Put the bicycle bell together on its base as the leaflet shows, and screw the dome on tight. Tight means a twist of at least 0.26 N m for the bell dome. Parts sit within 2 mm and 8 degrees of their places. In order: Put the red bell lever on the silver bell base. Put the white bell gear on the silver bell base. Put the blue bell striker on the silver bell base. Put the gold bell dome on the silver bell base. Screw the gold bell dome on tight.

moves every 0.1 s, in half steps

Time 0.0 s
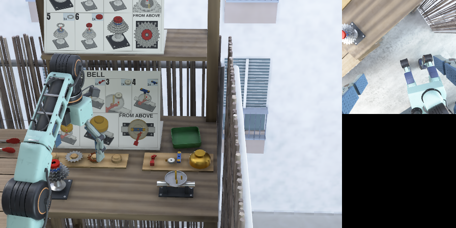C534 R428745563499600501588501452138e411720489

hold
B503500499
B512500498
B524500496
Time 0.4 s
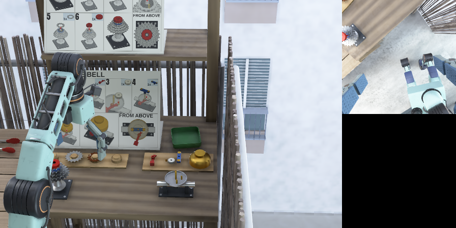C534 R430744566500600501588501452138e412719490

B535499494
B545499493
B554499491
B560499490
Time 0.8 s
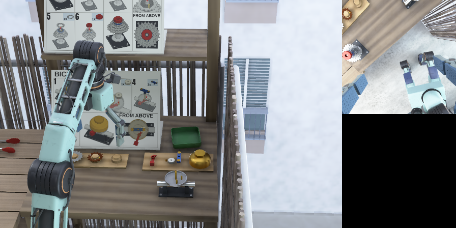C534 R443745583500600501586501450138e422719506

B562499489
B566499489
B565499489
B562499489
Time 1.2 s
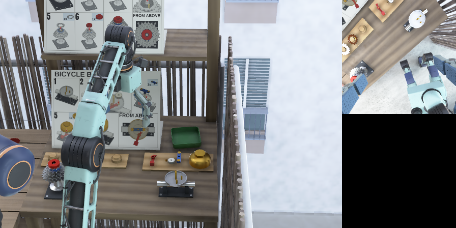C534 R462745606499600501585501447138e438719530

B556499490
B550499492
B541499493
B531500495
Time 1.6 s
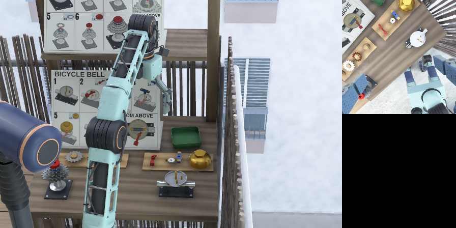C534 R476745622499600501583501445138e452720548

B521500496
hold
hold
hold
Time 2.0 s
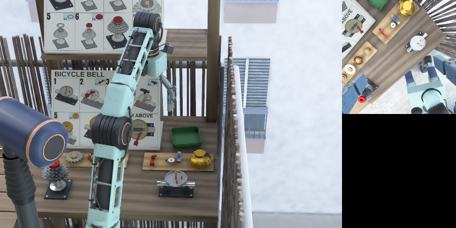C534 R479744625499600501583501444138e455720553

hold
hold
hold
R503518495500492500500
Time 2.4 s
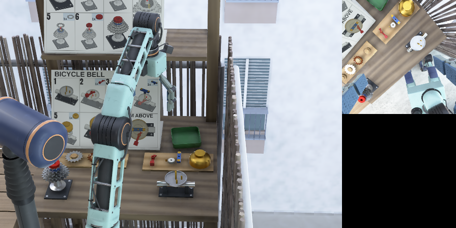C534 R479745625500600501584501445138e455720552

R510542490500484500500
R516566482500476500500
R520582477500468500500
R523592474500464500500
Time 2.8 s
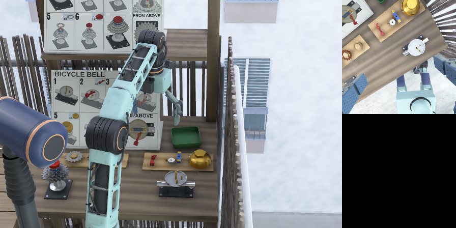C534 R482761621499600501593501463138e453715542

R524596473500464500500
R521592475499466498500
R520584477499468498500
R513564482500474500500
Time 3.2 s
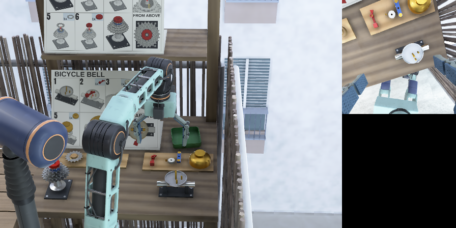C534 R487780616500600500599500488138e452713535

R510542487500484500500
R505520493500492500500
hold
hold
hold
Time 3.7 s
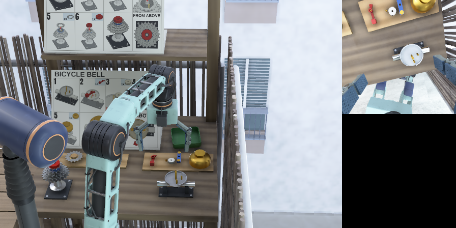C534 R488784614499600500600501493138e452713534

hold
R494508515500500500460
R489516532500500500460
R480528552500500500460
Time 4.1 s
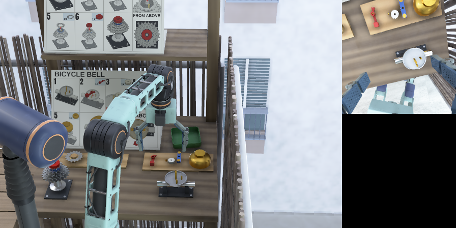C534 R486786619499600500600501493124e453713536

R476534566502500499460
R473542575502500499460
R472548577500500500460
R475558571502500499460
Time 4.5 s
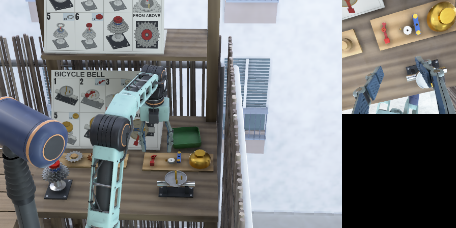C534 R481794633500600500600500493074e454718549

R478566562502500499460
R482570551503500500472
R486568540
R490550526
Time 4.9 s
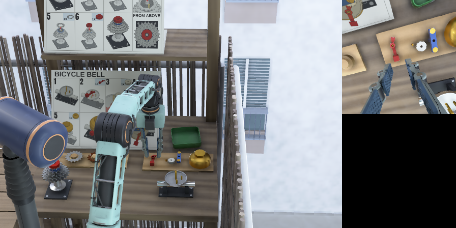C534 R476811645500600500600500493032e455724560

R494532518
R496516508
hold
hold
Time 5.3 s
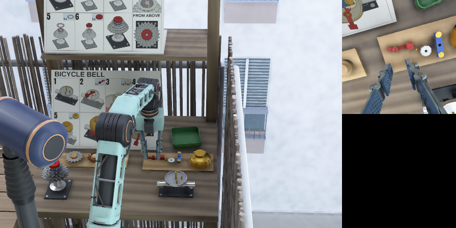C534 R476814646500600501600500493032e455725562

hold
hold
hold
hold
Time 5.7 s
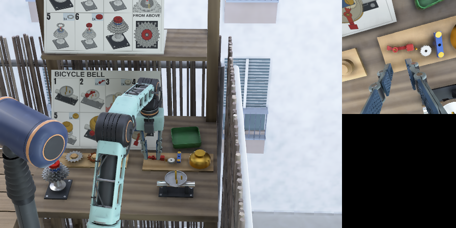C534 R476814646500600501600500493032e455725562

hold
hold
R501500502500492500500
R503500503500484500500
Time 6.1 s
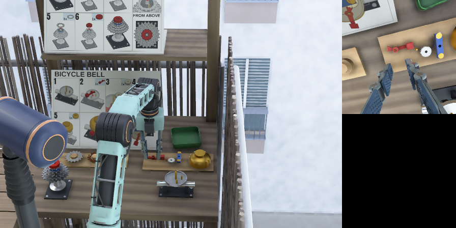C534 R476814647500600501600500497032e455725562

R505500503500478500500
R507500505500472500500
R508500507500466500500
R506500508500464500500
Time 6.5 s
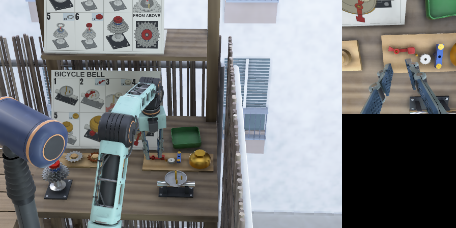C534 R477814648499600501598500519032e457726563

R508500507499464498500
R507500505499464498500
R505500506500464500500
R505500506500464500500
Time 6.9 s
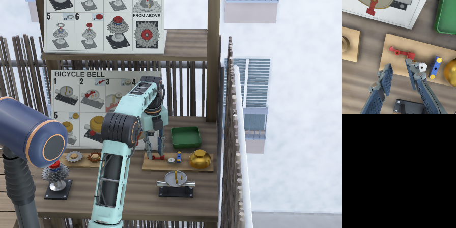C534 R479813649500600501589500545032e459727564

R505500506500464500500
R505500506500464500500
R508500507500464500500
R508500507500466500500
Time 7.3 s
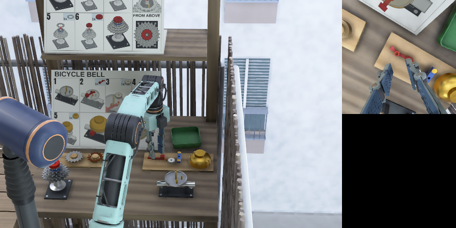C534 R480813650500600501576500565032e461728565

R506502508500464500500
R505502506500464500500
R507500505500466500500
R507498505500464500500
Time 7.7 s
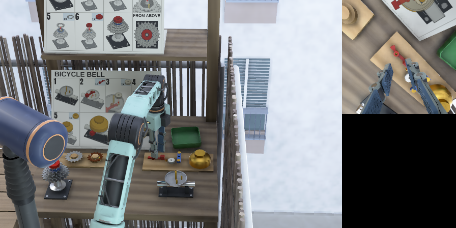C534 R481813652500600501553499585032e463729566

R506500508500464500500
R506502508498464501500
R505500506498466501500
R507500505500466500500
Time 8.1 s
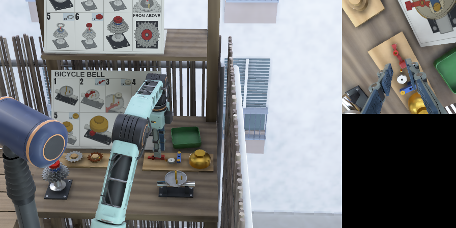C534 R483814653499600500532500595032e466731568

R507500505502466499500
R507500505500468500500
R504500505500476500500
R503500503500486500500
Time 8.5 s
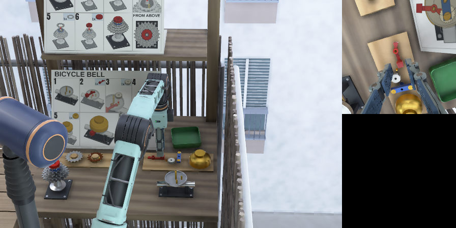C534 R484814654500600501508499600032e467732568

R501500502500492500500
hold
hold
hold
R498516501
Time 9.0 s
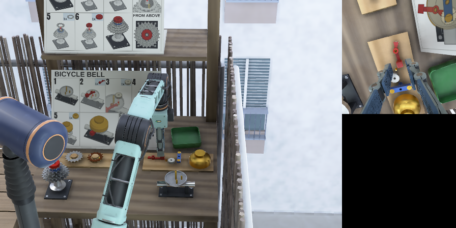C534 R484814654500600501506499600032e468732568

R498532501500498500500
R498534501
R500526500
R499516498
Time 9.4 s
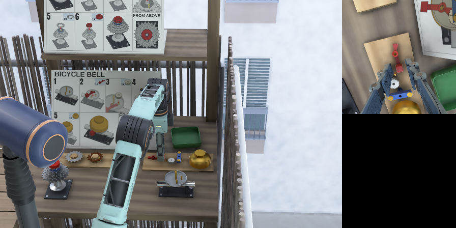C534 R484820655500600500505500600032e468733569

hold
R500500500
R500500500500500500475
hold
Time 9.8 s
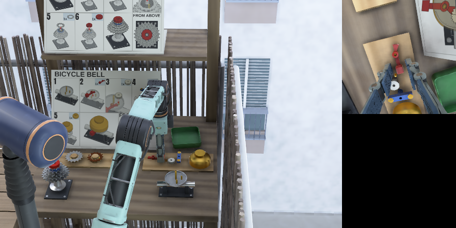C534 R484821655500600500505500600029e468733569

R500500500
hold
hold
hold
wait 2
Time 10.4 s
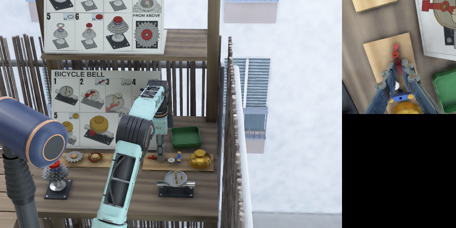C534 R484821655500600500505500600015e468733569

R500484500
R500466500
R500442500500508500500
R499426498500516500500
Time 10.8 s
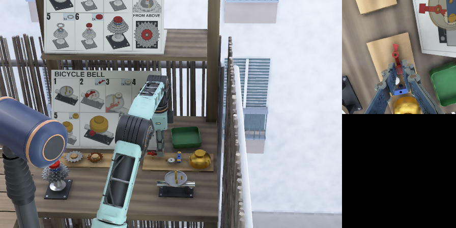C534 R484814655500600501507499600015e467732568

R501414492500524500500
R504414479500528500500
R510436451500528500500
R514462422500530500500
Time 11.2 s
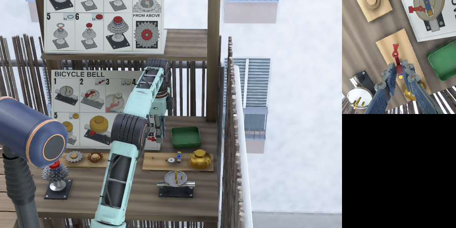C534 R485797649500600501526499597015e465727562

R519484408498528501500
R519494403498526501500
R519500403498526501500
R518500404498526501500
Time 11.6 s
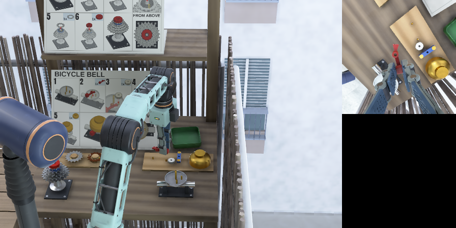C534 R488795629500600502545499589015e460717544

R519500403497524500500
R519500403497524500500
R517498407498524501500
R515498419498522501500
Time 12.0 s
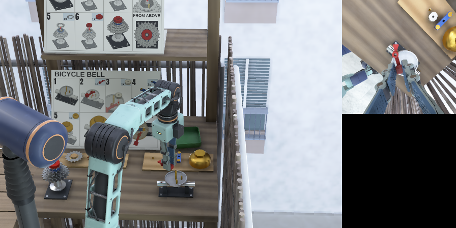C534 R492795610500600501559499581015e454712529

R512500439498516501500
R509500460497518500500
R503500482497550500500
R501500494498588501500
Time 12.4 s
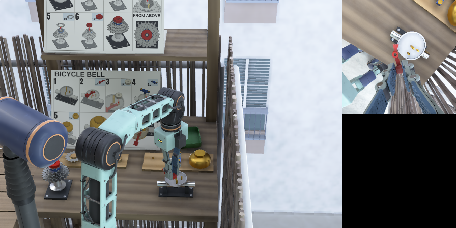C534 R494795598500600501577500563015e450711523

R500500500500608500500
R500500500500610500500
R500500500500610500500
R500502500500604500500
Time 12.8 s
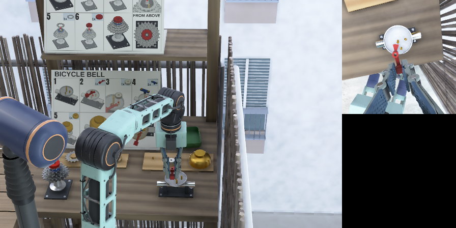C534 R494795598500600501599500487015e450711523

R498516501500564500500
R498528501500522500500
R501532502
R500528500
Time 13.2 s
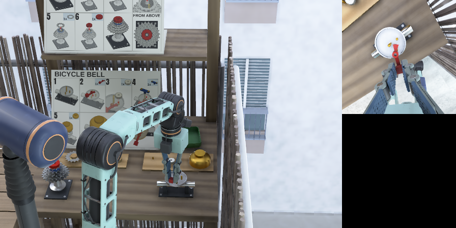C534 R494799598500600501591500459015e451711524

R500516500
hold
R500500500
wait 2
R503502500
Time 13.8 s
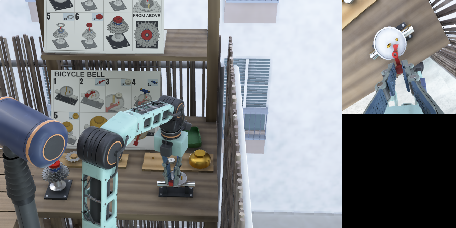C534 R494802598500600501591500460015e451711524

R504506499
R503512500
R501518502
R500522500
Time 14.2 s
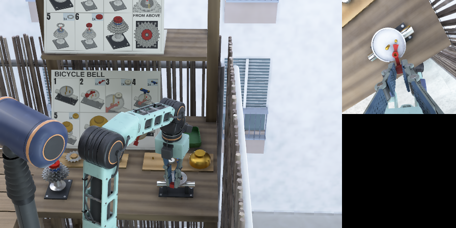C534 R495805598500600501591500460015e451711525

R499522498
R500514500
hold
hold
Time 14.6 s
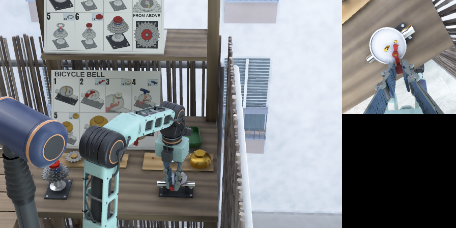C534 R495807598500600501591500460015e452711525

R500500500500500500511
hold
hold
hold
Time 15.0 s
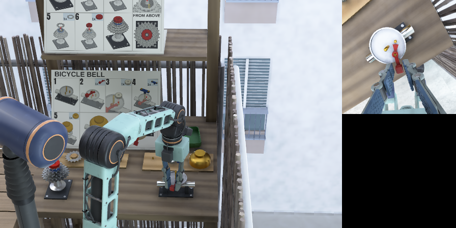C534 R495807598500600501591500459025e452711525

R498500501
R500484500500502500500
R500464500500508500500
R500448503500518500500
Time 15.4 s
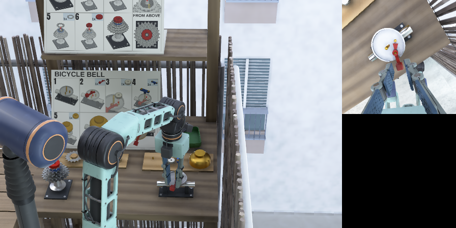C534 R495802598500600501590500455026e451711524

R499446511500530500516
R499466531498536501500
R500488554498536501500
R499502572500536500500
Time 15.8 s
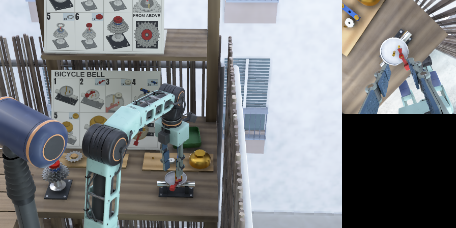C534 R495795607499600500575501434042e453712528

R499504575500536500500
R499504572500536500500
R499506572502538499500
R498506574502538499500
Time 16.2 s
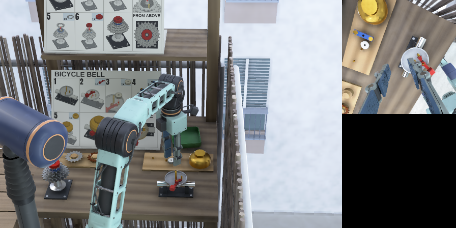C534 R494796623500600500554500416042e459716541

R499506572502536499500
R500514570502536499500
R499522565502536499500
R498532558502536499500
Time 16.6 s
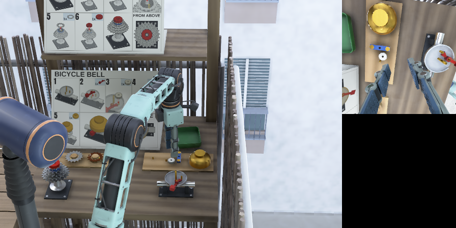C534 R494800638500600500528500404042e463722554

R499542550502536499500
R500550541503534500500
R500552538503532500500
R500542526502524499500
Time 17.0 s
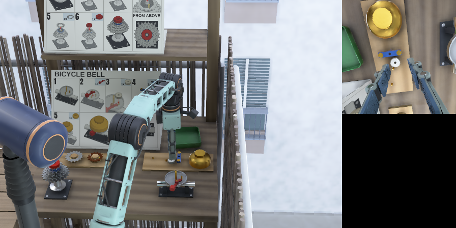C534 R494811647499600500503500400042e464728564

R499526518502516499500
R499512508
R500504503
hold
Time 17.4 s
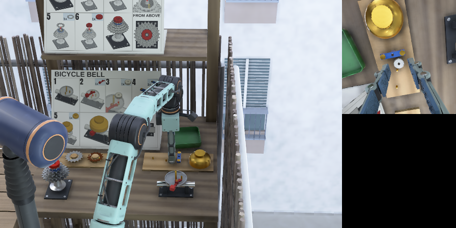C534 R494813648500600500498500400042e464730566

hold
R501516502
R501530502
R500536500500502500500
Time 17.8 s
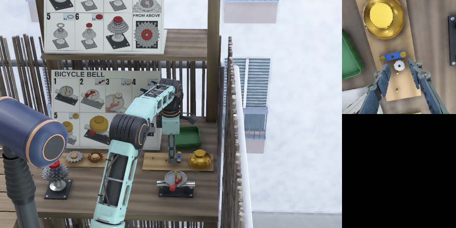C534 R494816649500600501499501400042e465730567

R500528500
R500516500500500500500
hold
hold
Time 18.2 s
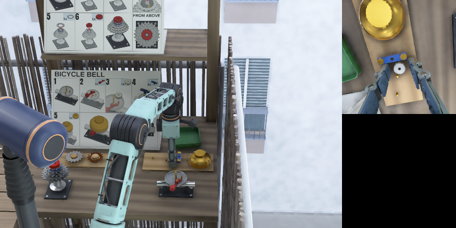C534 R494820649500600501498501400042e465731567

R500498500500500500472
hold
hold
hold
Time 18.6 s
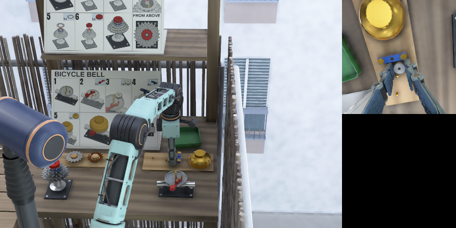C534 R494820649500600501498501400024e465731567

hold
hold
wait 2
R500484500
R500466500500498500500
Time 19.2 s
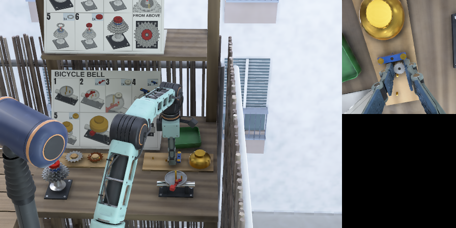C534 R494819649500600500498500400024e465731567

R500444500500492500500
R500428497500486500500
R503416488500482500500
R504416473500480500500
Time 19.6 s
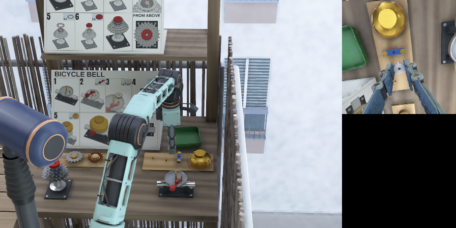C534 R494804647500600501507501400024e464728564

R511438447498478501500
R519464421498478501500
R523486407498478501500
R522496406498480501500
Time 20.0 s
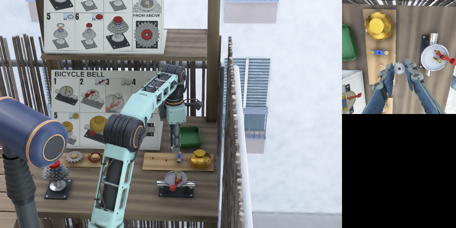C534 R498795632500600501524501403024e463720551

R522500406498482501500
R521502411500484500500
R516510428497486500500
R513520449497490500500
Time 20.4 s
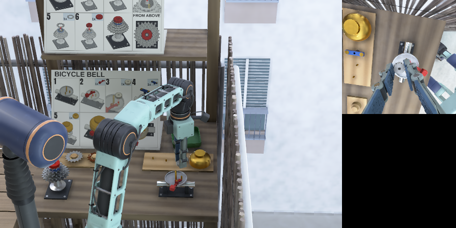C534 R502796614500600502536502407024e459714537

R506528475
R502530493
R500520500
R500506500500498500500
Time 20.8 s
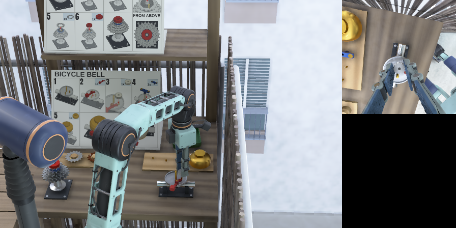C534 R503801610500600500538501407024e458714536

hold
hold
R500502503
R500506503
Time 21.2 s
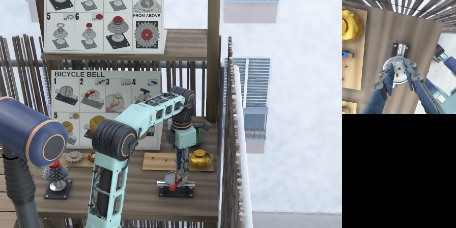C534 R503802611500600501538501408024e458714536

R498512501
R500518500
R500520500
R500522500
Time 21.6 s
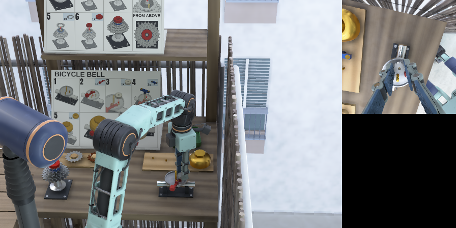C534 R503805610500600501538501408024e459714536

R500514500
hold
hold
R500500500500502500510
R500500500500502500509
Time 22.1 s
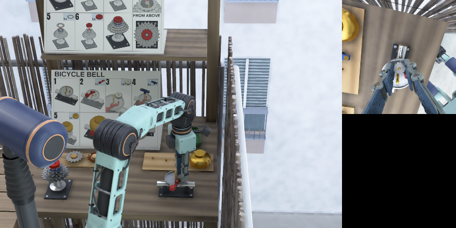C534 R503807611500600501538501407024e459714537

R500500500500500500500
hold
R498498501
R498480501
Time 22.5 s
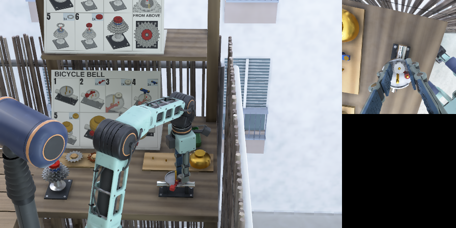C534 R503806611500600501538501407033e459714537

R500460500500498500500
R501448504500490500500
R500448510500478500495
R500470528500470500500
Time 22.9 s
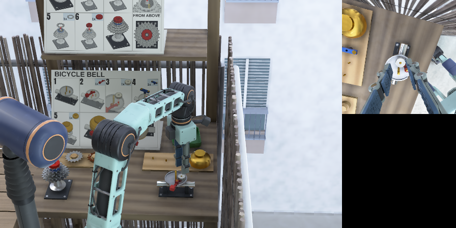C534 R503797612500600501545501411033e458714536

R498490548500466500500
R498506558498464501500
R498506561500464500500
R498506561500464500500
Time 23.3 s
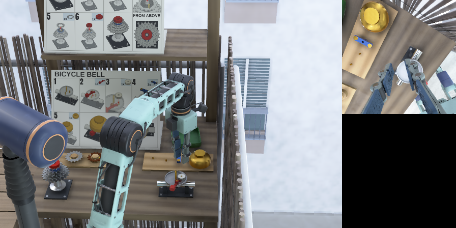C534 R502796623499600500567501426028e463718544

R496506559500464500500
R496506559502464499500
R496508559502464499500
R495514555502462499500
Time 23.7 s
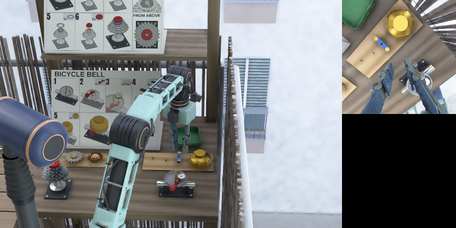C534 R501797636500600500585501447028e467723555

R499524550500464500500
R498530545500464500500
R498538542502464499500
R497542538502464499500
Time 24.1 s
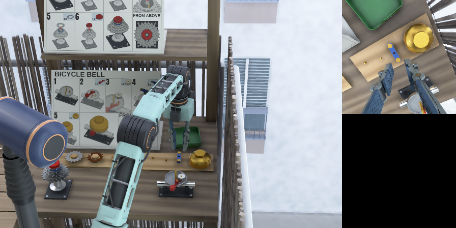C534 R501803646500600500596500473028e471730563

R497540531500468500500
R499532524501476502500
R501522517503484500500
R501510507502492499500
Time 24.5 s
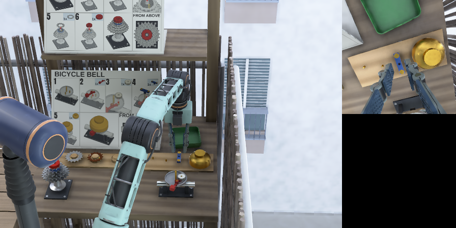C534 R501810652499600501600501491028e473734568

hold
hold
hold
R500516500
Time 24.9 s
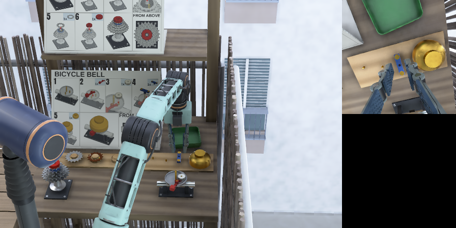C534 R501811652500600501600500492028e473734568

R502530499
R502534499
R500526500
R500514500
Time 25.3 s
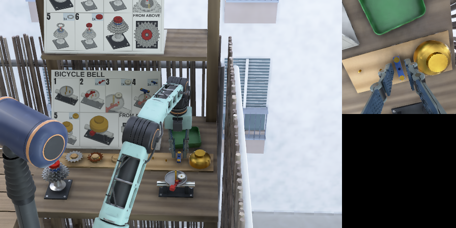C534 R501817652500600501600500492028e473735568

R500504500
hold
R500500500500500500472
hold
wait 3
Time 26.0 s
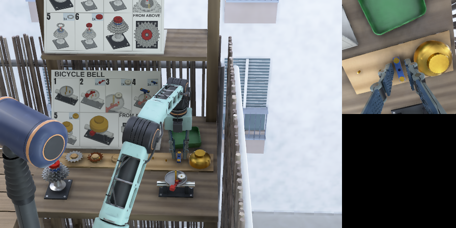C534 R501818652500600501600500492027e473735568

hold
hold
hold
hold
hold
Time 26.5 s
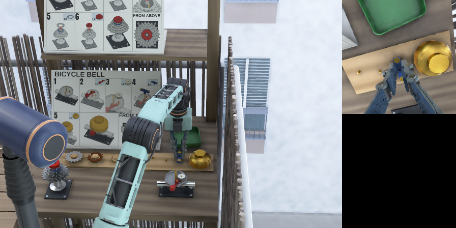C534 R501818652500600501600500492012e473735568

R500482500
R500462500
R498448501500510500500
R498446501500522500500
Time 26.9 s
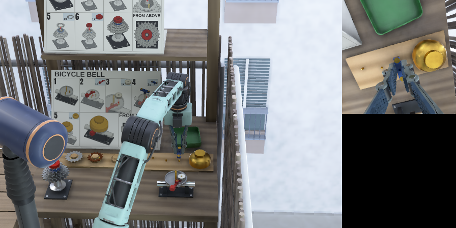C534 R501811652500600501599500489012e473734568

R500446500500532500500
R502448499500536500500
R500448500500538500500
R499452498500538500500
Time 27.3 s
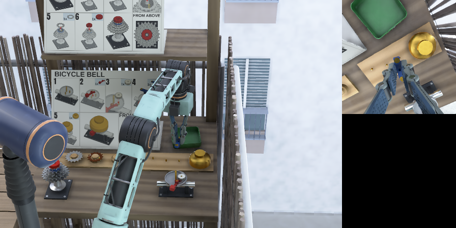C534 R501799652500600501593500464012e471734568

R499458493500538500500
R499466483500538500500
R497478471500536500500
R497488461501536502500
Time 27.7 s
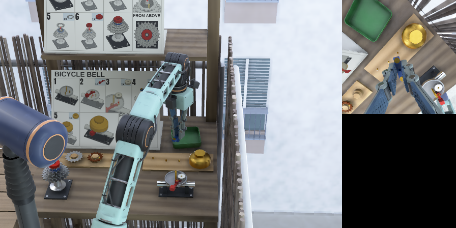C534 R500792648500600501579500439012e469731566

R499494454500538500500
R500498449498538501500
R497500448498538501500
R499500447500538500500
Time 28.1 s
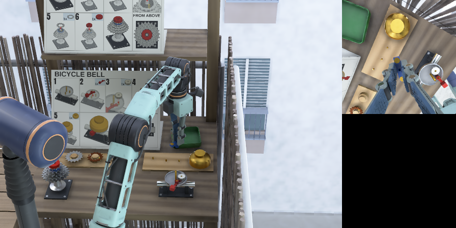C534 R500791638500600501559501419012e465724556

R499498447500538500500
R497498448500538500500
R497500448498538501500
R497500448498536501500
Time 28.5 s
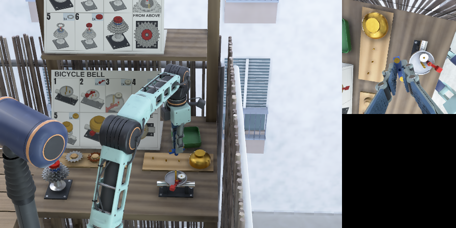C534 R499791626500600501533501406012e461718546

R498500450498536501500
R497500448500538500500
R498504453500536500500
R498508456498532501500
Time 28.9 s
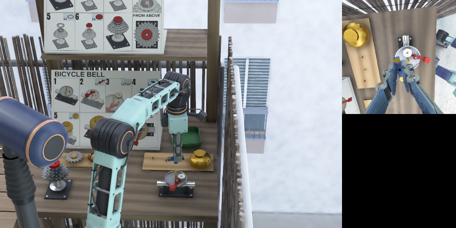C534 R499791615500600501506501400012e457714537

R499510467498524501500
R499508480500518500500
R500504490
R500502497
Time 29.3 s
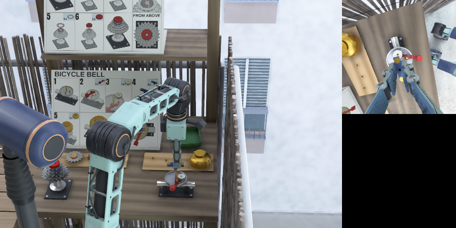C534 R499793610499600501492501400012e455713534

hold
hold
R498502501
R500506503499500498500
R500510503
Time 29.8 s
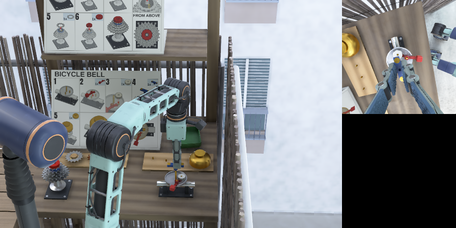C534 R499794610500600501493501400012e455713534

R500514500
R499520498
R499532498
R500546500
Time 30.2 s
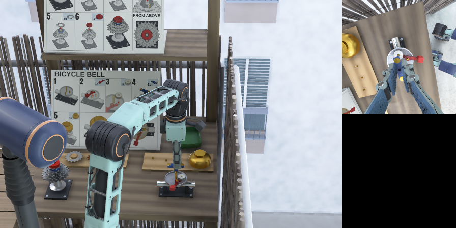C534 R499795611501600502493502400013e455713534

R499558498
R501548502
R500518500
R500508500
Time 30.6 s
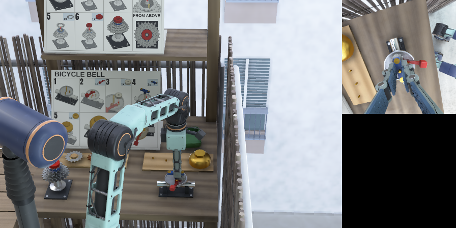C534 R499804610500600501493501400012e456714536

hold
hold
R501500502500500500510
R501500502500500500508
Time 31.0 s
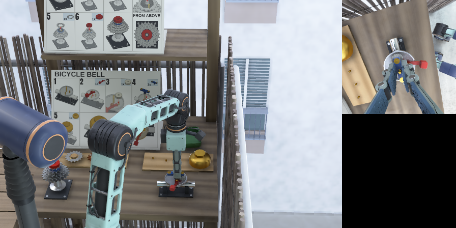C534 R499804611500600501493501400014e456714536

R500500500
hold
hold
hold
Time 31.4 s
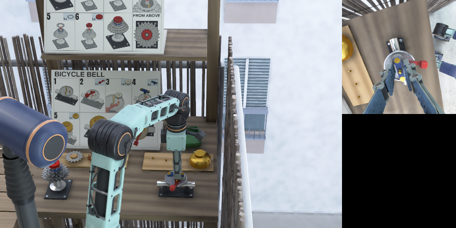C534 R499804611500600501493501400020e456714536

R500482500
R500464500500498500500
R503456503500488500500
R505462509500476500538
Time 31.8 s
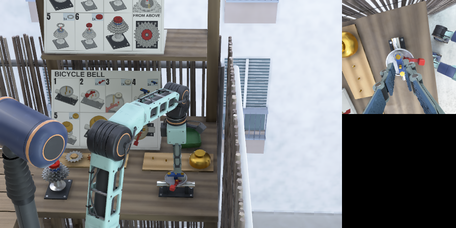C534 R499797611500600501499501400020e455713535

R512480524498470501500
R520494538498466501500
R525504544500466500500
R526504546500464500500
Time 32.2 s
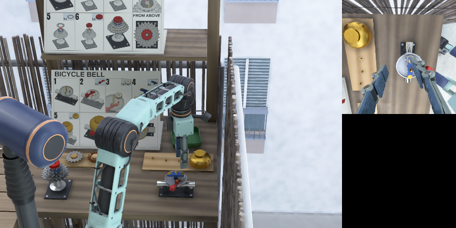C534 R503795619500600500524500403058e459716541

R525504547500464500500
R525506547500466500500
R525504544502466499500
R525504544502466499500
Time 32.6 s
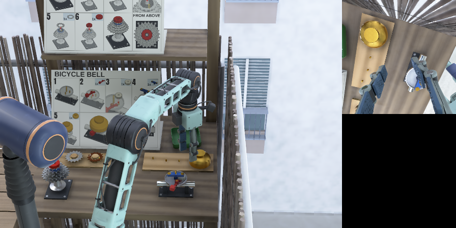C534 R509796629500600500549500413058e465721551

R525504547502466499500
R524506545500466500500
R524510542500466500500
R523516541502466499500
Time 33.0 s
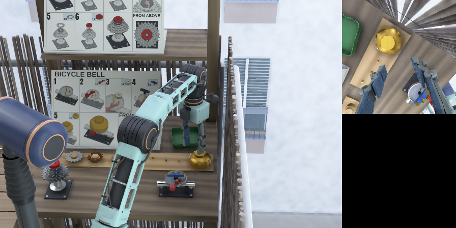C534 R514798638499600500569500428058e472728560

R521522539502466499500
R520526538500466500500
R518530535500468500500
R517528530502470499500
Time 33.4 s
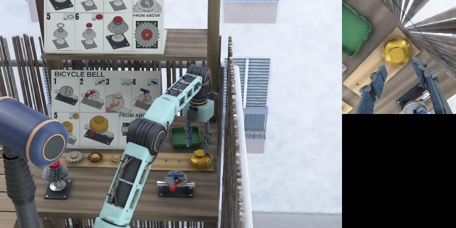C534 R518803645499600500584500445058e477736568

R512520521502478499500
R507516515500484500500
R503508507
hold
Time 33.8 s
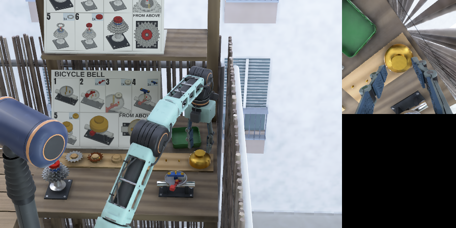C534 R520806649500600500590500456058e479740571

hold
hold
R500516500
R501530502
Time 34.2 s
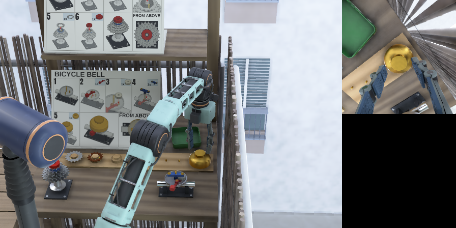C534 R520808649500600500590500456058e479740571

R501534502
R500528500
R499516498
hold
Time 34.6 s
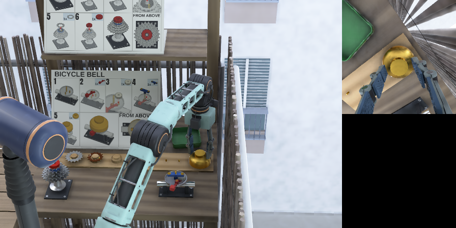C534 R520813649500600500590500456058e479740571

hold
R500500500502500499470
hold
hold
hold
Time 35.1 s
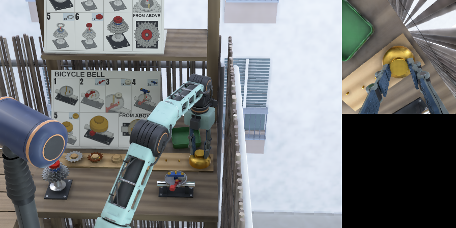C534 R520813649500600501590500456039e479739570

hold
hold
hold
hold
R500482500
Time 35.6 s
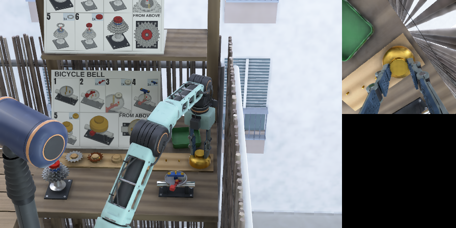C534 R520813649500600501590500456039e479739570

R500464500498496501500
R498436501498486501500
R498420501500478500500
R494412492500470500500
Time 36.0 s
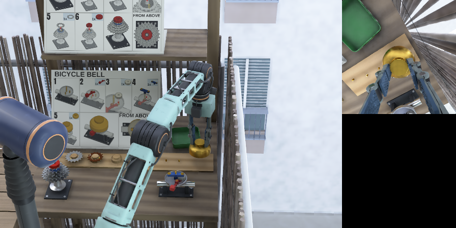C534 R520799649500600501594500467039e479740571

R489418480500466500500
R480436462500466500500
R467456439500466500500
R456478423501466502500
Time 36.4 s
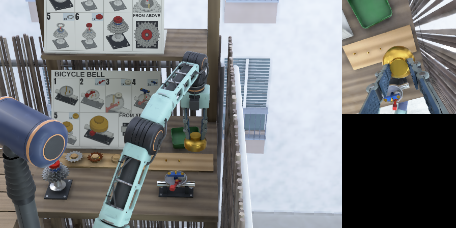C534 R514787639500600501600500493039e476732563

R451492414500466503500
R451498411498468501500
R450498412498468501500
R453498420498472501500
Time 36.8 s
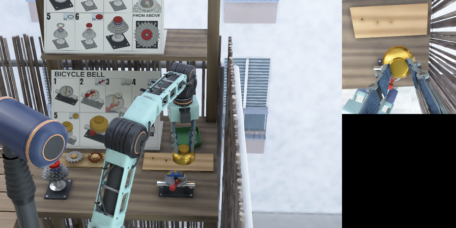C534 R504787623500600502599500515039e465717542

R461500432498476501500
R471504451498482501500
R481504467497486500500
R490502485
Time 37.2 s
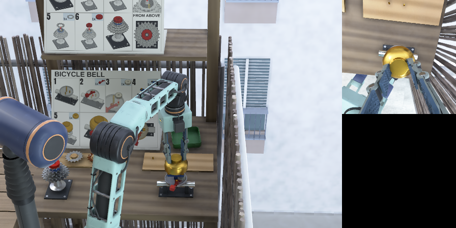C534 R497788611500600501595500530039e457713532

R498500494
hold
hold
R500516500
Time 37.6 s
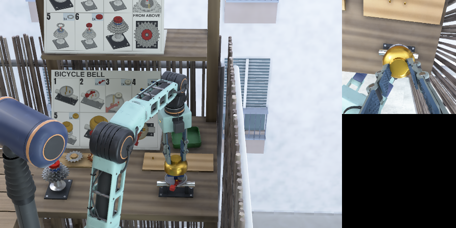C534 R497788610500600501595500530039e457713532

R500530500
R500534500
R500530500
R500524500
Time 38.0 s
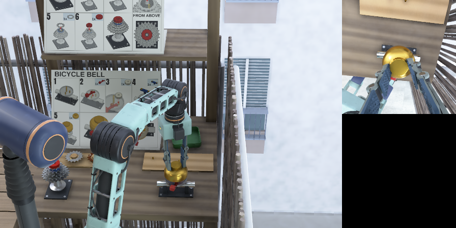C534 R497795610500600501595500530039e458713532

R500518500
R500508500
hold
hold
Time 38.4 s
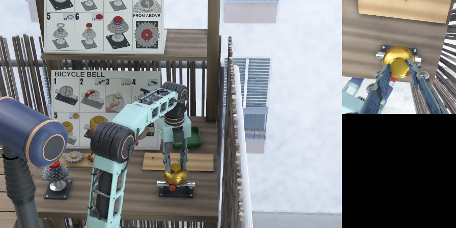C534 R497797610500600501595500530039e458713532

R501500502501544502500
R501500502501590502500
R501500502500608500500
R501500502500606500500
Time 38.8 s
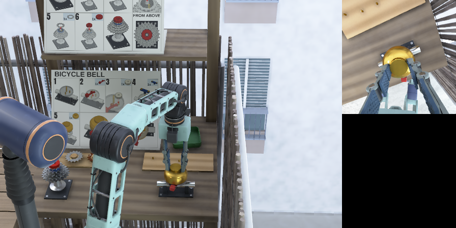C534 R497797610500600501595500469039e457713533

R501500502500610500500
R501500502500612500500
R501500502500608500500
R501500502500608500500
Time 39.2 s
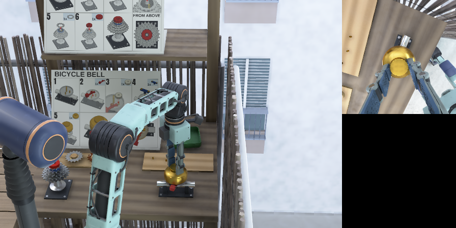C534 R497797610499600500543501410039e457713533

R501500502500608500500
R501500502500610500500
R503500500500608500500
R503500500499608498500
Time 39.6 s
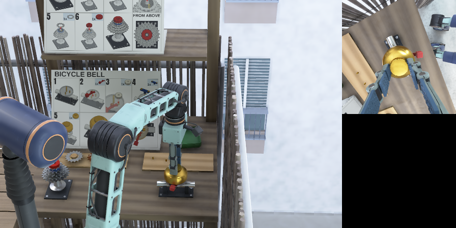C534 R497797611499600501465500406039e456713534

R503500500499610498500
R503500500500608500500
R502500499500608500500
R500500500500608500500
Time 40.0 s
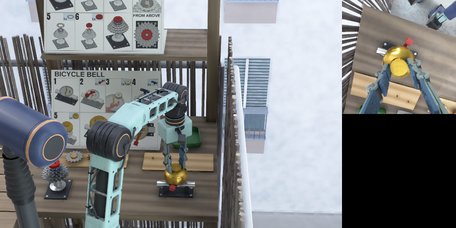C534 R497797611499600501413500451039e455713534

R500500500499610498500
R500500500500602500500
R502500499500564500500
hold
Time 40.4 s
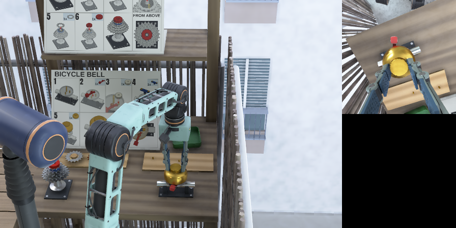C534 R497797611500600501402499519039e454713534

hold
hold
R500502500500500500510
R500502500500500500509
hold
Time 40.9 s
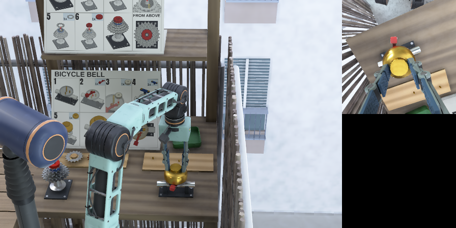C534 R497797610500600501402499519047e454713534

R500500500
R500498500500474500506
R500498500500430500500
R500498500500400500500
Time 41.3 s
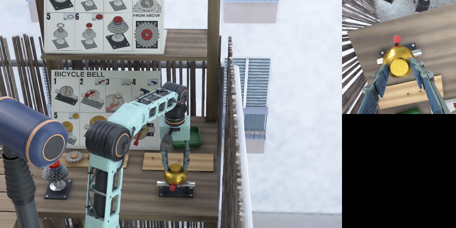C534 R497797611500600501400500495053e455713534

R500498500500390500500
R500498500500388500500
R500500500500390500500
R498500501500388500500
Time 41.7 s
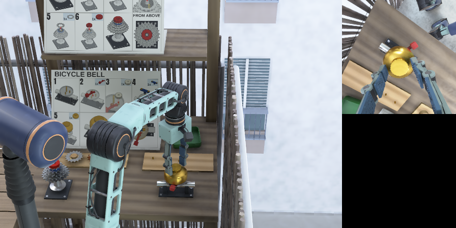C534 R497797610499600501437500422054e455713534

R500500500500390500500
R500500500500390500500
R500500500500390500500
R500500500500388500500
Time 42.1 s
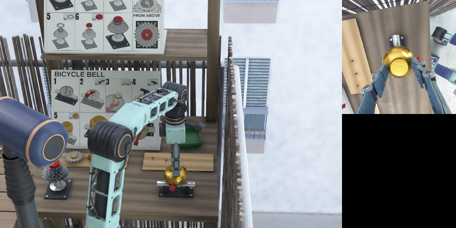C534 R497797611499600501514501401054e456713533

R500500500500388500500
R500500500500388500500
R500500500500390500500
R502500499500390500500
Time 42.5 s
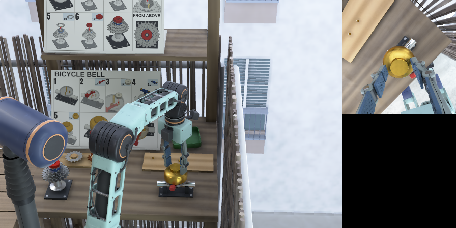C534 R497797611499600501577501436054e457713533

R500500500500388500500
R500500500500388500500
R498500501500390500500
R501500502500390500500
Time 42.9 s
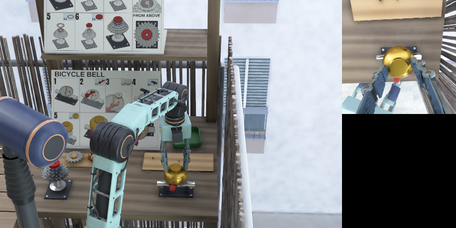C534 R497797610499600501599500515054e457713533

R500500500500388500500
R500500500500390500500
R500500500500390500500
R500500500500390500500
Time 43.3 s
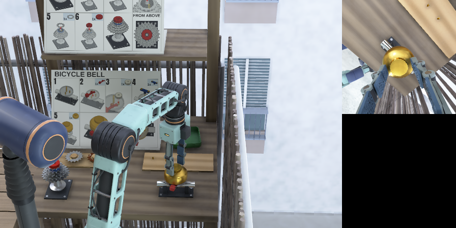C534 R497797611499600501547500588054e458713532

R500500500500388500500
R500500500500390500500
R500502500500388500500
R500500500500414500500
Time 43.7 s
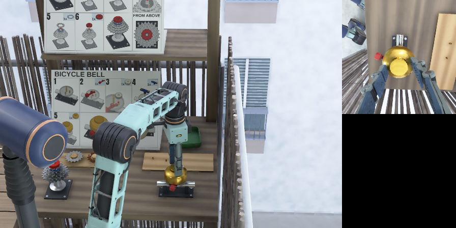C534 R497797611500600500466499594054e459713532

R500500500500458500500
R500500500500488500500
hold
R500500500500500500474
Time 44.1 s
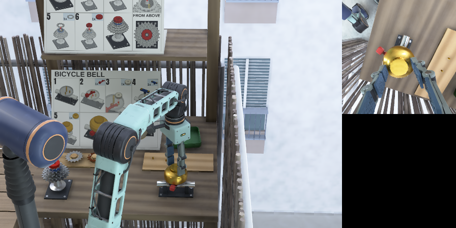C534 R497797611500600500448500585054e459713532

hold
hold
hold
hold
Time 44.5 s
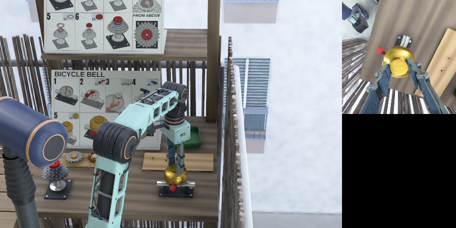C534 R497797611500600500448500585039e459713532

hold
R500500500500526500500
R500500500500570500500
R500500500500600500500
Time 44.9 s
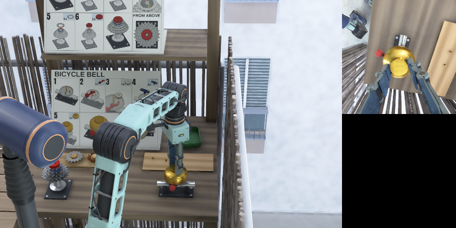C534 R497797611500600500470500595038e459713532

R500500500500612500500
R500500500500612500500
R500500500500612500500
R500500500500612500500
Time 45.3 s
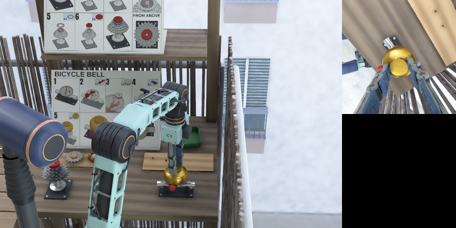C534 R497797610499600500541500591038e458713532

R501500502500612500500
R501500502500614500500
R501500502500612500500
R501500502499610498500
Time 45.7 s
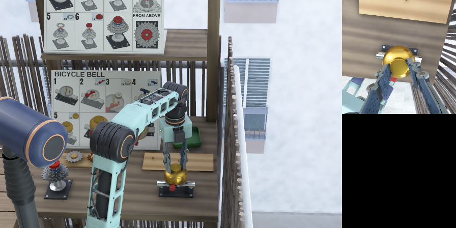C534 R497797610499600501598501520038e457713533

R501500502499610498500
R501500502500612500500
R501500502502612499500
R501500502500610497500
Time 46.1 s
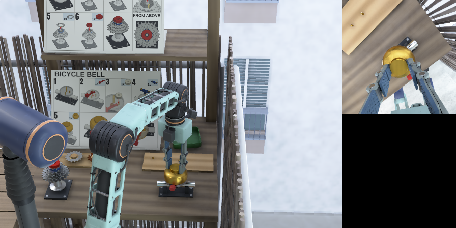C534 R497797610499600501580501440038e457713533

R501500502499610498500
R501500502499612498500
R501500502499610498500
R501500502499610498500
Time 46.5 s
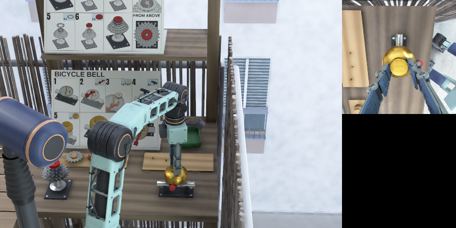C534 R497797610499600501510501401038e456713534

R501500502499612498500
R501500502499612498500
R503500500500612500500
R503500500500612500500
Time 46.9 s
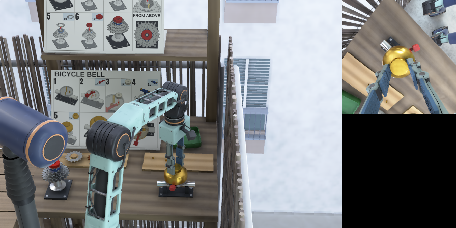C534 R497797611500600501433500426038e455713534

R503500500500612500500
R501498502500610500500
R500500500500612500500
R500498500500588500500
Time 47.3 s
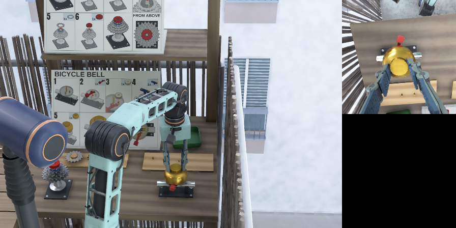C534 R497797611500600501400500500038e454713534

R500498500500542500500
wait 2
R500498500500500500500
hold
R500498500500500500510
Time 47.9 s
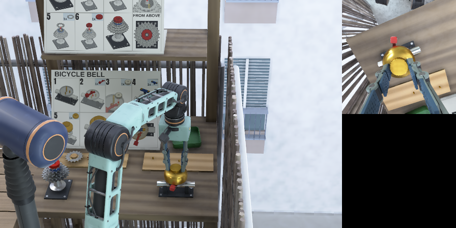C534 R497797611500600501402500518038e454713534

R500498500500500500509
hold
hold
R500502500500476500506
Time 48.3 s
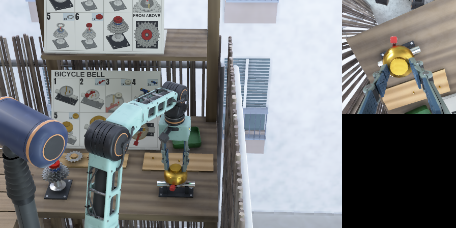C534 R497797611500600501402500518048e454713534

R500502500500432500500
R500500500500398500500
R500500500500388500500
R502500499500390500500
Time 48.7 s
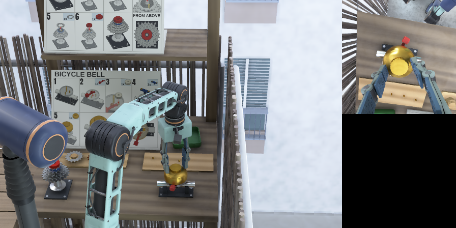C534 R497797611500600501410500456054e455713534

R500500500500386500500
R500500500500390500500
R500500500500388500500
R500500500500390500500
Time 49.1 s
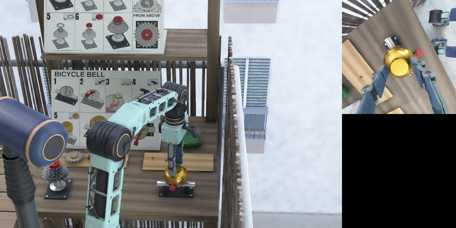C534 R497797611500600501464501407054e455713534

R500500500500390500500
R500500500500390500500
R500500500500388500500e512500496
R500500500500388500500
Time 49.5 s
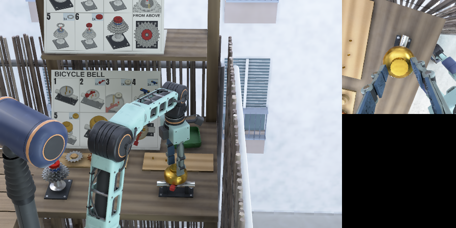C534 R497797611499600501554501416054e457713533

R502500499500390500500
R498500501500386500500
R500500500500390500500
R500500500500388500500
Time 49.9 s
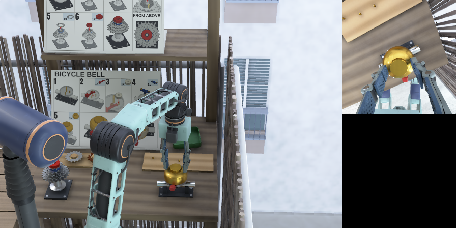C534 R497797611499600501599501483054e458713533

R500500500500388500500
R500500500500388500500
R500500500500392500500
R500500500500390500500
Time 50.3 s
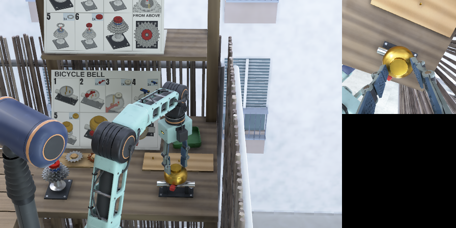C534 R497797611499600501578500562054e458713532

R500502500500388500500
R500502500500388500500
R500500500500390500500
R500500500500390500500
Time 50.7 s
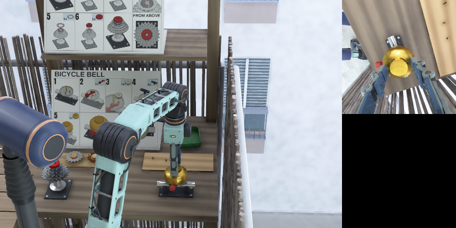C534 R497797611499600501517500599054e459713532

R500500500500388500500
R503500500500414500500
R500500500500456500500
R500500500
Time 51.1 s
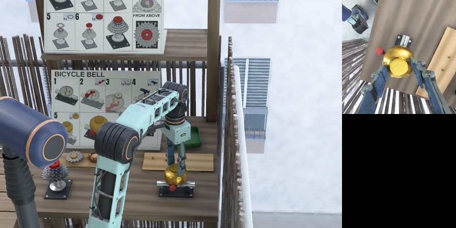C534 R497797611499600500449499586054e460713532

hold
R500500500500502500474
R500500500
hold
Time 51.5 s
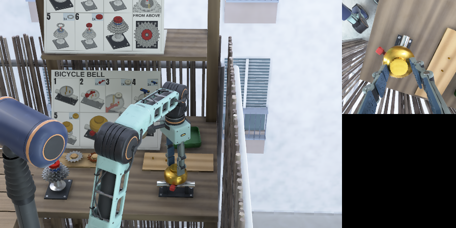C534 R497797611499600500449500586045e460713532

hold
hold
hold
R500500500502524499500
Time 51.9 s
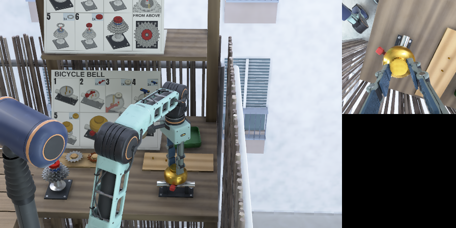C534 R497797611499600500449500586038e460713532

R500500500502568499500
R500500500500600500500
R500500500501612502500
R500500500500614500500
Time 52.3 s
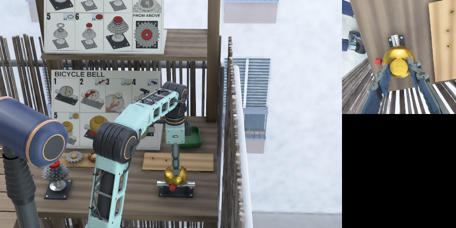C534 R497797610500600500500500600038e459713532

R501500502500612500500
R501498502500610500500
R501498502500610500500
R501498502500610500500
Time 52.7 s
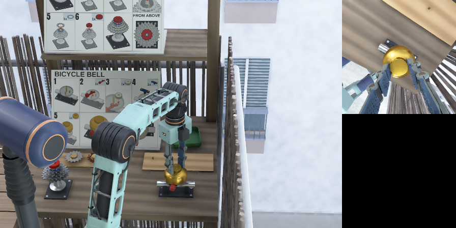C534 R497797610499600501581500559038e458713532

R501498502500612500500
R501498502500614500500
R501498502500612500500
R501498502500610500500
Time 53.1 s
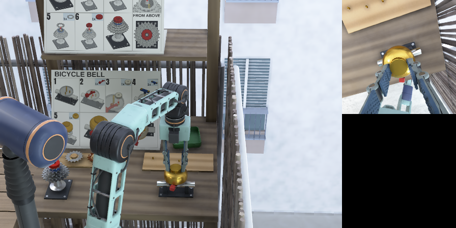C534 R497797610499600501598501479038e457713533

R501498502500612500500
R501498502500612500500
R503498503499612498500
R501498502499610498500
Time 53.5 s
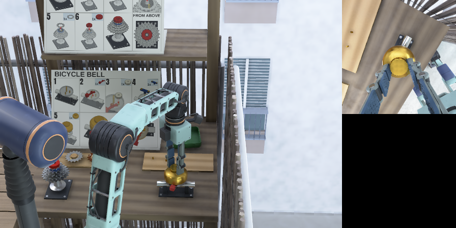C534 R497797610499600501550501414038e457713533

R501498502500614497500
R501498502500614497500
R503498500500612500500
R503498500500612500500
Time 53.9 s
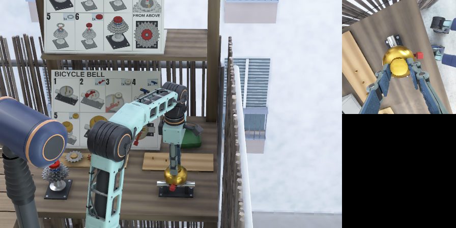C534 R497797611499600501469501405038e456713534

R503498500500612500500
R503498500500614500500
R503498500500612500500
R503498500500612500500
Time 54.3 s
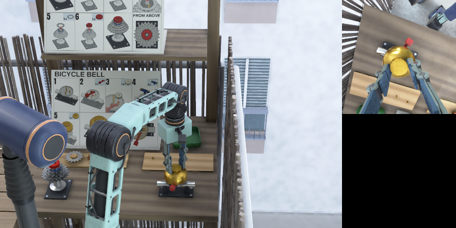C534 R497797611499600501409500459038e455713534

R503498500500612500500
R503498500498586501500
R500498500498544501500
R500498500500510500500
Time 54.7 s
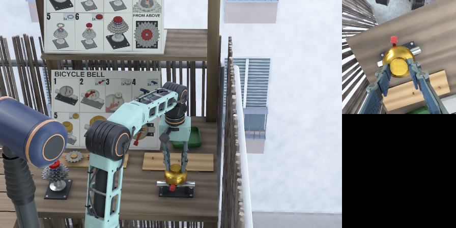C534 R497797611499600500402499518038e455713535

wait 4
R500496500
hold
hold
R500496500500500500510
hold
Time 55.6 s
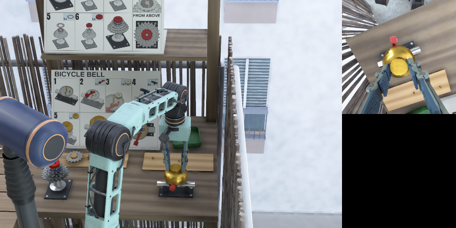C534 R497797611499600501402499519042e455713534

hold
hold
R500502500500474500505
R500502500500430500500
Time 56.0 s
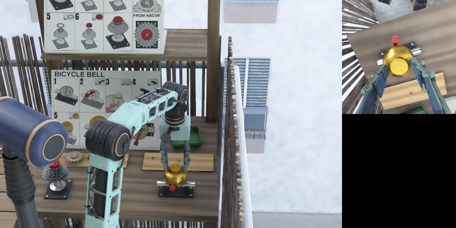C534 R497797611500600501400499504053e455713534

R500500500500400500500
R502500499500392500500
R502500499500390500500
R500500500500388500500
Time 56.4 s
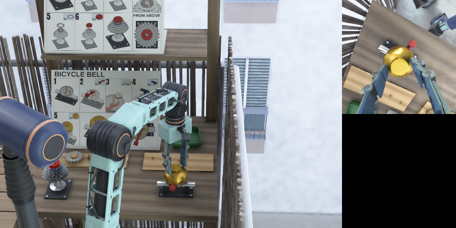C534 R498797611500600501429500429053e455713534

R500500500500388500500
R500500500500390500500
R499500498500390500500
R499500498500388500500
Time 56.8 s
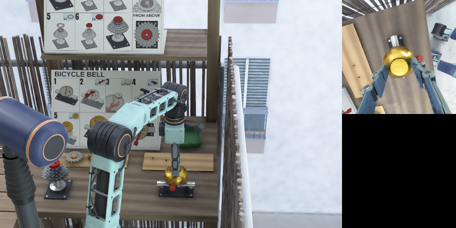C534 R497797610500600501504501400053e456713533

R500500500500390500500
R501500502500388500500
R500500500500388500500
R500500500500388500500
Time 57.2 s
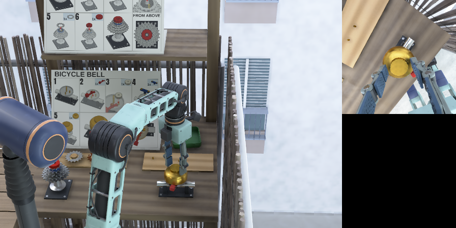C534 R497797611500600501577501436053e456713533

R500500500500388500500
R500500500500388500500
R500500500500390500500
R500500500500390500500
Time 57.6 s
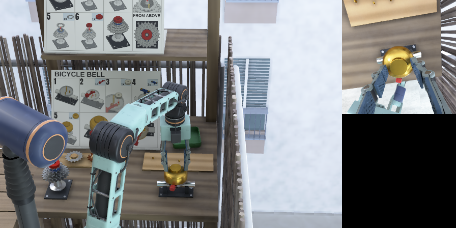C534 R497797611499600501599500514053e457713533

R500500500500388500500
R500500500500388500500
R500500500500390500500
R500500500500388500500
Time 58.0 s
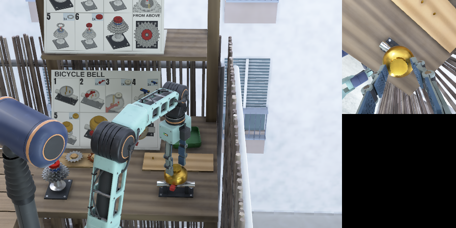C534 R497797611499600501555500583053e458713532

R500500500500386500500
R500500500500390500500
R500500500500390500500
R500500500500388500500
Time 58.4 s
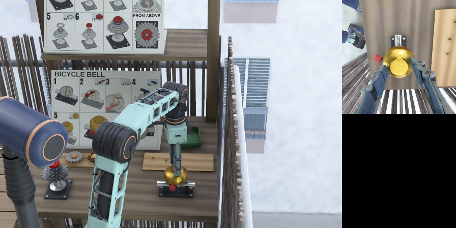C534 R497797610499600501485499599053e459713532

R500500500502416499500
R500500500502460499500
R500500500
hold
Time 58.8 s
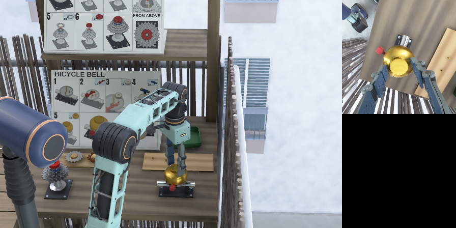C534 R497797611500600501448499586053e459713532

R500500500500500500474
hold
hold
hold
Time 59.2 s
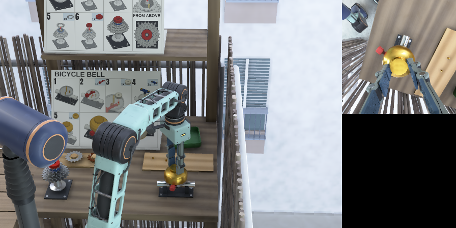C534 R497797611500600501448499585039e459713532

hold
hold
R500500500498526501500
R500500500498570501500
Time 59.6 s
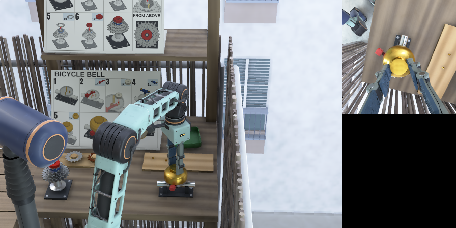C534 R497797611499600501462499592038e459713532

R500500500500600500500
R500500500499610498500
R500500500500612500500
R500500500500610500500
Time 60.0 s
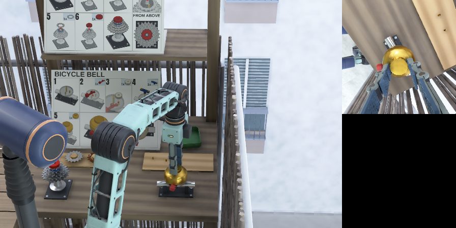C534 R497797610499600501541499591038e458713532

R498500501500610500500
R498500501500612500500
R500500503500610500500
R500500503500612500500
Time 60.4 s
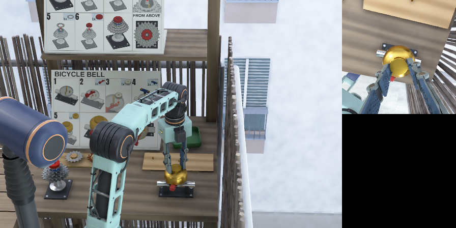C534 R497797610500600501592500540038e457713533

R500500503500610500500
R501500502500612500500
R501500502500614500500
R501500502500612500500
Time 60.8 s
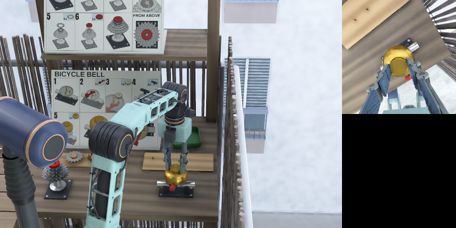C534 R497797610499600500586501449038e457713533

R501500502502612499500
R501500502502610499500
R501500502500610500500
R501500502500612500500
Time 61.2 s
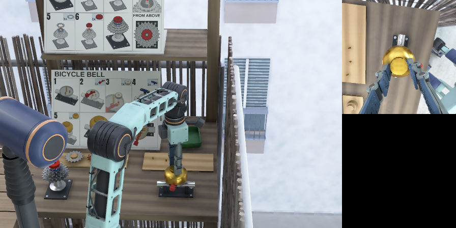C534 R497797610499600501521501402038e456713534

R503500500500612500500
R503500500500612500500
R503500500499610498500
R503500500499612498500
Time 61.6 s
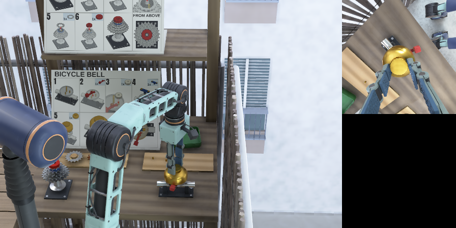C534 R497797611499600501441500419038e455713534

R503500500500610500500
R502500499500612500500
R502500499500612500500
R502500499498612501500
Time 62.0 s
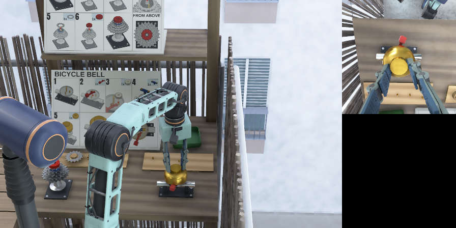C534 R497797611500600501401500489038e454713534

R502500499498588501500
R502500499500542500500
R502500499500510500500
hold
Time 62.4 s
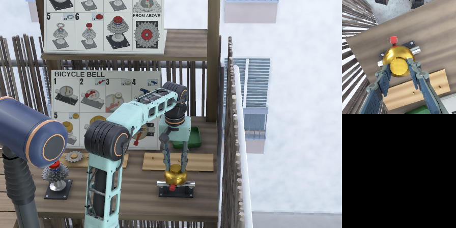C534 R497797611500600501402499519038e454713534

hold
R500500500500500500510
hold
hold
hold
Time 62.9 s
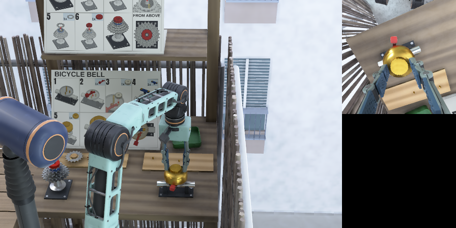C534 R497797611500600501402499519048e454713534

R500500500500474500505
R500500500500430500500
R500500500500400500500
R500500500500392500500
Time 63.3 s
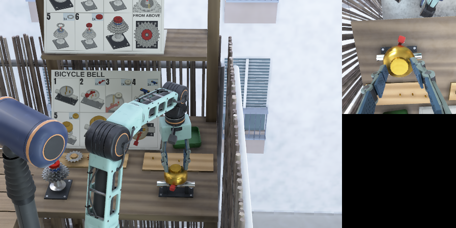C534 R497797611499600501403500475053e454713534

R500500500500388500500
R500502500500388500500
R500502500500390500500
R500500500500388500500
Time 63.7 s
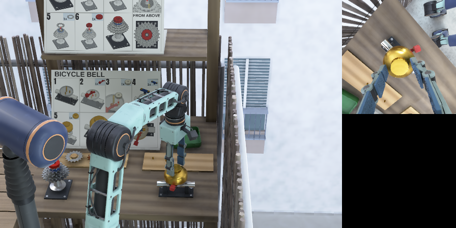C534 R497797611499600501454500411053e455713534

R500500500500388500500
R500500500500390500500
R500500500500388500500
R500500500500388500500
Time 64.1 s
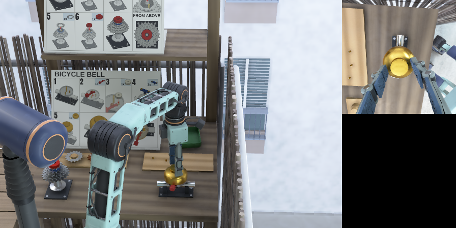C534 R497797611499600501535501406053e456713534

R500500500500388500500
R500500500500388500500e509500492
R500500500500388500500
R502500499500390500500
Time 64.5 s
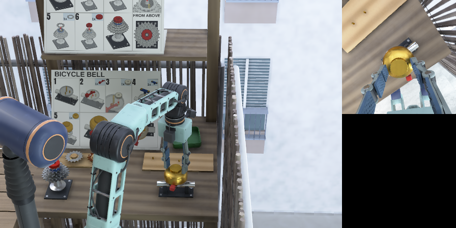C534 R498797610500600501593501463053e458713533

R498500501500388500500
R500500500500388500500
R500500500500390500500
R500500500500390500500
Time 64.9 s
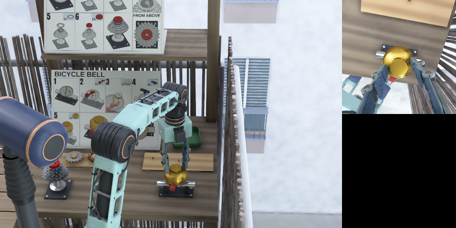C534 R497797611500600501590500545053e458713532

R500500500500390500500
R500500500500390500500
R500500500500388500500
R500500500500388500500
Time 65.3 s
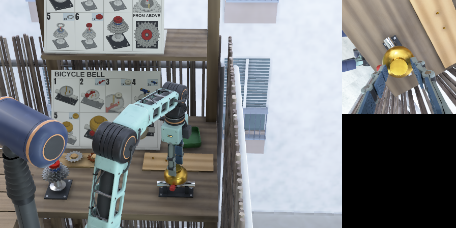C534 R497797611500600501526499597053e459713532

R500500500500390500500
R500500500500388500500
R500500500500414500500
R500500500500456500500
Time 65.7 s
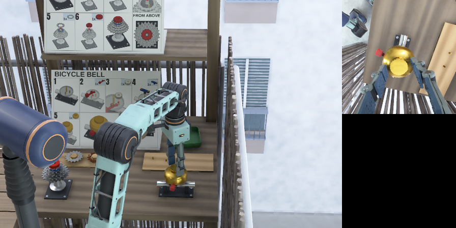C534 R497797611500600501453499588053e460713532

hold
hold
R500500500500502500475
hold
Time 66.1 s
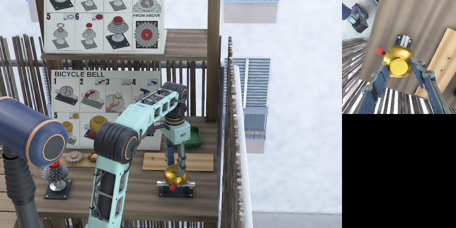C534 R497797611500600501448499586052e460713532

hold
hold
hold
hold
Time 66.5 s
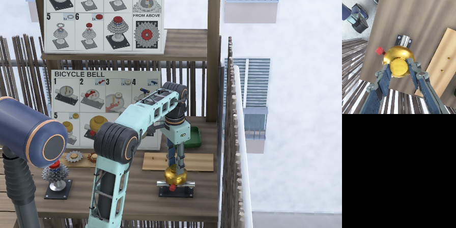C534 R497797611500600501449499586038e460713532

R500500500500524500500
R500500500500568500500
R500500500500600500500
R500500500500608500500
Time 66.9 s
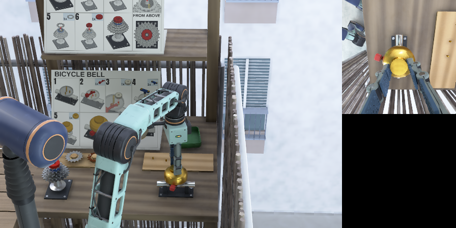C534 R497797610499600501490499600038e459713532

R500500500500610500500
R500500500500612500500
R500500500500610500500
R500500500500610500500
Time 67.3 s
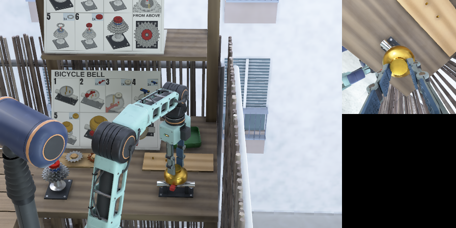C534 R497797610499600501566500575038e458713532

R501500502500612500500
R500500503500610500500
R501500502500612500500
R501500502500612500500
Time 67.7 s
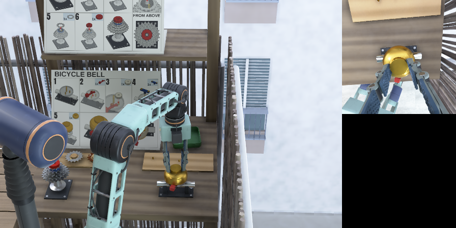C534 R497797610499600501600501501038e457713533

R501500502500610500500
R501500502500612500500
R501500502500610500500
R501500502500610500500
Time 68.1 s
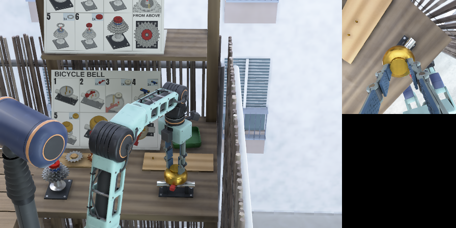C534 R497797610499600501568501427038e457713533

R501500502500610500500
R501500502499612498500
R501500502499612498500
R501500502500610500500
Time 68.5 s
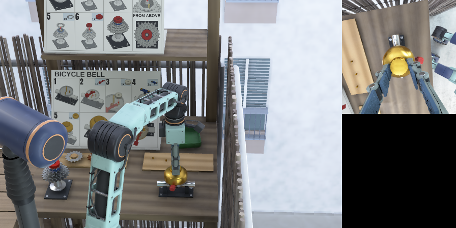C534 R497797610499600501492501400038e456713533

R503500500500612500500
R503500500500610500500
R503500500500612500500
R503500500500610500500
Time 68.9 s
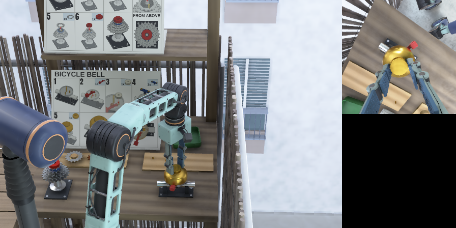C534 R497797611499600501421500439038e455713534

R502500499498600501500
R502500499498578501500
R500500500498558501500
R500500500499540498500
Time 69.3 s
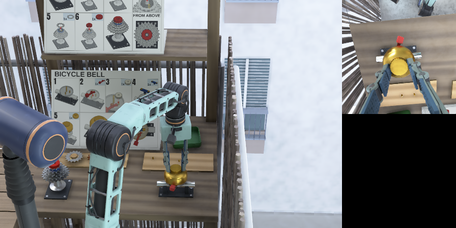C534 R497797610499600501400499494038e455713535

R500500500500524497500
hold
hold
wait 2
R501502502
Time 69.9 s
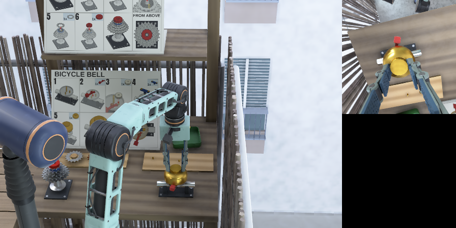C534 R497797610500600501400500503038e455713534

hold
R501504502
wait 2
R501504502500512500500
R501504502500520500500
R501504502500516500500
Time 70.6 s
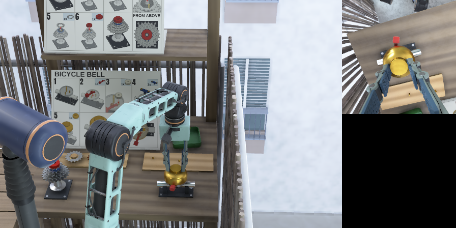C534 R497797610499600501400499510038e455713534

hold
R501504502500506500500
hold
hold
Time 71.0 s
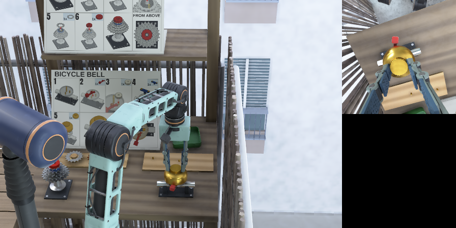C534 R497797610499600501401499512038e455713534

R501504502500502500510
hold
hold
hold
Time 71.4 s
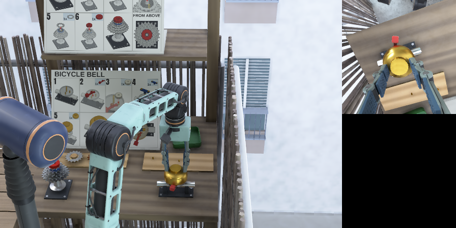C534 R497798611499600501401499513048e455713535

R500496500500502500527
R500480500
R499462498
R500440500
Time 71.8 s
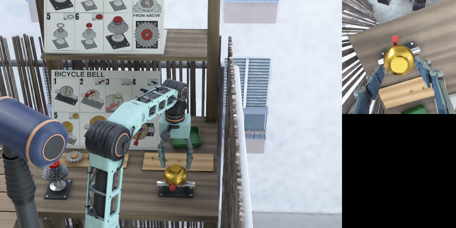C534 R497794611499600501401499514075e454713534

R500430500
R502440499
R502458499
R500478500
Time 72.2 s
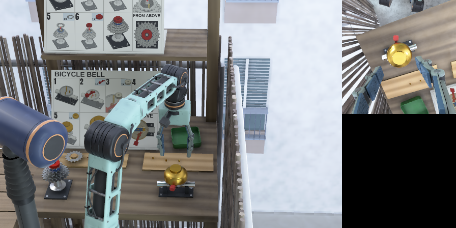C534 R497782610500600501401500514075e454713533

hold
hold
hold
hold
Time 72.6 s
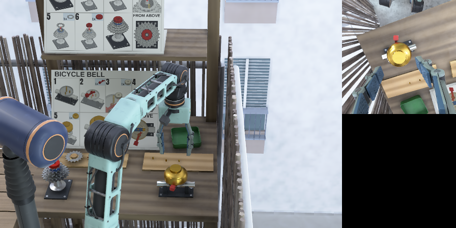C534 R497780611499600501401499514075e454713533

hold
hold
hold
hold
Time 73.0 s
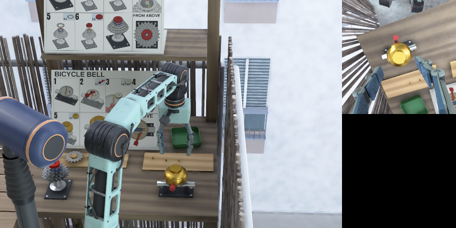C534 R497780611499600501401499514075e454713533

done
